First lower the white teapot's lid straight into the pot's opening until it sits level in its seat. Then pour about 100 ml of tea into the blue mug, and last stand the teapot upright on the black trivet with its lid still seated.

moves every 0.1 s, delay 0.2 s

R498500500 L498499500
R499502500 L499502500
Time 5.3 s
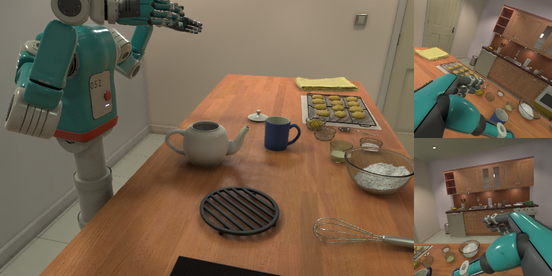C524 R477512414559536572580469449063t510492581i514569582m503570583r492570580l481569568e417553391 L484527540559524422421496439063t510508581i514431582m503430583r492430580l481431568e421564561

R499507500e495504497 L499507500e507511499
R499514500e491509495 L499514500e512520498
R499521499e491515495 L499521500e511526497
R499526499e490520496 L499526500e507530495
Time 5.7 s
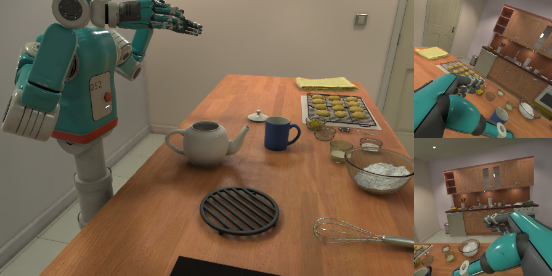C524 R477516414559537572580469449063t510492581i514569582m503570583r492570580l481569568e415555390 L484530540559523422421496439063t510508581i514431582m503430583r492430580l481431568e424568560

R498526500e492520497 L498525500e506528495
R498522501e495518498 L498521500e506524497
R498518500e499517498 L498518500e506520499
R498519500e499517498 L499519500e506521499
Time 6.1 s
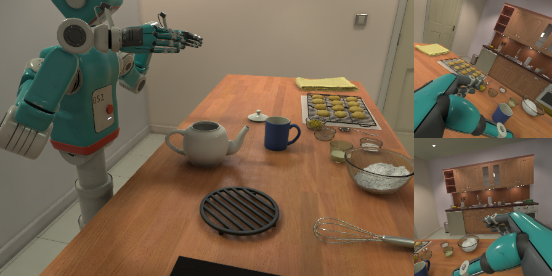C524 R477525414559537572580469449063t510492581i514569582m503570583r492570580l481569568e412561389 L484540540559523422421496439063t510508581i514431582m503430583r492430580l481431568e426578559

R499519500e499518498 L499520500e506522499
R499520500e499519498 L499521500e507523498
R498520500e498519498 L498520500e507523498
R498520500e498519498 L498520500e507522498
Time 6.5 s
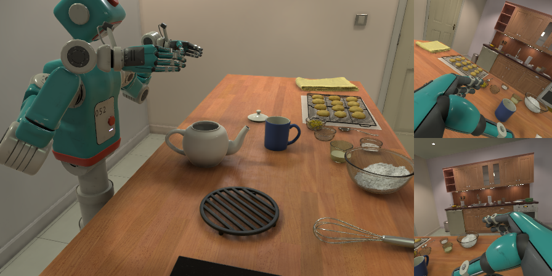C524 R477535414559536572580469449063t510492581i514569582m503570583r492570580l481569568e411571388 L484549540559524422421496439063t510508581i514431582m503430583r492430580l481431568e429590558

R498517500e501517498 L498516500e509519500
R498510501e502511499 L498510500e510513501
Le508505500
hold
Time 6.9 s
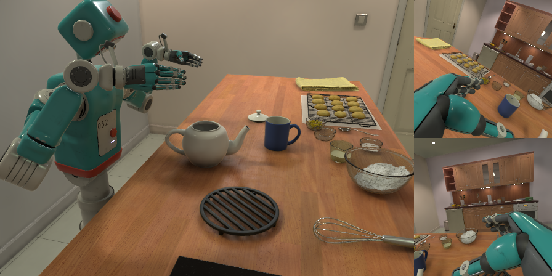C524 R477542414559537572580469449063t510492581i514569582m503570583r492570580l481569568e410576387 L484556540559524422421496439063t510508581i514431582m503430583r492430580l481431568e431597557

hold
R498500500
hold
hold
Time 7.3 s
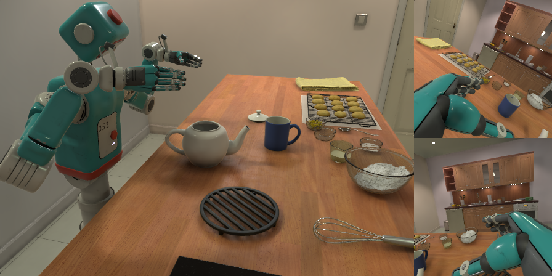C524 R477542414559536572580469449063t510492581i514569582m503570583r492570580l481569568e410577387 L484556540559523422421496439063t510508581i514431582m503430583r492430580l481431568e433599557

Li499500500m500508500r500503501
Li498500500m500526493r500518499l501510504
Li497500500m501537478r501539485l503530501
Li497500500m501531468r502539468l505542485
Lr501523465l503531469
Lm501504487l501513472
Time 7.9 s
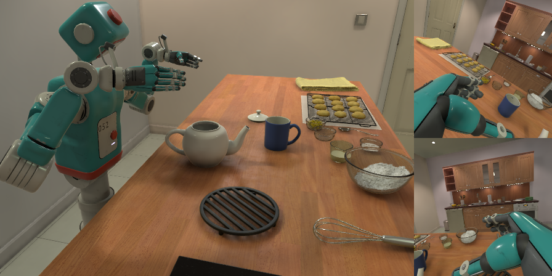C524 R477542414559536572580469449063t510492581i514569582m503570583r492570580l481569568e410577387 L484557540559524422421496439054t510508581i512431582m503456575r492450579l483444572e433599557

Lr500500492
Lm500500498l501500497
Rt512506500i500498500m500492500r500493500l500495503 Lm500500499l501500498
Rt522516498i500492502m500482500r500485501l499490504
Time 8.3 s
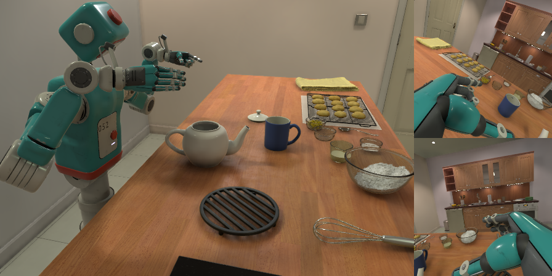C524 R477542414559536572580469449063t510492581i514569582m503570583r492570580l481569568e410577387 L484557540559524422421496439047t510508581i510431582m504471550r493473544l485475541e433599557

Rt521518498i500478503m500482501r500479501l498484505
Rt515514496i501478501m500482498r499479498l498480504
Rt511507497i500478499m500481494r500480496l501481501
Rt509503496i500482496m501482492r501481493l504482498
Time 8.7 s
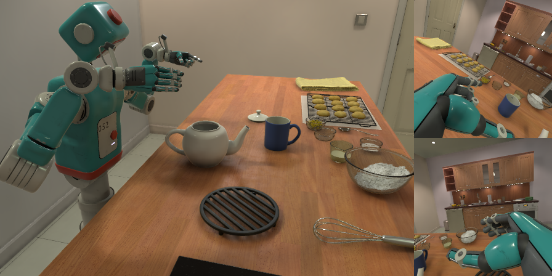C524 R477542414559536572580469449037t531507580i514555585m503553583r492553581l480556573e410577387 L484557540559524422421496439047t510508581i510431582m504471549r493474544l486475540e433599557

Rt509502496i499485494m501484492r502483491l505488497
Rt509502495i499490495m500489494l504491496
Rt510502494i499493495l503494496
Rt510502494i500495495l502495496
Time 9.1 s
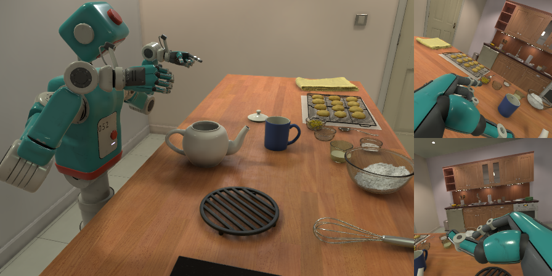C524 R477542414559536572580469449011t541512576i514534581m503533576r493531574l483536572e410577387 L484557540559524422421496439047t510508581i510431582m504471549r493474544l486475539e433599557

Rt510502494i500496496m500499500l501496496
Rt508503493l501497496
Rt507503494
Rt505502495
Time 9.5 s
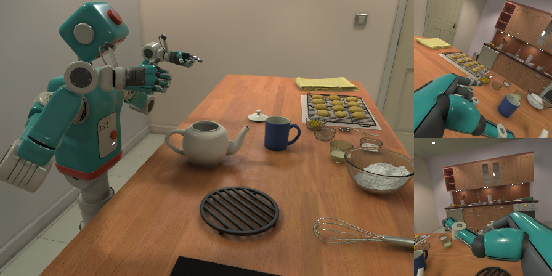C524 R477542414559536572580469449001t555515568i513525574m503527572r493526570l486528566e410577387 L484557540559524422421496439047t510508581i510431582m504471549r493474544l486475539e433599557

Rt503501497
R498499500
R497499500
Rl500500501
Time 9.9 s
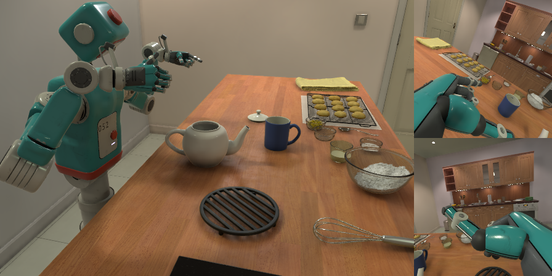C524 R477542414559536572580469449000t561518563i513525574m503527573r493526570l486527564e410577387 L484557540559524422421496439047t510508581i510431582m504471549r493474544l486475539e433599557

Rl501500500
R499500500l502499499
Rl503499499 L499499501t500496501i500503501
Rl504499499 L504502503500498500500t500486501i500512501
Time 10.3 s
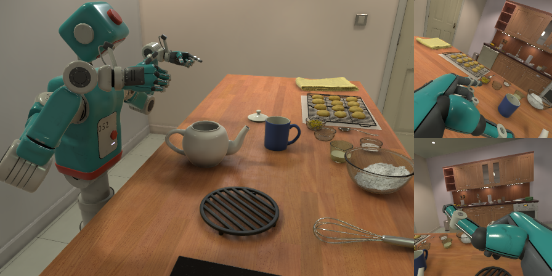C524 R477542414559536572580469449000t562518562i513525574m503527573r493526570l483529566e410577387 L484557540559524422421496439047t510508581i510431582m504471549r493474544l486475539e433599557

Rl504499499 L510505505501496501500
Rl504499499 L518509509502494502500t500492500i500509500
Rl504499499 L525513513502491503500t501485499i501515499m500500499r500500498l500499499
Rl504499499 L532518516503489503500t500499500i500502500m500499500r500500499l500499500
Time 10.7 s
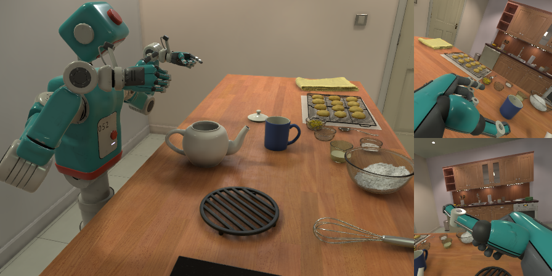C524 R477542414559536572580469449000t562518562i513525574m503527573r493526570l483529566e410577387 L487558541561525425423496436029t510496582i510442583m504471549r493474544l486475539e433599557

Rl504499499 L536521517503487504500t501489499i501512498m500500499
Rl504499499 L537522518503486504500t499505500i499495500m500500501r500500501
Rl504498499 L536523518504486504500
Rl504498499 L535525518504486504500
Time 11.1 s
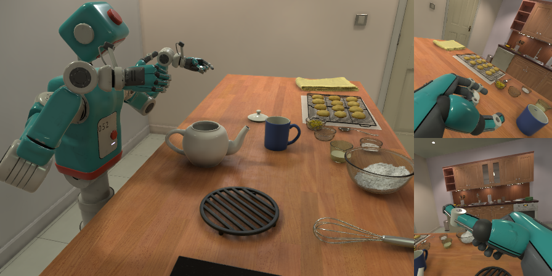C524 R477542414559536572580469449000t562518562i513525574m503527573r493526570l483529566e410577387 L500565547570530435433495426019t510489582i511450583m504471549r493474543l486474539e433599557

Rl504498499 L535526517504486504500i500497500
Rl504499498 L535527516503486504500
Rl504499498 L534527516503487504500
Rl504499499 L533528516503487504500e520485502
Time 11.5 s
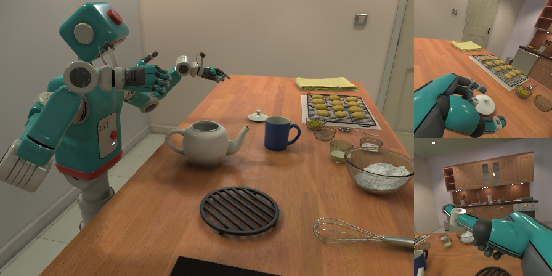C524 R477542414559536572580469449000t562518562i513525574m503527573r493526570l483528566e410577387 L516576555579538453450496413024t510493582i510446583m504471549r493474544l486474539e437596558

Rl504499499 L533529515503486504500
Rl504499499 L530529514503487504500
Rl504499499 L526526514503489504500
Rl504499499 L519521511503491503500
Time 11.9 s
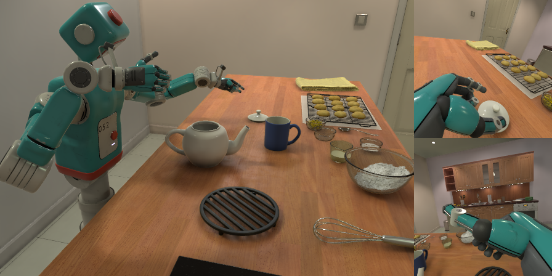C524 R477542414559536572580469449000t562518562i513525574m503527573r493526570l483529566e410577387 L532589562584545471469497405025t510493582i510445583m504471549r493474544l486474539e446591558

Rl504499499 L512514506502494502500
Rl504498499 L505508501501497501500
Rl504498499 L501503500
Rl504498499
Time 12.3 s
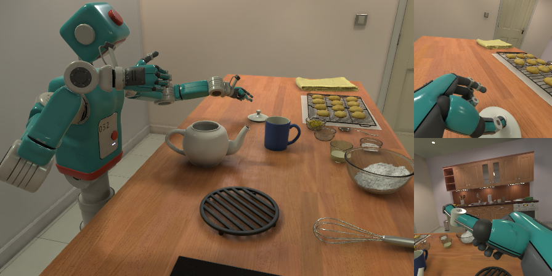C524 R477542414559536572580469449000t562518562i513525574m503527573r493526570l483529566e410577387 L542598568586549484482500402025t510493582i510445583m504471549r493474544l486474539e455590554

Rl504499499
Rl504499499
Rl504499499
Rl504499499 L497499499
Rl504499499 L496498499
Rl504499498 L496498499
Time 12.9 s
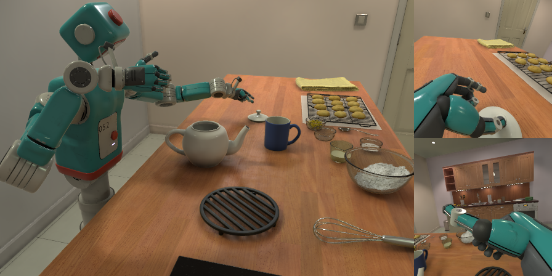C524 R477542414559536572580469449000t562518562i513525574m503527573r493526570l483529566e410577387 L542599568585550485483500402025t510493582i510445583m504471549r493474544l486474539e456590553

Rl504499498
Rl504499499
Rl504499499
Rl504498499 L498500500t500499500i500502500
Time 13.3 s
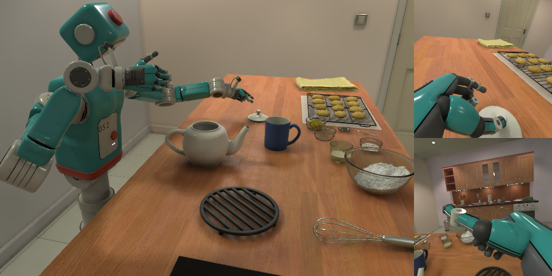C524 R477542414559536572580469449000t562518562i513525574m503527573r493526570l483529566e410577387 L542599568585550485483500401025t510493582i510445583m504471549r493474544l486474539e455590553

Rl504498499 L500505499t501485498i501514498m500500499r500500499l500500499
Rl504498499 L503511498t500496500i500503500r501500500l500501500
Rl504499499 L506517497t502480495i502519495r500500499l500500499
Rl504499499 L508520496t500505500i500495500r500500501l501500500
Rl504499499 L509519496i499494501m500500501
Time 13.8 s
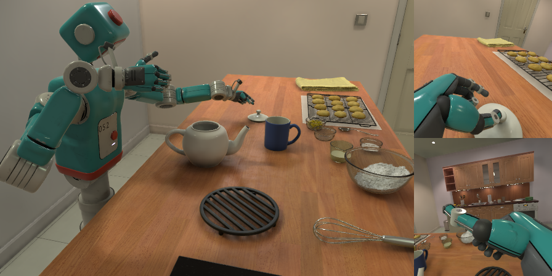C524 R477542414559536572580469449000t562518562i513525574m503527573r493526570l483529566e410577387 L543603567586550485483500401013t510485582i510453582m504471549r494474543l486474539e456591552

Rl504499499 L509515497l500500501
Rl504499499 L508511498
Rl504499499 L507507498r500500499
Rl504499499 L503503498
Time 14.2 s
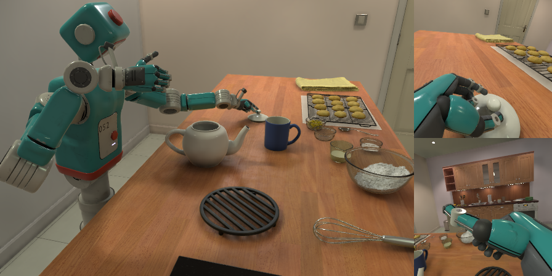C524 R477542414559536572580469449000t562518562i513525574m503527573r493526570l483529566e410577387 L548610566585550485483500402019t510489582i510449583m504471549r493474544l486474539e461595546

Rl504498499
Rl504498499
Rl504498498
Rl504499498 Lt500495501i500506500
Rl504499499
Rl504499499 Lt500495500i500507500
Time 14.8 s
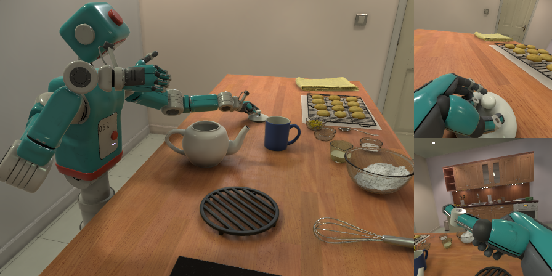C524 R477542414559536572580469449000t562518562i513525574m503527573r493526570l483528566e410577387 L550612565585550485483500402020t510490582i510449583m504471549r493474543l486474540e463595543

Rl504499499 Lt500494500i501507500
Rl504499499 Lt500494500i501507500
Rl504499499 Lt500495500i501507500
Rl504499499 Lt500497499i500505499
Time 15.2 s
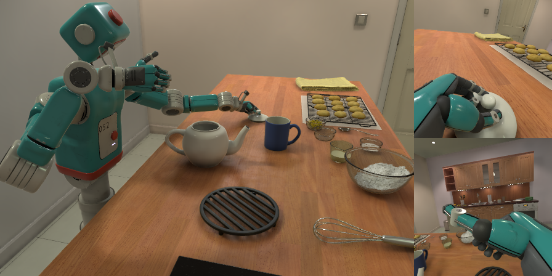C524 R477542414559536572580469449000t562518562i513525574m503527573r493526570l483529565e410577387 L550612565585550485483500402010t510484582i510456583m504471549r493474543l486474540e463595543

Rl504499499 Lt501491497i502511496m500500498r500500499l500500499
Rl504498499 Lt501484494i502515493r500500498l500500498
Rl504498499 Lt502483494i503515493m500500498l501500498
Rl504498499 Lt501485495i502511496m500500498r500500498
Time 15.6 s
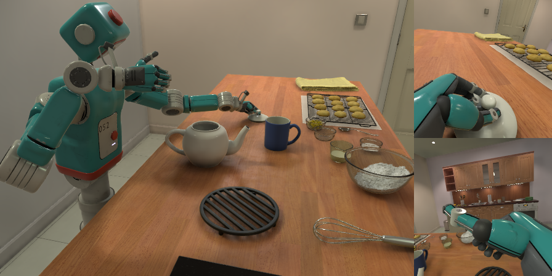C524 R477542414559536572580469449000t562518562i513525574m503527573r493526570l483529566e410577387 L550612565585550485483500402006t510482582i511461583m504471549r493474543l486474539e463595543

Rl504499499 Lt501491497i501506498m500500498r500500498l501500498
Rl504499499 Li501507498m500500498
Rl504499499 Lt501489497i502510497m500500498r500500498
Rl504499498 Lt501492498i501508497m500500498l500500498
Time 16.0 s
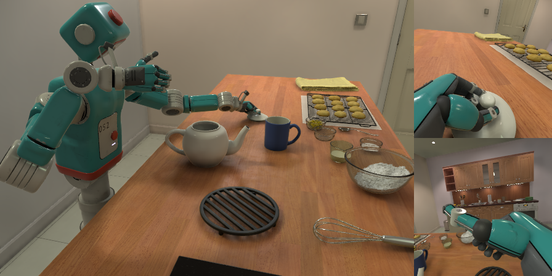C524 R477542414559536572580469449000t562518562i513525574m503527573r493526570l483529566e410577387 L550612565585550485483500402004t510480581i510462582m504471546r494474540l486474537e463595543

R498499500l504499498 Lt501494499i501506498m500500498
R498495500l504499499e499494500 L498494500r500499499e503497494
R498487500l504499499e498486500 L498486500t501493498l500499500e503492490
R497479500l504498499e499479501 L497478499e504486489
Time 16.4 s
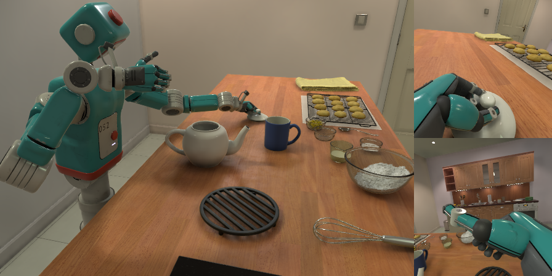C524 R477542414559536572580469449000t562518562i513525574m503527573r493526570l483529565e410577387 L550612565585550485483500402004t510480582i510462583m504471544r494474539l486474535e463595543

R498474500l504498499e502476501 L497473499e504482489
R498472500l504499499e503474501 L498471500e504480490
R499476500l504499499e502477501 L498475500e504480491
R499479499l504499499e501479501 L498478500e504480492
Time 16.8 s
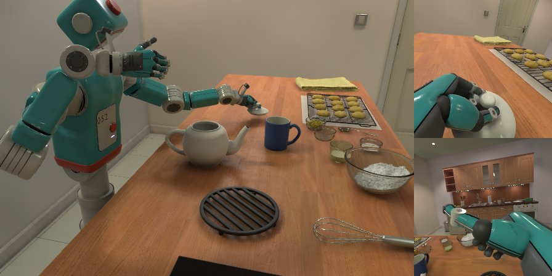C524 R476533415559536572580468449000t562518562i513525574m503527573r493526570l483529565e409569387 L549604565585550485483500402004t510480582i511462583m504471543r494473538l486473535e464590540

R499480500l504499499e501480501 L498479499e504479492
R498479500l504499499e501480501 L498479499e504478492
R498480500l504498499e500479501 L498479499e504478491
R499483499l504498499e498481501 L498482500e505478491
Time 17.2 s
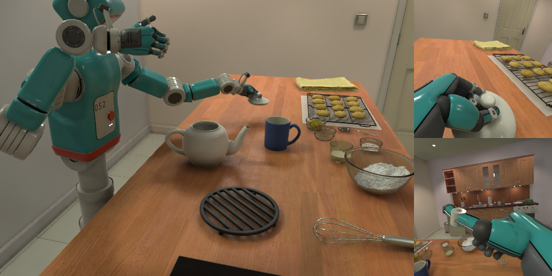C524 R477524414559536572580469449000t562518562i513525574m503527573r493526570l483529566e409559387 L549594566585550485483500402004t510480582i511462583m504471543r494473538l486473535e465581537

R499490499l504498499e497487500 L498489500e505483491
Rl504499498 Le504492493
Rl504499498
Rl504499499 L498499500
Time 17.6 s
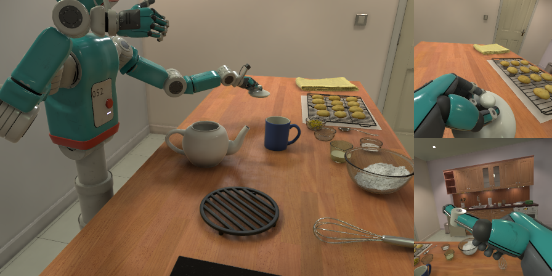C524 R477517414559536572580469449000t562518562i513525574m503527573r493526570l483528566e407551387 L550587566585550485483500402004t510480582i511462583m504471543r494473538l486473535e466573534

Rl504499499
Rl504499499
R498501501l504499499 L496497497
R499505501501499501500l504499499 L494495491500501500500
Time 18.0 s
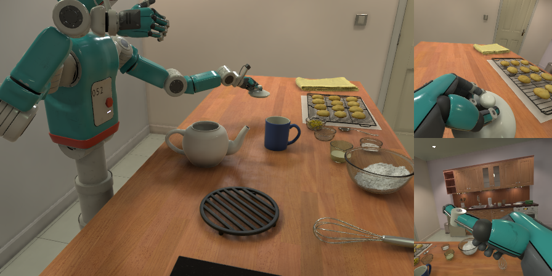C524 R477517414559536572580469449000t562518562i513525574m503527573r493526570l483529565e407551387 L550587566585550485483500402004t510480582i511462583m504471543r494473538l486473535e466573533

R500509501501498502500l504498499 L491491483500502500500
R501513502501497502500l504498499 L487488476500503500500
R502518503502496502500l504498499 L483485469500504500500
R502522504502495503500l504499499 L480484462500505500500
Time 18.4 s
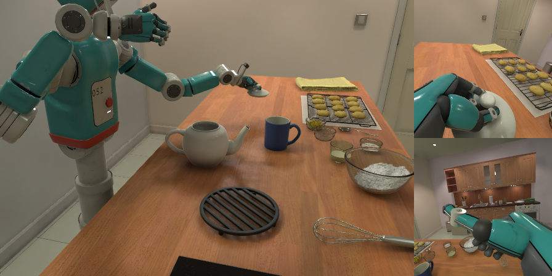C524 R477521415557537574582471451000t562518562i513525574m503527573r493526570l483529566e406552387 L546584559585550483480500402004t510480582i511462583m504471543r494473538l486473535e463579531

R503525505502494504500l504499499 L478483458500505499500t501492498i501507498
R504528505503493505500l504499499 L477484456499505499500t501490497i501509497
R505530506503493505500l504499499 L476487456499505499500t501489497i501510496m500500499r500499499l500500499e488513485
R505530506503493505500l504499499 L475489457500506499500t501487496i502512495e488512486
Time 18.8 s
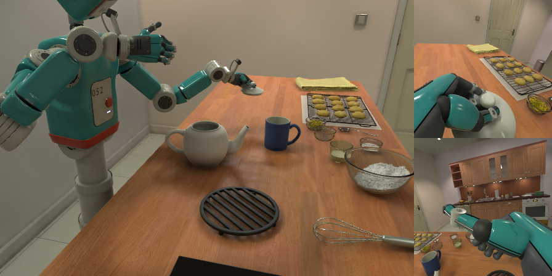C524 R479531417548537580588478458000t562518562i513525574m503527573r493526570l483529566e405557388 L538578541584550477473500404004t510480582i510462583m504471543r494473538l486473535e457587525

R504530506503493505500l504499499 L474491457500506500500t502486495i503513494m500500499e488511484
R504530506503493505500l504499499 L474493458500506500500t502484495i503514494e488510484
R505530506503493505500l504499499 L473495458500506499500m500499499e488508491
R505530507503493505500l504499498 L473497458499506499500t502486495e488507499
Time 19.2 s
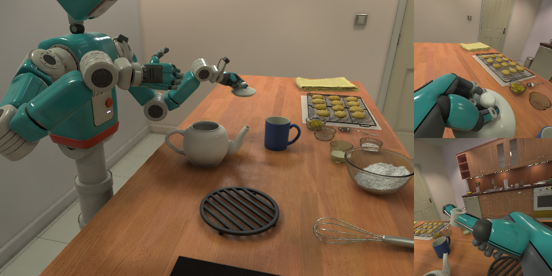C524 R481543419538536585593485465000t562518562i513525574m503527573r493526570l483529566e406561389 L528574525582549471467500406002t510479581i515463582m504471542r494472537l486473534e452591520

R505530507503493505500l504499498 L473499458499506499500t504486495e490505498
R505530507503493505500l504498499 L472499458500506500500e492504496
R505530507503493505500l504498499 L472499458500506500500e495502495
R505530507502493505500l504498499 L472499459500506499500e499501496
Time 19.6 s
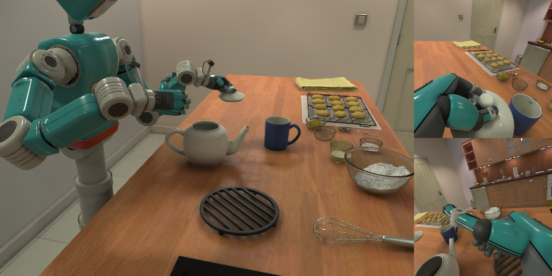C524 R484556422526534590597494475000t562518562i513525574m503527573r493526570l483529565e408567392 L517574506580548464459500409003t509479581i511463582m504470542r494472537l486473534e447594518

R505529507502494505500l504499499 L473499459500506499500e500501492
R504526507502494505500l504499499 L474500460499506500500e503500489
R503523506502494504500l504499499 L476504463499505500500e500500487
R503519504502496503500l504499499 L479509469500503500500e494502487
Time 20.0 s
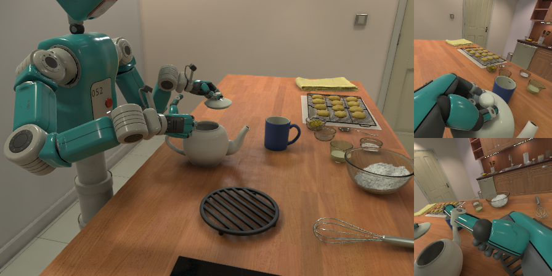C524 R486569424514532594599502484000t562518562i513525574m503527573r493526570l483529566e411573396 L505573488577548457451500413003t510479581i511463582m504470542r494472537l486473534e445595515

R502515504501497503500l504499499 L483512476500502500500e491503490
R501511504501497502500l504499499 L489512484
R501506503l504499499 L494508492
Rl504499499 L497504498
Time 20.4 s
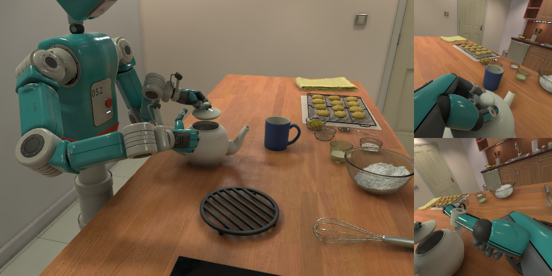C524 R487577426506530595599507491000t562518562i513525574m503527573r493526570l483529566e414576399 L497577475575547454448500415003t510479581i511463582m504470542r494472537l486473534e443596510

Rl504499499 L499501501t504486495
Rl504498499
Rl504498499
Rl504498499
Rl504499498
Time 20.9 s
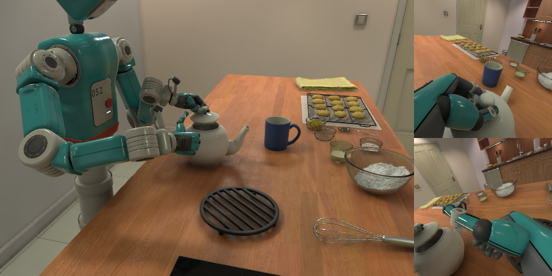C524 R488578426506530595599507492000t562518562i513525574m503527573r493526570l483528566e415576400 L496579473575548454447500415003t510479581i511463582m504470542r494472537l486473534e441597510

R499499502l504499498 L500499503
Rl504499499
Rl504499499 L500500503t505485495i502513495
R499499502l504499499 L500500502
Rl504499499
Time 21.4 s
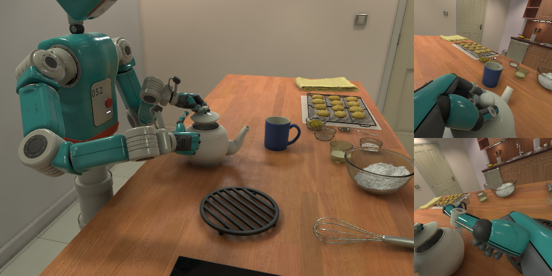C524 R488578426506530595599507492000t562518562i513525574m503527573r493526570l483529566e415576400 L496579474575548454447500415003t510479581i511462582m504470542r494472537l486473534e441597510

Rl504499499
Rl504498499 L499504501499500499500t502487495i502514494
Rl504498499 L499510501498500499500
Rl504498499 L499512502
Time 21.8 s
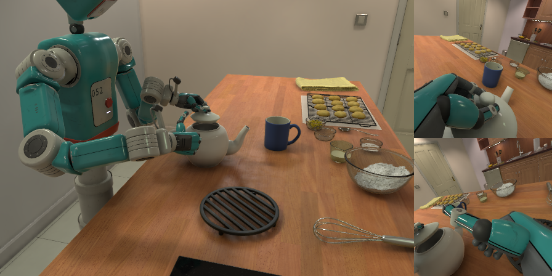C524 R488578426506530595599507492000t562518562i513525574m503527573r493526570l483529566e415576400 L497579474575547453447500415002t512478582i511462583m504470542r494472537l486473534e441597510

Rl504499499 L499509502t500487495i500515493e501500508
Rl504499499 L499507501e505498508
Rl504499499 L499506501e505498507
Rl504499499 L499504501
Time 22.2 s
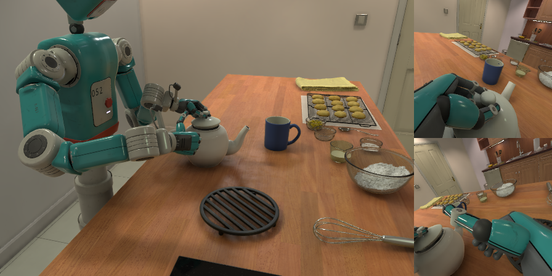C524 R488578426506530595599507492000t562518562i513525574m503527573r493526570l483529566e415576400 L497584474575546453447499415002t513478581i513462582m504470542r494472537l486473534e439597513

Rl504499499
Rl504499499
Rl504499499
Rl504499498 Lt501488496i501512495
Rl504499498 Lt500495498i500505498
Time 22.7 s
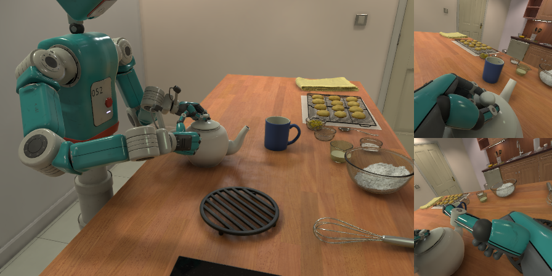C524 R488578426506530595599507492000t562518562i513525574m503527573r493526570l483529566e415576400 L497585474575546453447499415002t512478581i512462582m504470542r494472537l486473534e440597515

Rl504499499 Lt500501500i500499500
Rl504498499 Lt501503500i501497500
Rl504498499 Lt501505500i501496500
Rl504498499 Lt499515500i500484500m500501503r500500501l500500501
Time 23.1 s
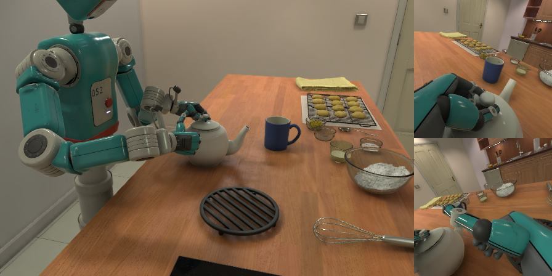C524 R488578426506530595599507492000t562518562i513525574m503527573r493526570l483529565e415576400 L497585474575546453447499415004t512480581i511461583m504470542r494472537l486473534e440597515

Rl504499499 Li499482500m500501505r500502502l500501503
Rl504499499 Lt498509501m500501505r500501504l500501503
Rl504499499 Li499497500m500500504
Rl504499499 Lt499500500r500500502
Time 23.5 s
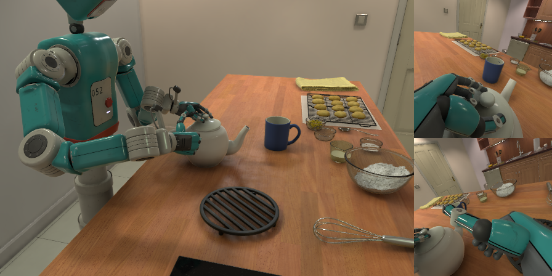C524 R488578426506530595599507492000t562518562i513525574m503527573r493526570l483529566e415576400 L497585474575546453447499415025t511493582i511445583m504471545r494473539l486474536e440597515

Rl504499499 Lm500500502r500500503l500500501
Rl504499499 Ll500500502
Rl504499499
Rl504498499
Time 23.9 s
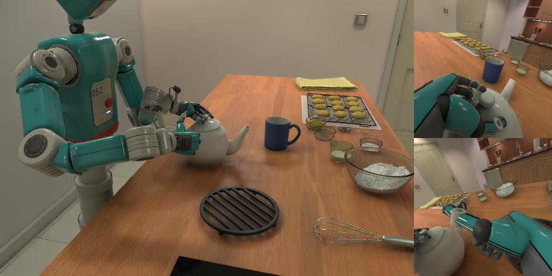C524 R488578426506530595599507492000t562518562i513525574m503527573r493526570l483529566e415576400 L497585474575546453447499415026t510494582i510444583m504471549r494473543l486474538e440597515

Rl504498499 L499499502
Rl504498499 L498494503501502499500
Rl504499498 L496487504502504497500
Rl504499498 L501479506502505494500
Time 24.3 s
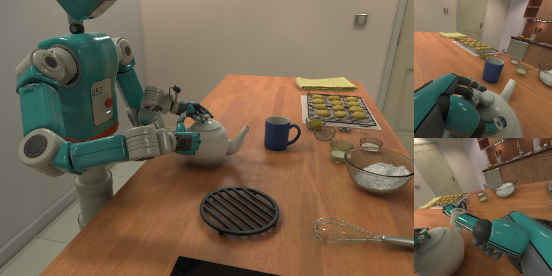C524 R488578426506530595599507492000t562518562i513525574m503527573r493526570l483529566e415576400 L496585474575546453447499415026t510494582i510444583m504471549r494473544l486474539e440597515

Rl504499499 L510473508503505490500
Rl504499499 L520477509503505488500
Rl504499499 L526486510503505488500
Rl504499499 L520494510504509489500e511490527
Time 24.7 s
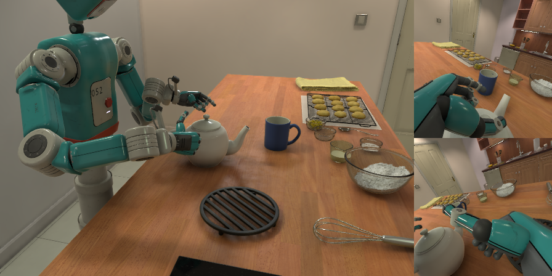C524 R488578426506530595599507492000t562518562i513525574m503527573r493526570l483529565e415576400 L499576476576540449441509419026t510494582i510444583m504471549r494473544l486474539e443595517

Rl504499499 L508498510507513491500
Rl504499499 L501500510509515493500
Rl504498499 L498501509509515493500
Rl504498499 L497501508509516493500
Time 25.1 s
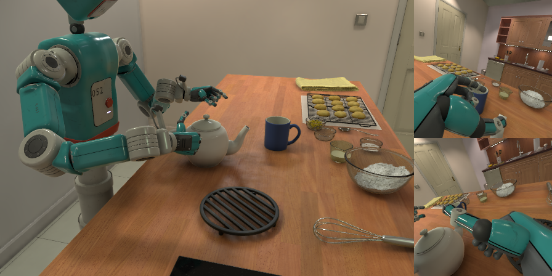C524 R488578426506530595599507492000t562518562i513525574m503527573r493526570l483529566e415576400 L506573480573533441432524430026t510494582i510444583m504471549r494473544l486474539e447591528

Rl504498499 L496501508509516494500
Rl504499499 L495501508509515494500
Rl504499499 L495501507510515494500
Rl504499499 L495501507510516495500
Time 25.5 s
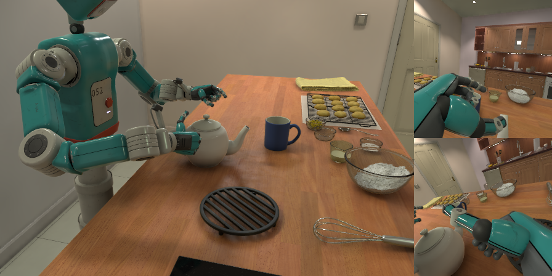C524 R488578426506530595599507492000t562518562i513525574m503527573r493526570l483528566e415576400 L505574483561536429422539452026t510494582i510444583m504471549r494473544l486474539e446584543

Rl504499499 L495501507509516495500e501472522
Rl504499499 L494501507509516494500
Rl504499499 L494501507510516494500
Rl504499498 L494502506510515495500
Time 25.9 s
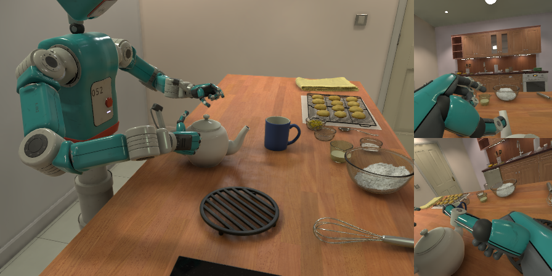C524 R488578427506530595599507492000t562518562i513525574m503527573r493526570l483529566e415576400 L503575486545543421417552481026t510494582i510444583m504471549r494473544l486474539e445571555

Rl504499498 L493502506510515495500
Rl504499499 L492502506510516494500
Rl504498499 L492503506509516494500
Rl504498499 L491504505509515494500
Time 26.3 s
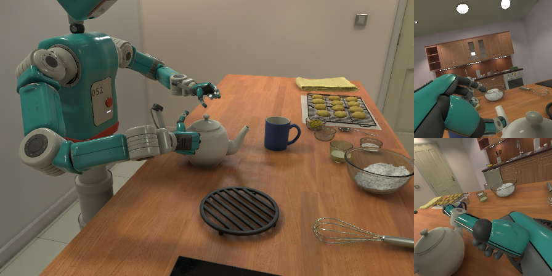C524 R488578427506530595599507492000t562518562i513525574m503527573r493526570l483529565e415576400 L500576488532551420419559505026t510494582i510444583m504471549r494473544l486474539e444565559

Rl504498499 L490504505509515493500
Rl504499499 L489505504509515492500
Rl504499499 L488506504509515492500
Rl504499499 L486508503509515492500
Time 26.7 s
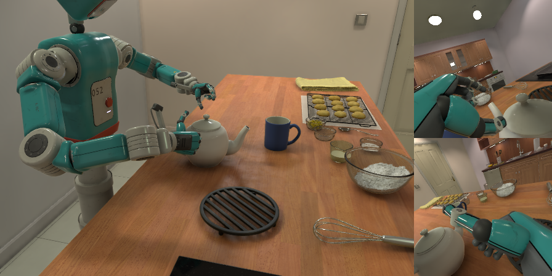C524 R488578427506530595599507492000t562518562i513525574m503527573r493526570l483529566e415576400 L497578490519559422430564531026t510494582i510444583m504471549r494473544l486474539e441564560

Rl504499499 L484509502508516492500
Rl504499499 L482512501507515491500
Rl504499499 L480514500507515489500
Rl504499499 L477517499506514488500
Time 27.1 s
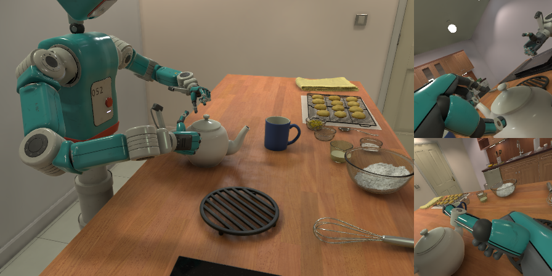C524 R488578427506530595599507492000t562518562i513525574m503527573r493526570l483529566e415576400 L490583491509567427450567555026t510494582i510444583m504471549r494473544l486474539e438568560

Rl504499499 L474520497505514488500
Rl504498499 L471523495503512487500e484519491
Rl504498499 L469525493501511487500
Rl504498499 L473522493500508490500
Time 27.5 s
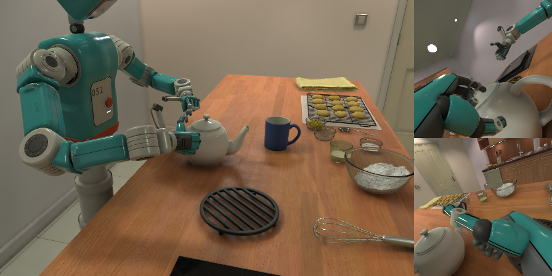C524 R488578427506530595599507492000t562518562i513525574m503527573r493526570l483529566e415576400 L480592490508571430475569568026t510494582i510444583m504471549r494473544l486474539e432574557

Rl504499498 L480517495499505492500
Rl504499498 L489510497
Rl504499499
Rl504499499
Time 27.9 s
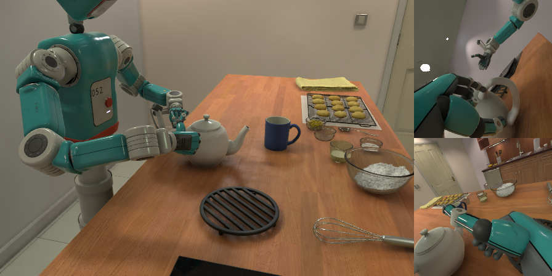C524 R488578426506530595599507492000t562518562i513525574m503527573r493526570l483529565e415576400 L471600487510569429490572569026t510494582i510444583m504471549r494473544l486474539e426579554

Rl504499499
Rl504499499
Rl504499499
Rl504499499 L498500500
Rl504498499
Rl504498499
Rl504498499 L499499500
Rl504499499
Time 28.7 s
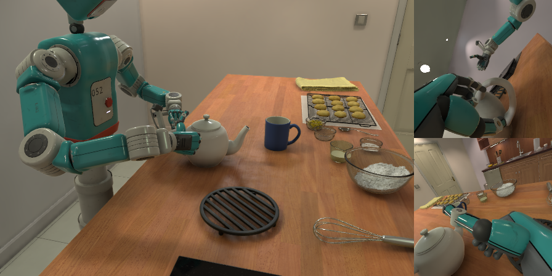C524 R488578427506530595599507492000t562518562i513525574m503527573r493526570l483529566e415576400 L471600487510570429489572569026t510494582i510444583m504471549r494473544l486474539e426579554

Rl504499499
Rl504499499 L498501498
Rl504499498 L498503494
Rl504499498 L498505490
Rl504499499 L497504488500497500500
Rl504499499 L497502486501495500500
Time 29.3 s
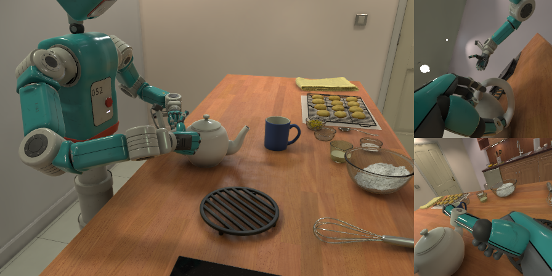C524 R488578427506530595599507492000t562518562i513525574m503527573r493526570l483529565e415576400 L471601485510570429489572569026t510494582i510444583m504471549r494473544l486474539e426581553

Rl504498499 L496501485501493500500
Rl504498499 L497500483502492501500
Rl504498499 L497499480502490501500
Rl504499499 L498494476498490500500e527493503
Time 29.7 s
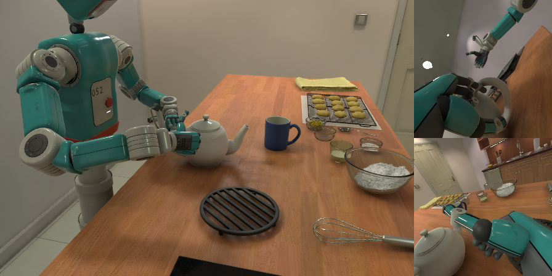C524 R488578427506530595599507492000t562518562i513525574m503527573r493526570l483529565e415576400 L470602478516571432482570569025t510494582i510446583m504471549r494473544l486474539e427581552

Rl504499499 L499494477499489500500e543485504
Rl504499499 L501501483503488501500e543485499
Rl504499499 L503505485506487502500i499498500e532496490
Rl504499499 L504501480503486501500i499498500e522508482
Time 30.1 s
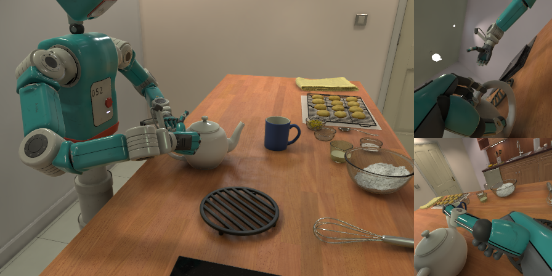C524 R488578427506530595599507492000t562518562i513525574m503527573r493526570l483529566e415577400 L470601470525571434472570566025t510494582i510446583m504471549r494473544l486474539e438578553

Rl504499499 L505500479503486501500
Rl504499499 L506499479503487501500
R498501501l504499499 L507500482502489501500i500497499
R498502502500502500500l504499499 L507500485501490501500
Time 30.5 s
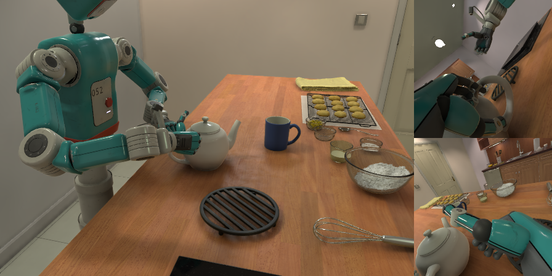C524 R488578426506530595599507492000t562518562i513525574m503527573r493526570l483529566e415576400 L473602461537575446457566562025t510494582i509446583m504471549r494473544l486474539e449582544

R497504504500503500500l504498499 L505499490501492501500i500497500
R497505505500504500500l504498499 L503499493501495500500
R496508507500506500500l504498498 L499499500500498499500
R495510508500507500500l504499498 L494500510498500498500i500499500
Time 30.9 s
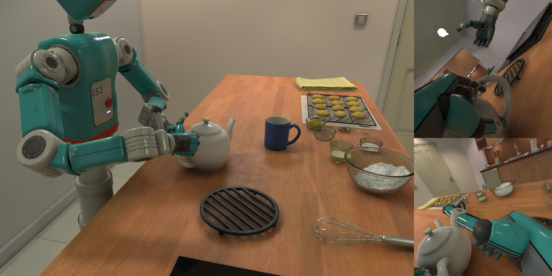C524 R487580428509530595599508488000t562518562i513525574m503527573r493526570l483529566e413577400 L476602456542577452449564557026t510494582i510444583m504471549r494473544l486474539e449586537

R495511510500508500500l504499499 L491499523495501495500i501501500
R494513511500509500500l504499499 L491496534492502493500
R494514511500510500500l504499499 L494492542491503492500i500502500e483475538
R494513511500510500500l504499499 L499488548491503491500e489464538
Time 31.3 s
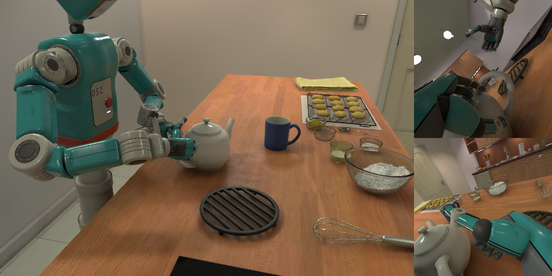C524 R486585431521530593597508476000t562518562i513525574m503527573r493526570l483529566e408580401 L474601464547570446454571553026t510493582i510444583m504471549r494473544l486474539e443583546

R495513510500510500500l504499499 L503486550491504490500e498455533
R495512509500509500500l504499499 L504485549490504490500
R495510508500507500500l504499499 L504484546490504491500
R496508506500506500500l504498499 L503485542491504491500
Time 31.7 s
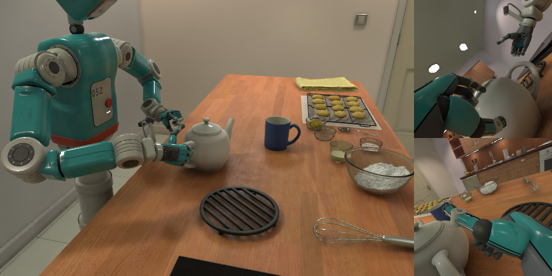C524 R484591435532530590593508464000t562518562i513525574m503527573r493526570l483529566e404582401 L475596482552558437465582546025t510493582i510445583m504471549r494473544l486474539e441570558

R497506505500505500500l504498499 L501488534492504493500
R497504504500504500500l504498499 L500491524494503495500
R497502502l504499499 L500494514497501497500
R498501500l504499499
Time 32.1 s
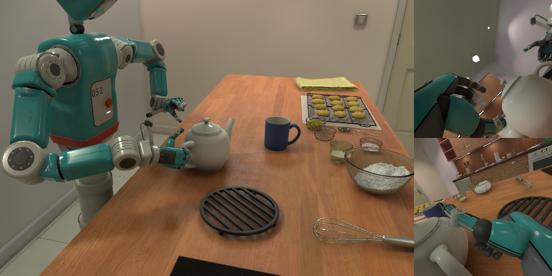C524 R484594437540530587590508456000t562518562i513525574m503527573r493526570l483529566e401585404 L476590498553543427478590537025t510493582i510445583m504471549r494473544l486474539e445553562

Rl504499499
Rl504499498
Rl504499498
Rl504499499
Rl504499499
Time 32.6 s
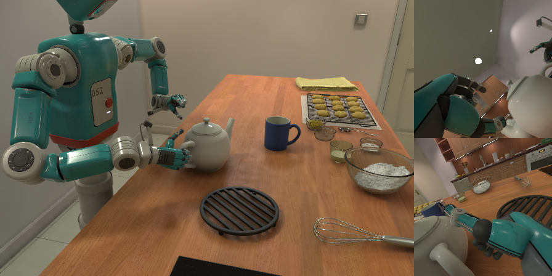C524 R483595438541530586589508455000t562518562i513525574m503527573r493526570l483529565e400586405 L476589501554541427479591536025t510493582i510445583m504471549r494473544l486474539e446550562

R498500499l504498499 L499500499
Rl504498499
Rl504499499
Rl504499499
Rl504499499
R499500501l504499499
R499504505l504499499
R500509509l504498499
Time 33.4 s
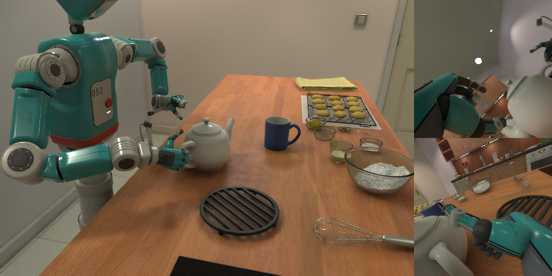C524 R483595437541530586589508455000t562518562i513525574m503527573r493526570l483529566e400586405 L477589501554541427479591536025t510493582i510445583m504471549r494473544l486474539e446550562

R504510514l504498499
R508508518l504498499
R509507520l504499498
R507506519l504499498
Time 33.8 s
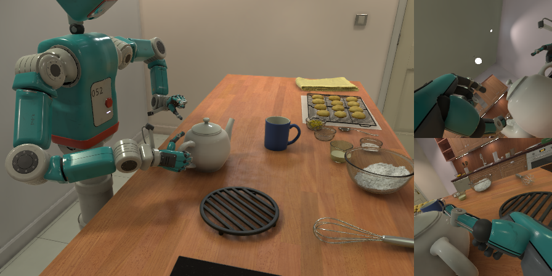C524 R484598441541530586589508455000t562518562i513525574m503527573r493526570l483529566e401588408 L477589501554541427479591536025t510493582i510445583m504471549r494473544l486474539e446550562

R499503516l504499499
R491501512l504499499
R488500510l504499499
R489500507l504499499
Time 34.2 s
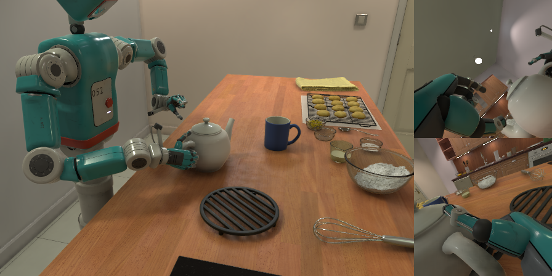C524 R487601449541530586589508455000t562518562i513525574m503527573r493526570l483529565e404592415 L477589501554541427479591536025t510493582i510445583m504471549r494473544l486474539e446550562

R494499504l504499499
Rl504498499
Rl504497498
Rl504498499
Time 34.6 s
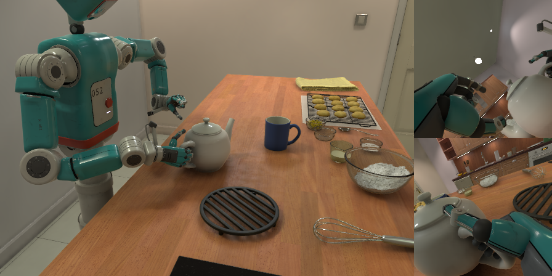C524 R484601453541530586589508455000t562518562i513525574m503527573r493526570l483529566e401594418 L477589501554541427479591536025t510494582i510445583m504471549r494473544l486474539e446550562

R498500499i500497494m500496492r501495492l505495493
Ri499496493m500492488r501490487l506491490
Ri499496493m500492487r502491486l507491489
Ri499497493m500496489r501495488l507494487
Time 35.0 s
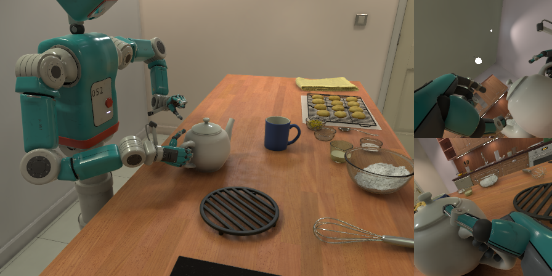C524 R484601453541530586589508455000t562518562i514523571m503524568r493523566l483525562e401594418 L477589501554541427479591536025t510493582i510445583m504471549r494473544l486474539e446550562

Ri500498493m500499491r500499491l504494486
Ri500499494m500501493r500501493l502495486
Ri500500494m500502494r499502495l500497489
Ri500500494m500503494r499503495l498501495
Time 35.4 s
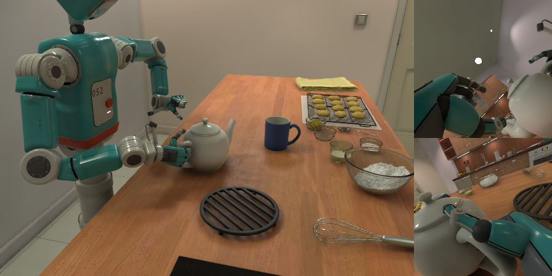C524 R484601453541530586589508455000t562518562i513519561m503519553r495516549l489515547e401594418 L477589501554541427479591536025t510493582i510445583m504471549r494473544l486474539e446550562

Ri500501494m500503495r499503495l498505501
Ri500501494m500503495r499503495l498506503
Ri500502494m500504495r500504496l499507503
Ri500501494m500504496r500504496l500504498
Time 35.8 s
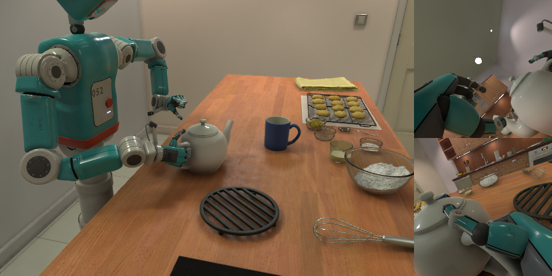C524 R484601453541530586589508455000t562518562i513520555m503522547r494520544l487518543e401594418 L477589501554541427479591536025t510493582i510445583m504471549r494473544l486474539e446550562

Ri500501494r500504497l501502495
Ri500501493l501501493
Ri500501493l500502494
Ri501501493
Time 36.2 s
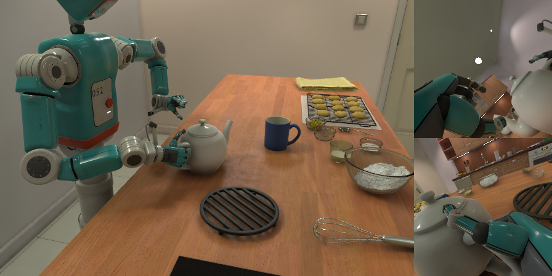C524 R484601453541530586589508455000t562518562i512522550m503526542r494525539l487523541e401594418 L477589501554541427479591536025t510493582i510445583m504471549r494473544l486474539e446550562

R499498500i502502494
R500498501
R501499502i502503495
R501499502i501503496
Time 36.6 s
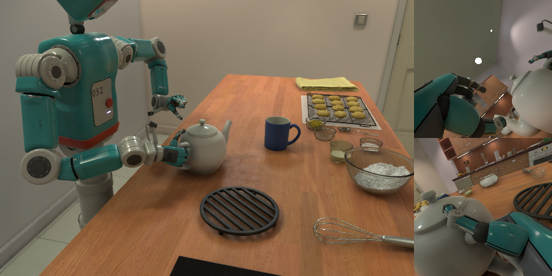C524 R484601453541530586589508455000t562518562i513523546m503527542r494525539l486525536e401594418 L477589501554541427479591536025t510493582i510445583m504471549r494473544l486474539e446550562

Ri501504497
R500499500
Ri500504496
hold
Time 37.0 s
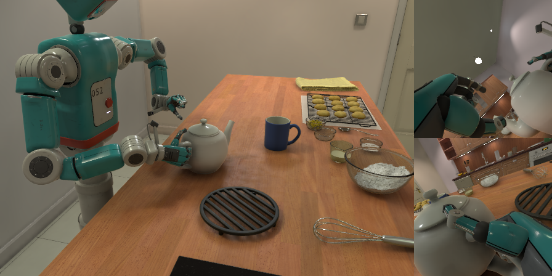C524 R484601454541530586589508455000t562518562i514525545m503527542r494525539l486525536e402595419 L477589501554541427479591536025t510493582i510445583m504471549r494473544l486474539e446550562

Ri500503495
Ri500502494
Ri501502493
R498498499
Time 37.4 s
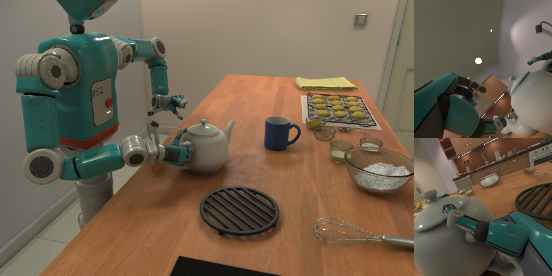C524 R485601454540530586589508455000t562518562i513528544m503527542r494525539l486525536e402595419 L477589501554541427479591536025t510493582i510445583m504471549r494473544l486474539e446550562

Rt500497499i502502493
Rt501496498i503502493
Rt502497497i504502493
Rt503500496
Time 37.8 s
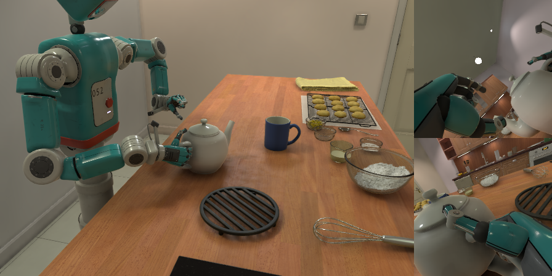C524 R485601454540530586589508455001t562517561i513528543m503527542r494525539l486525536e402595419 L477589501554541427479591536025t510493582i510445583m504471549r494473544l486474539e446550562

Rt493496507
Rt488504511i502502493
Rt485516511i500501494m501500500
Rt484530503i499500494
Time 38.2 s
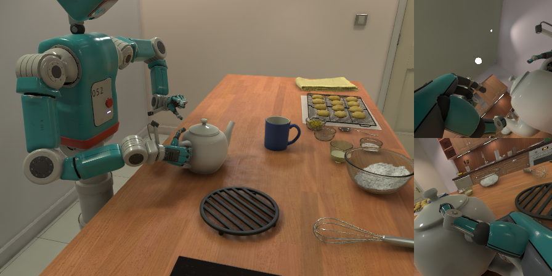C524 R485601454540530586589508455005t561513562i515528542m503527542r494525539l487525536e402595419 L477589501554541427479591536025t510493582i510445583m504471549r494473544l486474539e446550562

Rt480535495i499499494
R499499499t478533491i499498494
Rt474529488i500495494
Rt472525485i501493494
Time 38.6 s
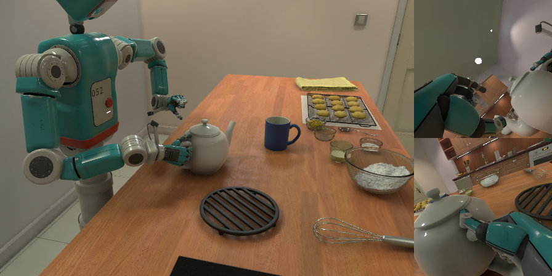C524 R484601454540530586589508455000t547537567i513531543m504527542r494525539l486524536e402594419 L477589501554541427479591536025t510493582i510445583m504471549r494473544l486474539e446550562

Rt472523483i503491495
Rt471522482i503491495
hold
hold
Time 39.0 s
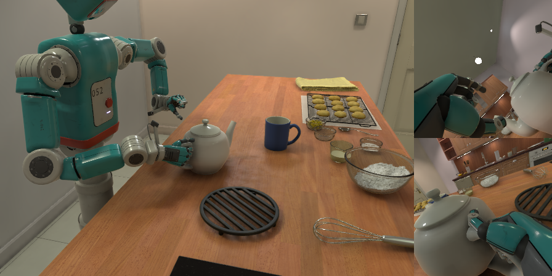C524 R485601454541530586589508455000t540544566i513530545m504527542r494525539l486525536e402594419 L477589501554541427479591536025t510493582i510445583m504471549r494473544l486474539e446550562

R498500500501499500500t484502504i501501495l499500499
R498499500t491502500i500501497l498500499
R499498500502500500500t492502499l497500498
R499496500502500498500t492504498
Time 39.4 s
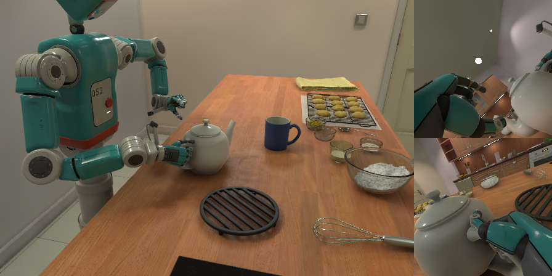C524 R485601453541528587589507456000t536545565i513526546m504527542r494525539l486525537e402594418 L477589501554541427479591536025t510493582i510445583m504471549r494473544l486474539e446550562

R499495500503500496500t492504500l498500497
R499495499504500496500l499501496
R498495499504500496500
R498495499504500495500
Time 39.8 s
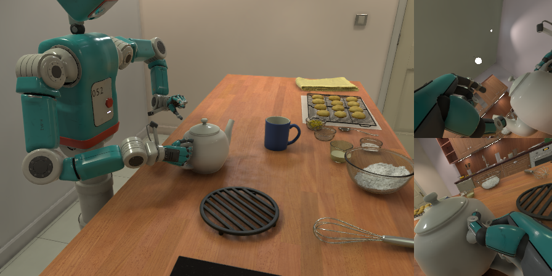C524 R485600454541525588590507456000t537541565i512525546m504527542r494525539l485525536e402594418 L477589501554541427479591536025t510493582i510445583m504471549r494473544l486474539e446550562

R498495500504500496500
R498495500503500497500
R498496501502500497500
hold
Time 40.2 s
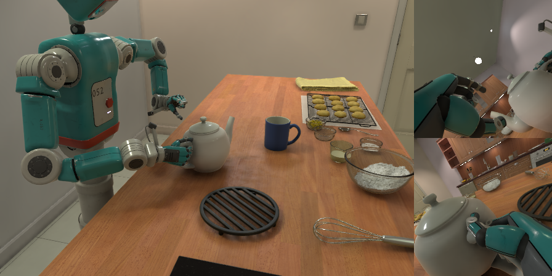C524 R485599453542521588590505456000t537541565i512525547m504527542r494525539l485525536e402594417 L477589501554541427479591536025t510493582i510445583m504471549r494473544l486474539e446550562

hold
hold
R500494500502500499500 L502498500499498502500
R502491500502500500500 L507496501497497504500
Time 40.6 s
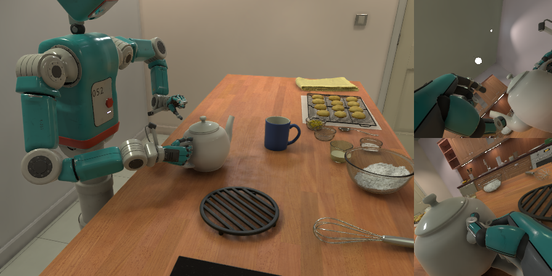C524 R485599454542521588590505456000t537541565i512525547m504527542r494525539l485525536e402594417 L477589501554541427479591536025t510493582i510445583m504471549r494473544l486474539e446550562

R504487500502500500500 L512494501496495507500
R507482501503500501500 L516493501495492510500
R510478502503501501500 L519492502493490511500
R513477503503501501500 L522491503493490512500
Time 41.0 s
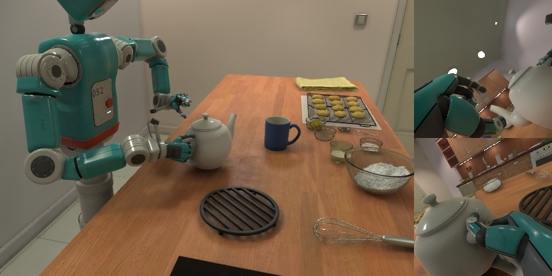C524 R487596454542521588590507456000t537541565i512525547m504527542r494525539l485525536e403594418 L481588501555543428470590530025t510493582i510445583m504471549r494473544l486474539e446550562

R517477505501501501500 L523491503493490513500
R520477506500501501500 L523491503493489513500
R521479507500502501500 L522492503493489513500
R522480508500502500500 L522492503493489513500
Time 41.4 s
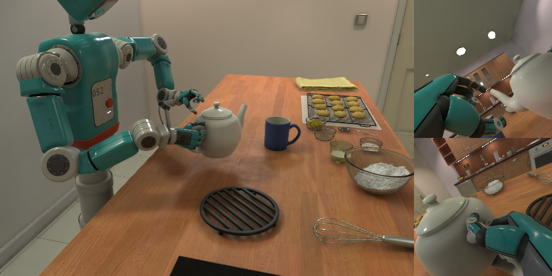C524 R494587456542522588588512455000t537540566i512525547m504527542r494525539l485525536e411594421 L491585503557546432450585515025t510493582i510445583m504471549r494473544l486474539e447548562

R523483509499501500500t492504501e531485501 L522493504493489513500
R524486509498501501500e532479495 L523493504493490513500
R525490509498501502500t494504500e532477496 L523494504493490512500
R524493509497500503500t494506499i501501498e530476499 L523494505492489512500
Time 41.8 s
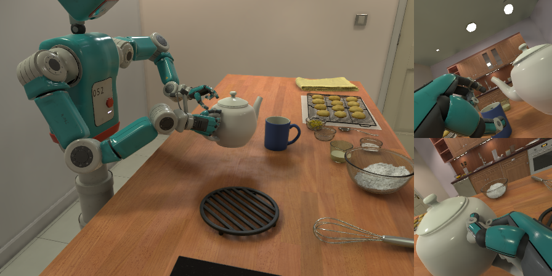C524 R505581460543527586587513453000t537540566i512525547m504527542r494525539l485525536e424590425 L502582504558550436433574497025t510493582i510445583m504471549r494473544l486474539e448547562

R519493507496500503500t494507498l499500497e526478501 L524494506492489513500
R513492504496500503500e520481502 L524494506493489513500
R507491503496500504500e517483502 L524495507493489513500
R503491502496501505500e514483501 L524496507493489513500
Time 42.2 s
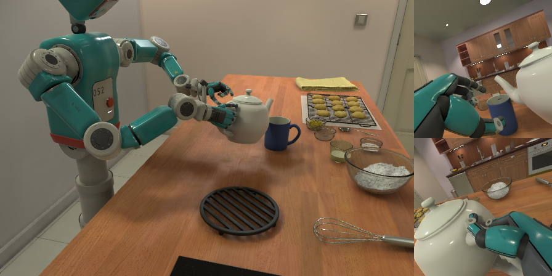C524 R516578464540537584586516452000t538539566i512525547m504527542r494525539l486525536e437579424 L515580507558555440421556475025t510493582i510445583m504471549r494473544l486474539e448551561

R501491501496501504500e512484500 L525497507493490513500
R499491500496500504500e511485500 L526498508492490513500
R498491500496499503500e510487500 L526499509492489513500
R498492500497500502500e509487499 L527500509493489513500
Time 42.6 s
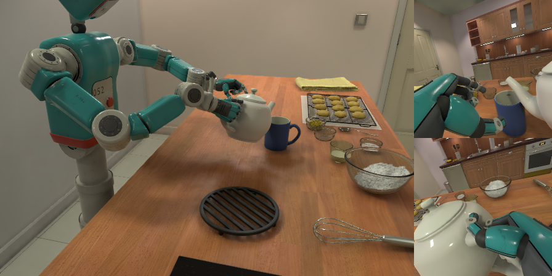C524 R517576465537547580584520449000t538539566i512524547m504527542r494525539l486525536e442573423 L527579510556560442417537458025t510493582i510445583m504471549r494473544l486474539e452557558

R498493499498500502500 L528501510493490513500
R498494499499500502500 L528501510493490513500
R498495499e505492500 L527502510493490513500
R498496499500500500500e504491499 L525503510494491511500
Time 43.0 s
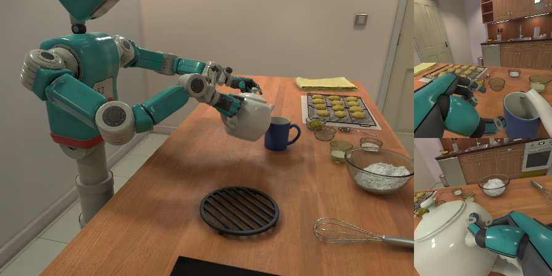C524 R518574465534553577583522448000t538539566i512525547m504527542r494525539l486525536e445569423 L540579515553564444420515442025t510493582i510445583m504471549r494473544l486474539e460561551

R497496499 L519502508496493508500
L511501505497495506500
L504500502
hold
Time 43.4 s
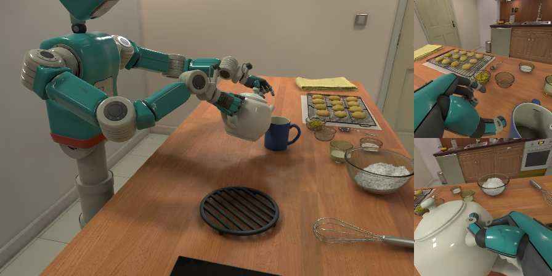C524 R518574465534555577583522448000t538539566i512525547m504527542r494525539l486525536e445567422 L549581518550567445425501434025t510493582i510445583m504471549r494473544l486474539e466561545

L497499500
hold
hold
hold
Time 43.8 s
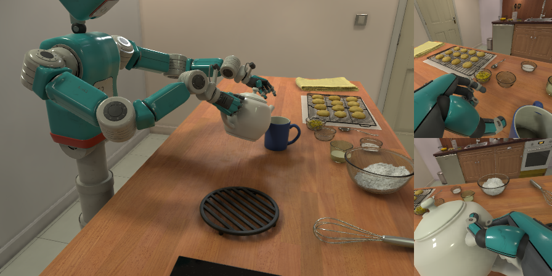C524 R518574465534555577583522448000t538539566i512525547m504527542r494525539l486525536e445567422 L550581518549567445426500433025t510493582i510445583m504471549r494473544l486474539e467561543

L496499499
L495498499
hold
hold
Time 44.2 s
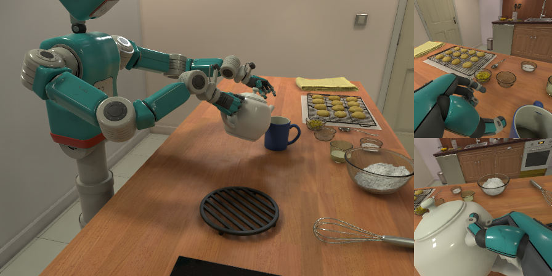C524 R518574465534555577583522448000t538539566i512525547m504527542r494525539l486525536e445567422 L550581518549567445426500433025t510494582i510445583m504471549r494473544l486474539e467561543

R497497499
hold
R499496499500500499500
R502493497498500501500
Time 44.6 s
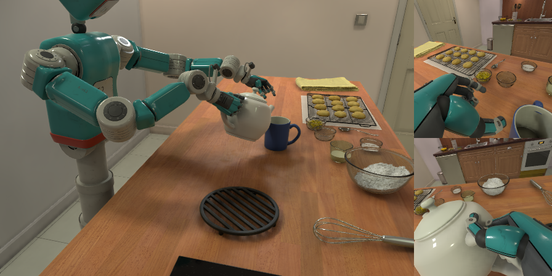C524 R518574465534555577583522448000t538539566i512525547m504527542r494525539l486525536e445567422 L550581518549567445426500433025t510493582i510445583m504471549r494473544l486474539e467561543

R506491496496499502500e511481505
R508490496495499502500e512477506
R507489495495500502500 L497499499
R504488497496500503500
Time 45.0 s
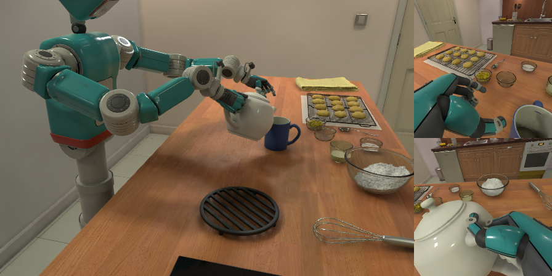C524 R520572464531560574582522448000t538539566i512525547m504527542r494525539l486525536e447563423 L550581518549567445426500433025t510493582i510445583m504471549r494473544l486474539e467561543

R502489500496500503500
R501489502496500503500
R500490502496500503500
hold
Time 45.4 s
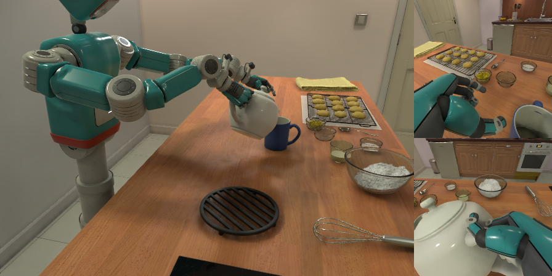C524 R523569464527568568581522446000t538540566i512525547m504527542r494525539l485525536e451555426 L550581518549567445426500433025t510494582i510445583m504471549r494473544l486474539e467561543

hold
R496497498
hold
hold
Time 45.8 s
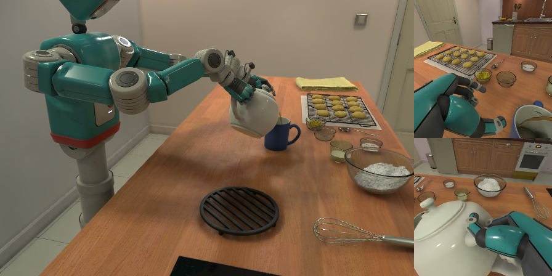C524 R524568465525571566580523445000t538540566i512525547m504527542r494525539l485525536e452552429 L550581518549567445426500433025t510493582i510445583m504471549r494473544l486474539e467561543

hold
hold
hold
R497495499500500500500
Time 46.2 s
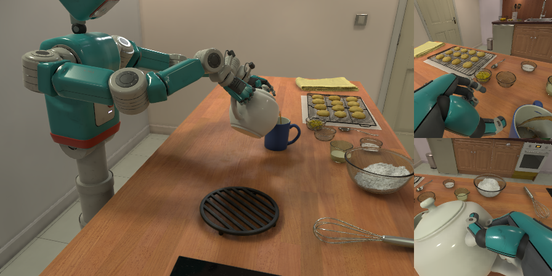C524 R524568465525571566580523445000t538540566i512525547m504527542r494525539l485525536e452552429 L550581518549567445426500433025t510493582i510445583m504471549r494473544l486474539e467561543

R497494500e504489506
R497494500500500500500e503491505
Re502496505
hold
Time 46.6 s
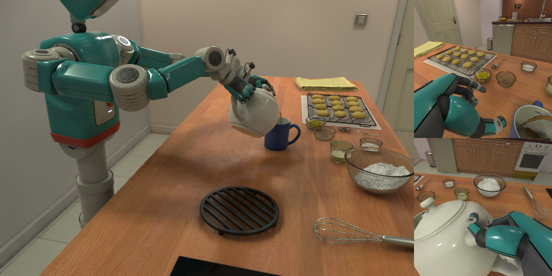C524 R524567465524572565580523445000t538540566i512525547m504527542r494525539l485525536e452550429 L550581518549567445426500433025t510493582i510445583m504471549r494473544l486474539e467561543

hold
hold
hold
R496497499
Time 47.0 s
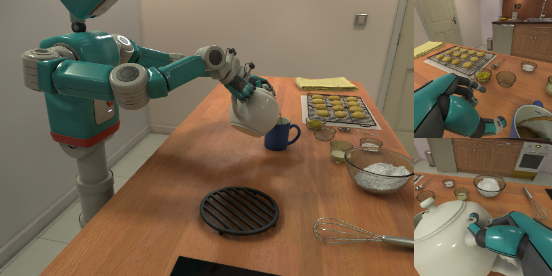C524 R524567465524572565580523445000t538540566i512525547m504527542r494525539l485525536e452550430 L550581518549567445426500433025t510493582i510445583m504471549r494473544l486474539e467560543

hold
hold
R496497498
hold
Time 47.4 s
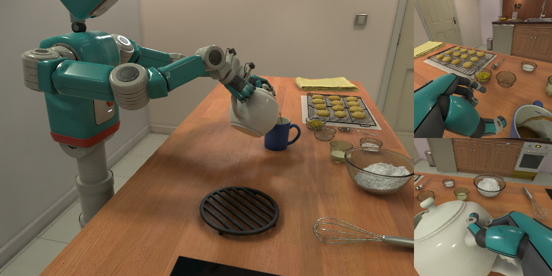C524 R524567465524572565580523445000t538540566i512525547m504527542r494525539l485525536e452550430 L550581518549567445426500433025t510493582i510445583m504471549r494473544l486474539e467560543

hold
hold
hold
hold
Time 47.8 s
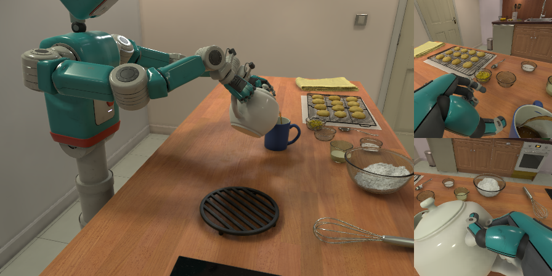C524 R524567465524572565580523445000t538540566i512525547m504527542r494525539l485525536e452550429 L550581518549567445426500433025t510494582i510445583m504471549r494473544l486474539e467560543

R497496500500500499500
R497495500500500500500
Re503493504
hold
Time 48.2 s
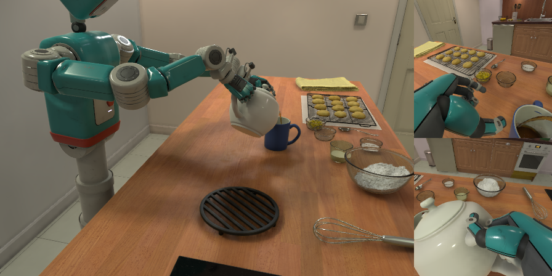C524 R524567465523573564580523444000t538540566i512525547m504527542r494525539l485525536e452549430 L550581518549567445426500433025t510493582i510445583m504471549r494473544l486474539e467560543

hold
hold
hold
hold
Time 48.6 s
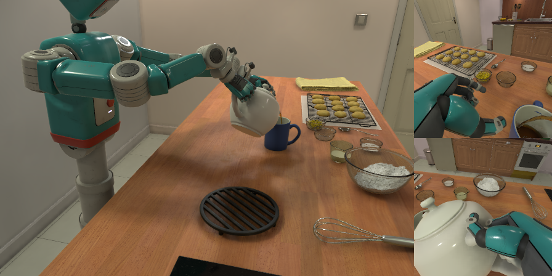C524 R524566465523573564580524444000t538540566i512525547m504527542r494525539l485525536e453548430 L550581518549567445426500433025t510494582i510445583m504471549r494473544l486474539e467561543

hold
hold
hold
hold
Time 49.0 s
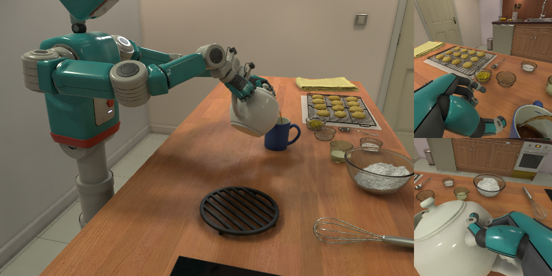C524 R524566465523573564580524444000t538540566i512525547m504527542r494525539l485525536e453548430 L550581518549567445426500433025t510493582i510445583m504471549r494473544l486474539e467561543

hold
hold
hold
hold
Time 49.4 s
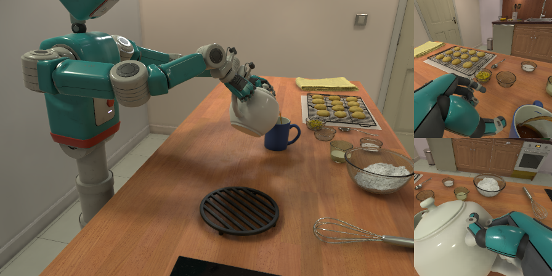C524 R524566465523573564580524444000t538540566i512525547m504527542r494525539l485525536e453548430 L550581518549567445426500433025t510493582i510445583m504471549r494473544l486474539e467561543

hold
hold
hold
hold
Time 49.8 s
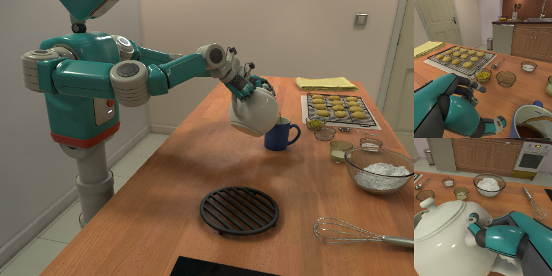C524 R524566465523573564580524444000t538540566i512525547m504527542r494525539l485525536e453548430 L550581518549567445426500433025t510493582i510445583m504471549r494473544l486474539e467561543

hold
hold
R496496499500500499500
hold
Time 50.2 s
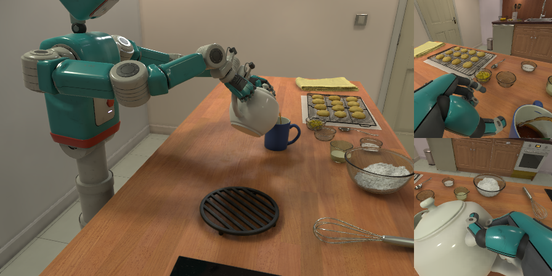C524 R524566465523573564580524444000t538540566i512525547m504527542r494525539l485525536e453548430 L550581518549567445426500433025t510493582i510445583m504471549r494473544l486474539e467561543

R497496499
hold
hold
hold
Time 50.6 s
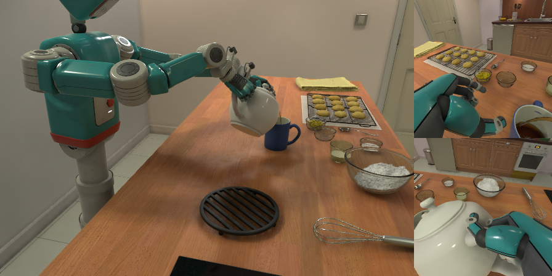C524 R525566465523574564580523444000t538540566i512525547m504527542r494525539l485525536e453548430 L550581518549567445426500433025t510493582i510445583m504471549r494473544l486474539e467561543

hold
hold
hold
hold
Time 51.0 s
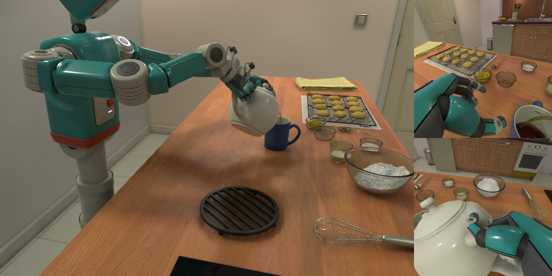C524 R525566465523574564580523444000t538540566i512525547m504527542r494525539l485525536e453548430 L550581518549567445426500433025t510494582i510445583m504471549r494473544l486474539e467561543

R495500496504500497500e500502495
R492505494507500494500e497507484
R490508492509500492500
R490508492511500490500
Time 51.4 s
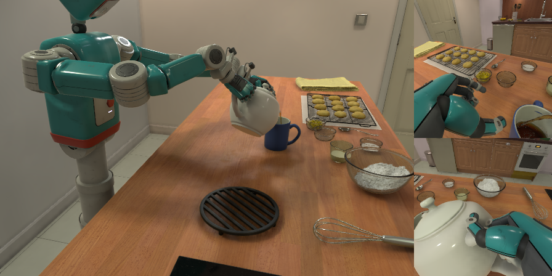C524 R524567465525571566580523445000t538540566i512525547m504527542r494525539l485525536e452548429 L550581518549567445426500433025t510493582i510445583m504471549r494473544l486474539e467561543

R491508493511500490500
R492508495511500490500
R493508496512500490500
R494506496512500490500
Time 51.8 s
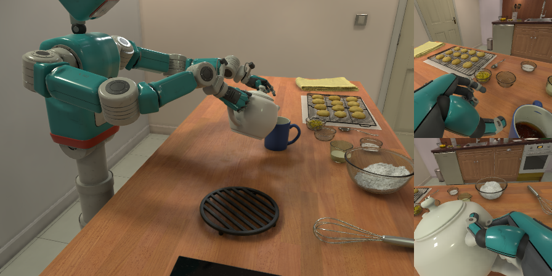C524 R522571462533558575583520448000t538540566i512525547m504527542r494525539l486525536e448555420 L550581518549567445426500433025t510493582i510445583m504471549r494473544l486474539e467561543

R495504497509500492500
R496502498506500494500
R496499499505500496500
R497498499503500497500
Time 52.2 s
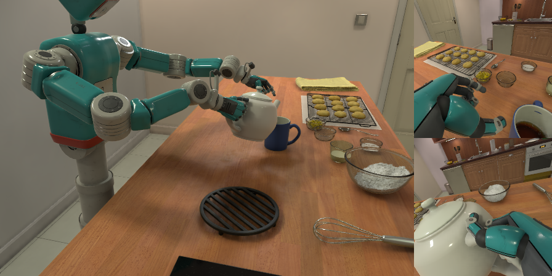C524 R521574461539544581585517450000t538540566i512525547m504527542r494525539l486525536e444563416 L550581518549567445426500433025t510493582i510445583m504471549r494473544l486474539e467561543

R497498499502500497500
R497498499502500498500
hold
hold
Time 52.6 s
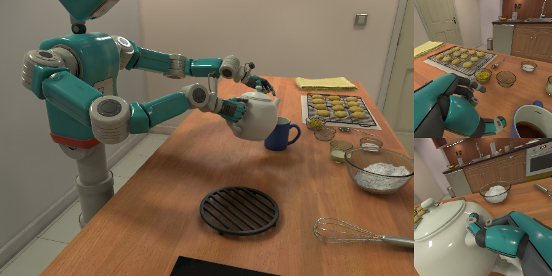C524 R521575461540540582585516450000t538540566i512525547m504527542r494525539l486525536e443564416 L550581518549567445426500433025t510493582i510445583m504471549r494473544l486474539e467561543

hold
hold
hold
hold
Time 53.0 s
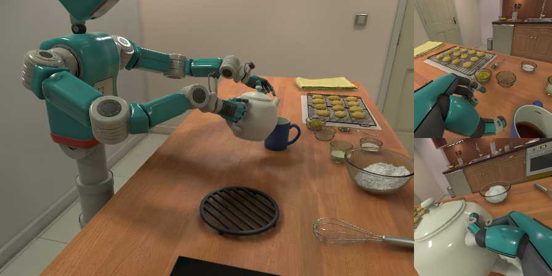C524 R521575461540540582585516450000t538540566i512525547m504527542r494525539l486525536e443565416 L550581518549567445426500433025t510493582i510445583m504471549r494473544l486474539e467561543

hold
hold
hold
hold
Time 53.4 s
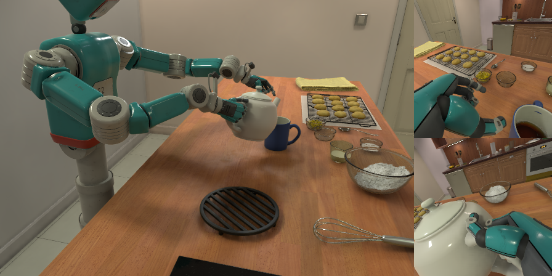C524 R521575461540540582585516450000t538540566i512525547m504527542r494525539l486525536e443565416 L550581518549567445426500433025t510493582i510445583m504471549r494473544l486474539e467561543

hold
hold
hold
hold
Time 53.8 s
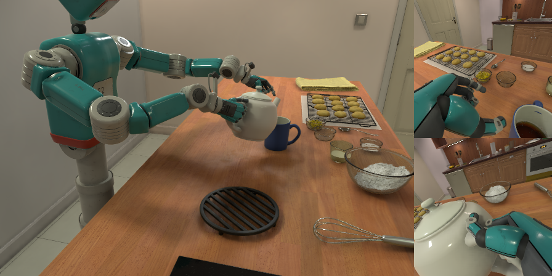C524 R521575461540540582585516450000t538540566i512525547m504527542r494525539l486525536e443565416 L550581518549567445426500433025t510493582i510445583m504471549r494473544l486474539e467561543

hold
hold
hold
hold
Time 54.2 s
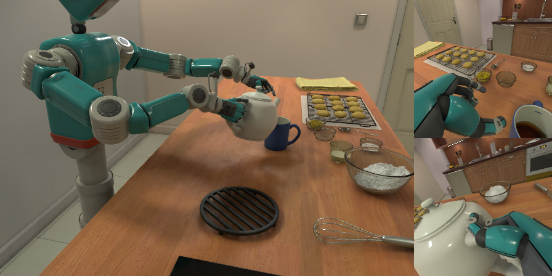C524 R521575461540540582585516450000t538540566i512525547m504527542r494525539l486525536e443565416 L550581518549567445426500433025t510493582i510445583m504471549r494473544l486474539e467561543

hold
R495498494502501498500
R492498488503502497500
R490499480504503495500
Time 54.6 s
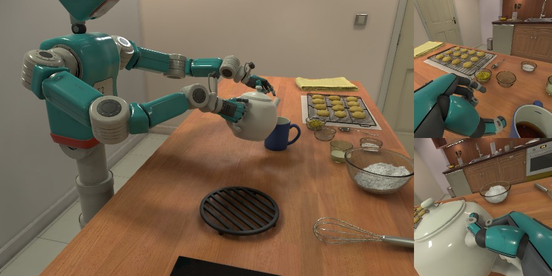C524 R521575461540540582585516450000t538540566i512525547m504527542r494525539l486525536e443565416 L550581518549567445426500433025t510493582i510445583m504471549r494473544l486474539e467561543

R488500473505504495500
R486501466506505494500
R484502461506506494500
R483504458505507494500
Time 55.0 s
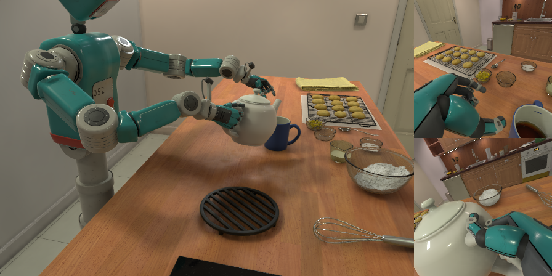C524 R517575449547533581583514446000t538540566i512525547m504527542r494525539l486525536e436568408 L550581518549567445426500433025t510493582i510445583m504471549r494473544l486474539e467561543

R483505457505508494500
R484507457505509495500
R484508458504510496500
R485509458503510496500
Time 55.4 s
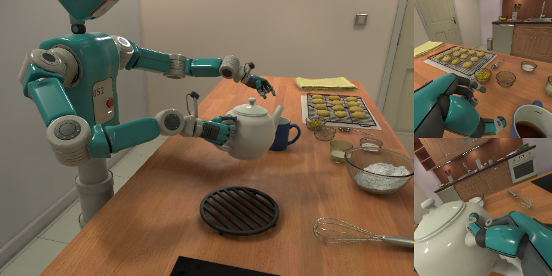C524 R511578433557526578578512439000t538540566i512525547m504527542r494525539l486525536e427571402 L550581518549567445426500433025t510493582i510445583m504471549r494473544l486474539e467561543

R485510458503510496500
R486511461503509496500
R487513464502508497500
R489513470502506498500
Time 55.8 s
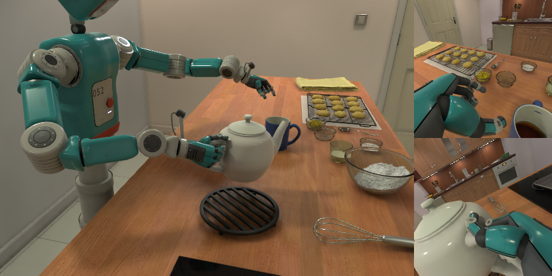C524 R506583414569522569569512428000t538540566i512525547m504527542r494525539l486525536e416572397 L550581518549567445426500433025t510494582i510445583m504471549r494473544l486474539e467561543

R491513476501504498500
R494511483501503498500
R495508489501502498500
R497503496
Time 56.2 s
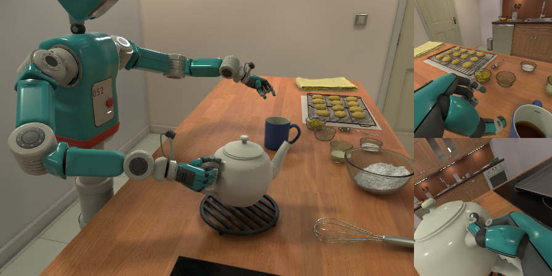C524 R502589402574521564563512423000t538540566i512525547m504527542r494525539l486525536e412572395 L550581518549567445426500433025t510493582i510445583m504471549r494473544l486474539e467561543

hold
R498497502
hold
hold
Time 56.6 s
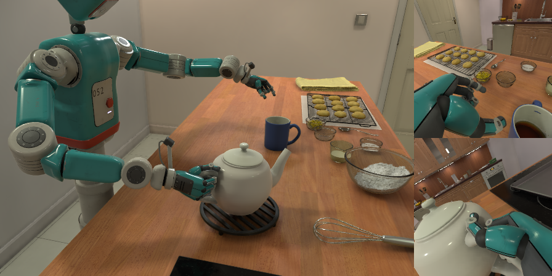C524 R502591399575521563562512422000t538540566i512525547m504527542r494525539l486525536e412572395 L550581518549567445426500433025t510493582i510445583m504471549r494473544l486474539e467561543

R497500501501500497500
R497502501501500496500
R497505501501500496500
R497505501500500496500
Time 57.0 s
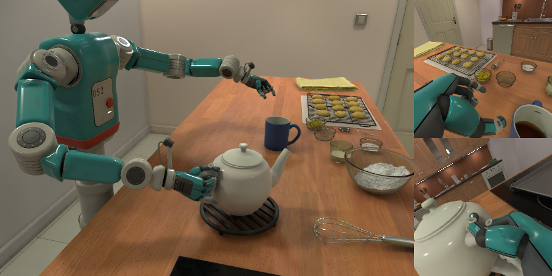C524 R502592399575520563562512423000t538540566i512525547m504527542r494525539l486525536e411572395 L550581518549567445426500433025t510493582i510445583m504471549r494473544l486474539e467561543

R497504502
R498502502500500499500
R498501502500500500500
R498499501500501501500
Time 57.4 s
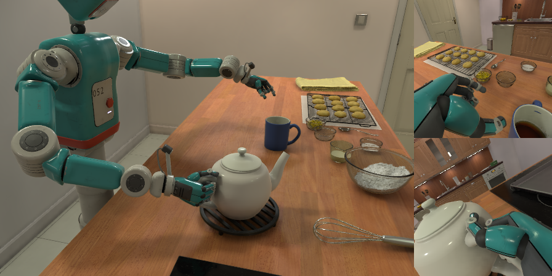C524 R501595399575519563562510423000t538540566i512525547m504527542r494525539l486525536e412574397 L550581518549567445426500433025t510494582i510445583m504471549r494473544l486474539e467561543

R498498501500500501500
R498499502500500501500
hold
hold
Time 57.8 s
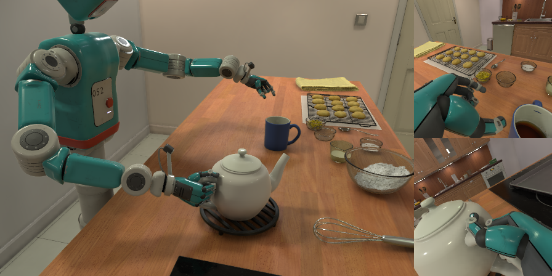C524 R501595399575522563562511422000t538540566i512525547m504527542r494525539l485525536e412573396 L549581518549567445426500433025t510493582i510445583m504471549r494473544l486474539e467561543

R499499501500500499500l500500498
hold
Rt494505499
Ri501501499l500500499
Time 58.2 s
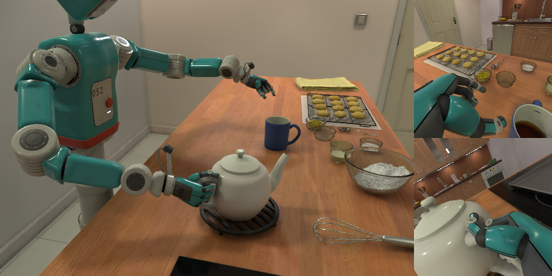C524 R501595399575522562562511422000t538540566i512525547m504527542r494525539l486525536e412573397 L549581518549567445426500433025t510493582i510445583m504471549r494473544l486474539e467561543

hold
R498500501
hold
R499500502
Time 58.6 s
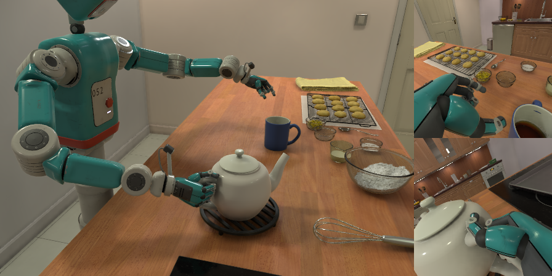C524 R501596399575522563562511422000t537540565i511525547m504527542r494525539l486525536e412573396 L549581518549567445426500433025t510493582i510445583m504471549r494473544l486474539e467561543

hold
hold
R498501501499500501500t496504499
Rt499501500i500501500l500500499
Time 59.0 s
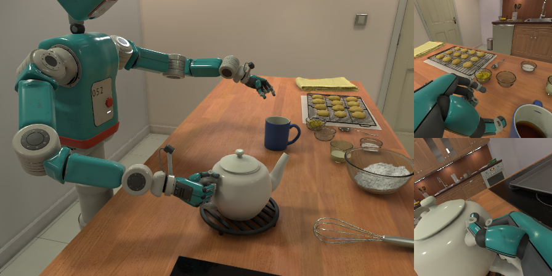C524 R502596400575522563562511422000t537540565i512525547m504527542r494525539l486525537e413573397 L549581518549567445426500433025t510493582i510445583m504471549r494473544l486474539e467561543

R496501499t500499501i500501501l499500500
R494500498t501497502i501501502m500502502r500501501l499500501
R492499496t501496502i501502503r499502502
R489498494t492473515i503510525m499508523r499505523l500501521
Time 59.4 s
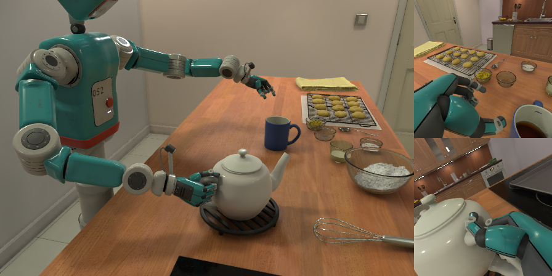C524 R502596400574524562562510422000t539539565i511525547m504527542r494525539l486525537e413573396 L550581518549567445426500433025t510493582i510445583m504471549r494473544l486474539e467561543

R487498493t480455515i503531536m499521536r497522538l499526533
R487497494t465450505i502548526m499528533r496530536l497550522
R488497494t477471500i499538509m499528518r498533520l496538511
R489497494t489493499i498521498m500521505r499522505l500518498
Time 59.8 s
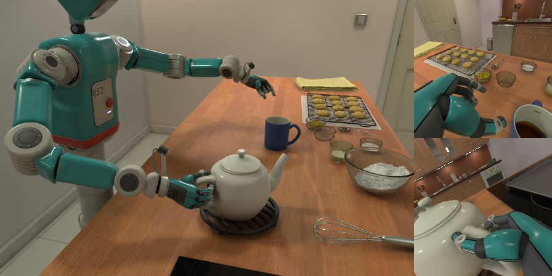C524 R498595397575523562562510422024t529506582i515542580m503538572r491535571l484535568e410572395 L549581518549567445426500433025t510493582i510445583m504471549r494473544l486474539e467561543

R488497494t499504502i499502500m500515502r500514500l500504498
R486496493m500510501r501509499
R483495493t499503501m500506500r501506499
R482494494r501503499l500502499
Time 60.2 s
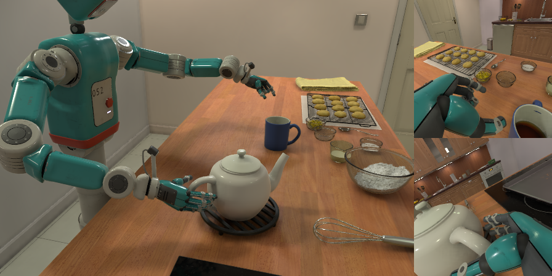C524 R493594394575523562562510422063t511491581i513571582m503566583r490565581l482566569e406570393 L550581518549567445426500433025t510493582i510445583m504471549r494473544l486474539e467561543

R481492493
R480491493
R481491493r500501500
R482492494
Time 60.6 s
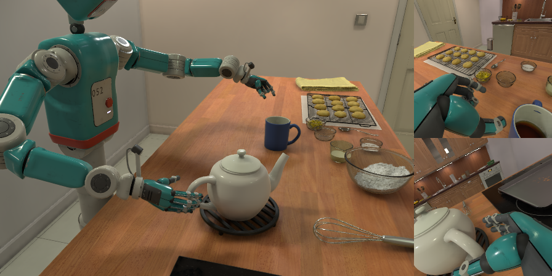C524 R485591390575523562562510422063t510492581i513569582m503570583r492570580l481569567e398564390 L549581518549567445426500433025t510493582i510445583m504471549r494473544l486474539e467561543

R484494495
R487495496
hold
R497499501
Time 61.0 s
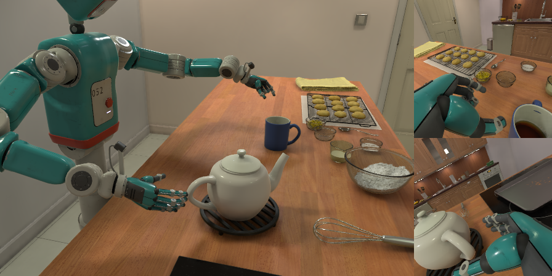C524 R479589387575523562562510422063t510493581i513569582m503570583r492570580l481569567e394561389 L549581518549567445426500433025t510493582i510445583m504471549r494473544l486474539e467561543

R498499501
hold
hold
hold
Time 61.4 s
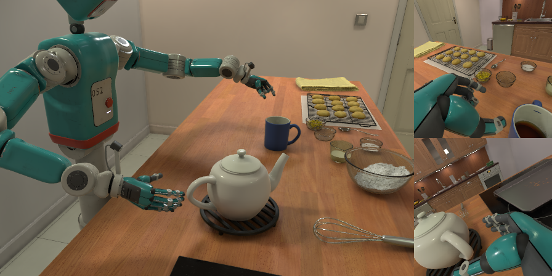C524 R479588387575523562562511422063t510493581i513569582m503570583r492570580l481569567e393559389 L549581518549567445426500433025t510493582i510445583m504471549r494473544l486474539e467561543

hold
hold
hold
hold
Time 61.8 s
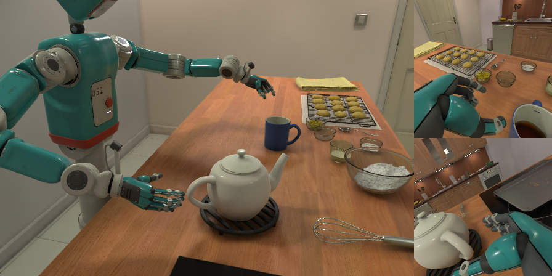C524 R479588387575523562562510422063t510493581i513569582m503570583r492570580l481569567e393559389 L549581518549567445426500433025t510493582i510445583m504471549r494473544l486474539e467561543

hold
hold
hold
hold
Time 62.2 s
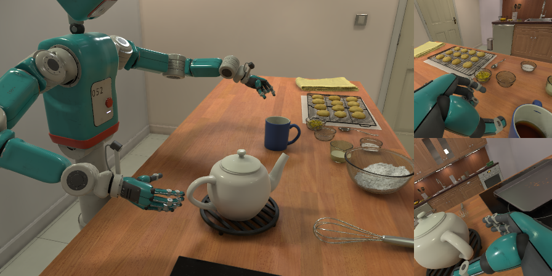C524 R479588387575523562562510422063t510493581i513569582m503570583r492570580l481569567e393559389 L549581518549567445426500433025t510493582i510445583m504471549r494473544l486474539e467561543

hold
hold
hold
hold
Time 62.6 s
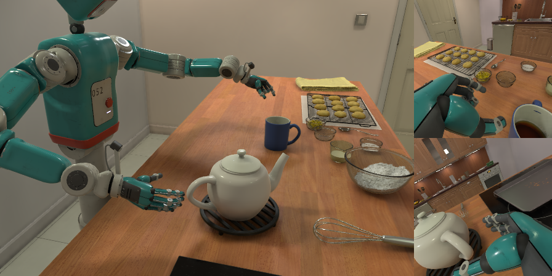C524 R479588387575523562562510422063t510493581i513569582m503570583r492570580l481569567e393559389 L549581518549567445426500433025t510493582i510445583m504471549r494473544l486474539e467561543

done
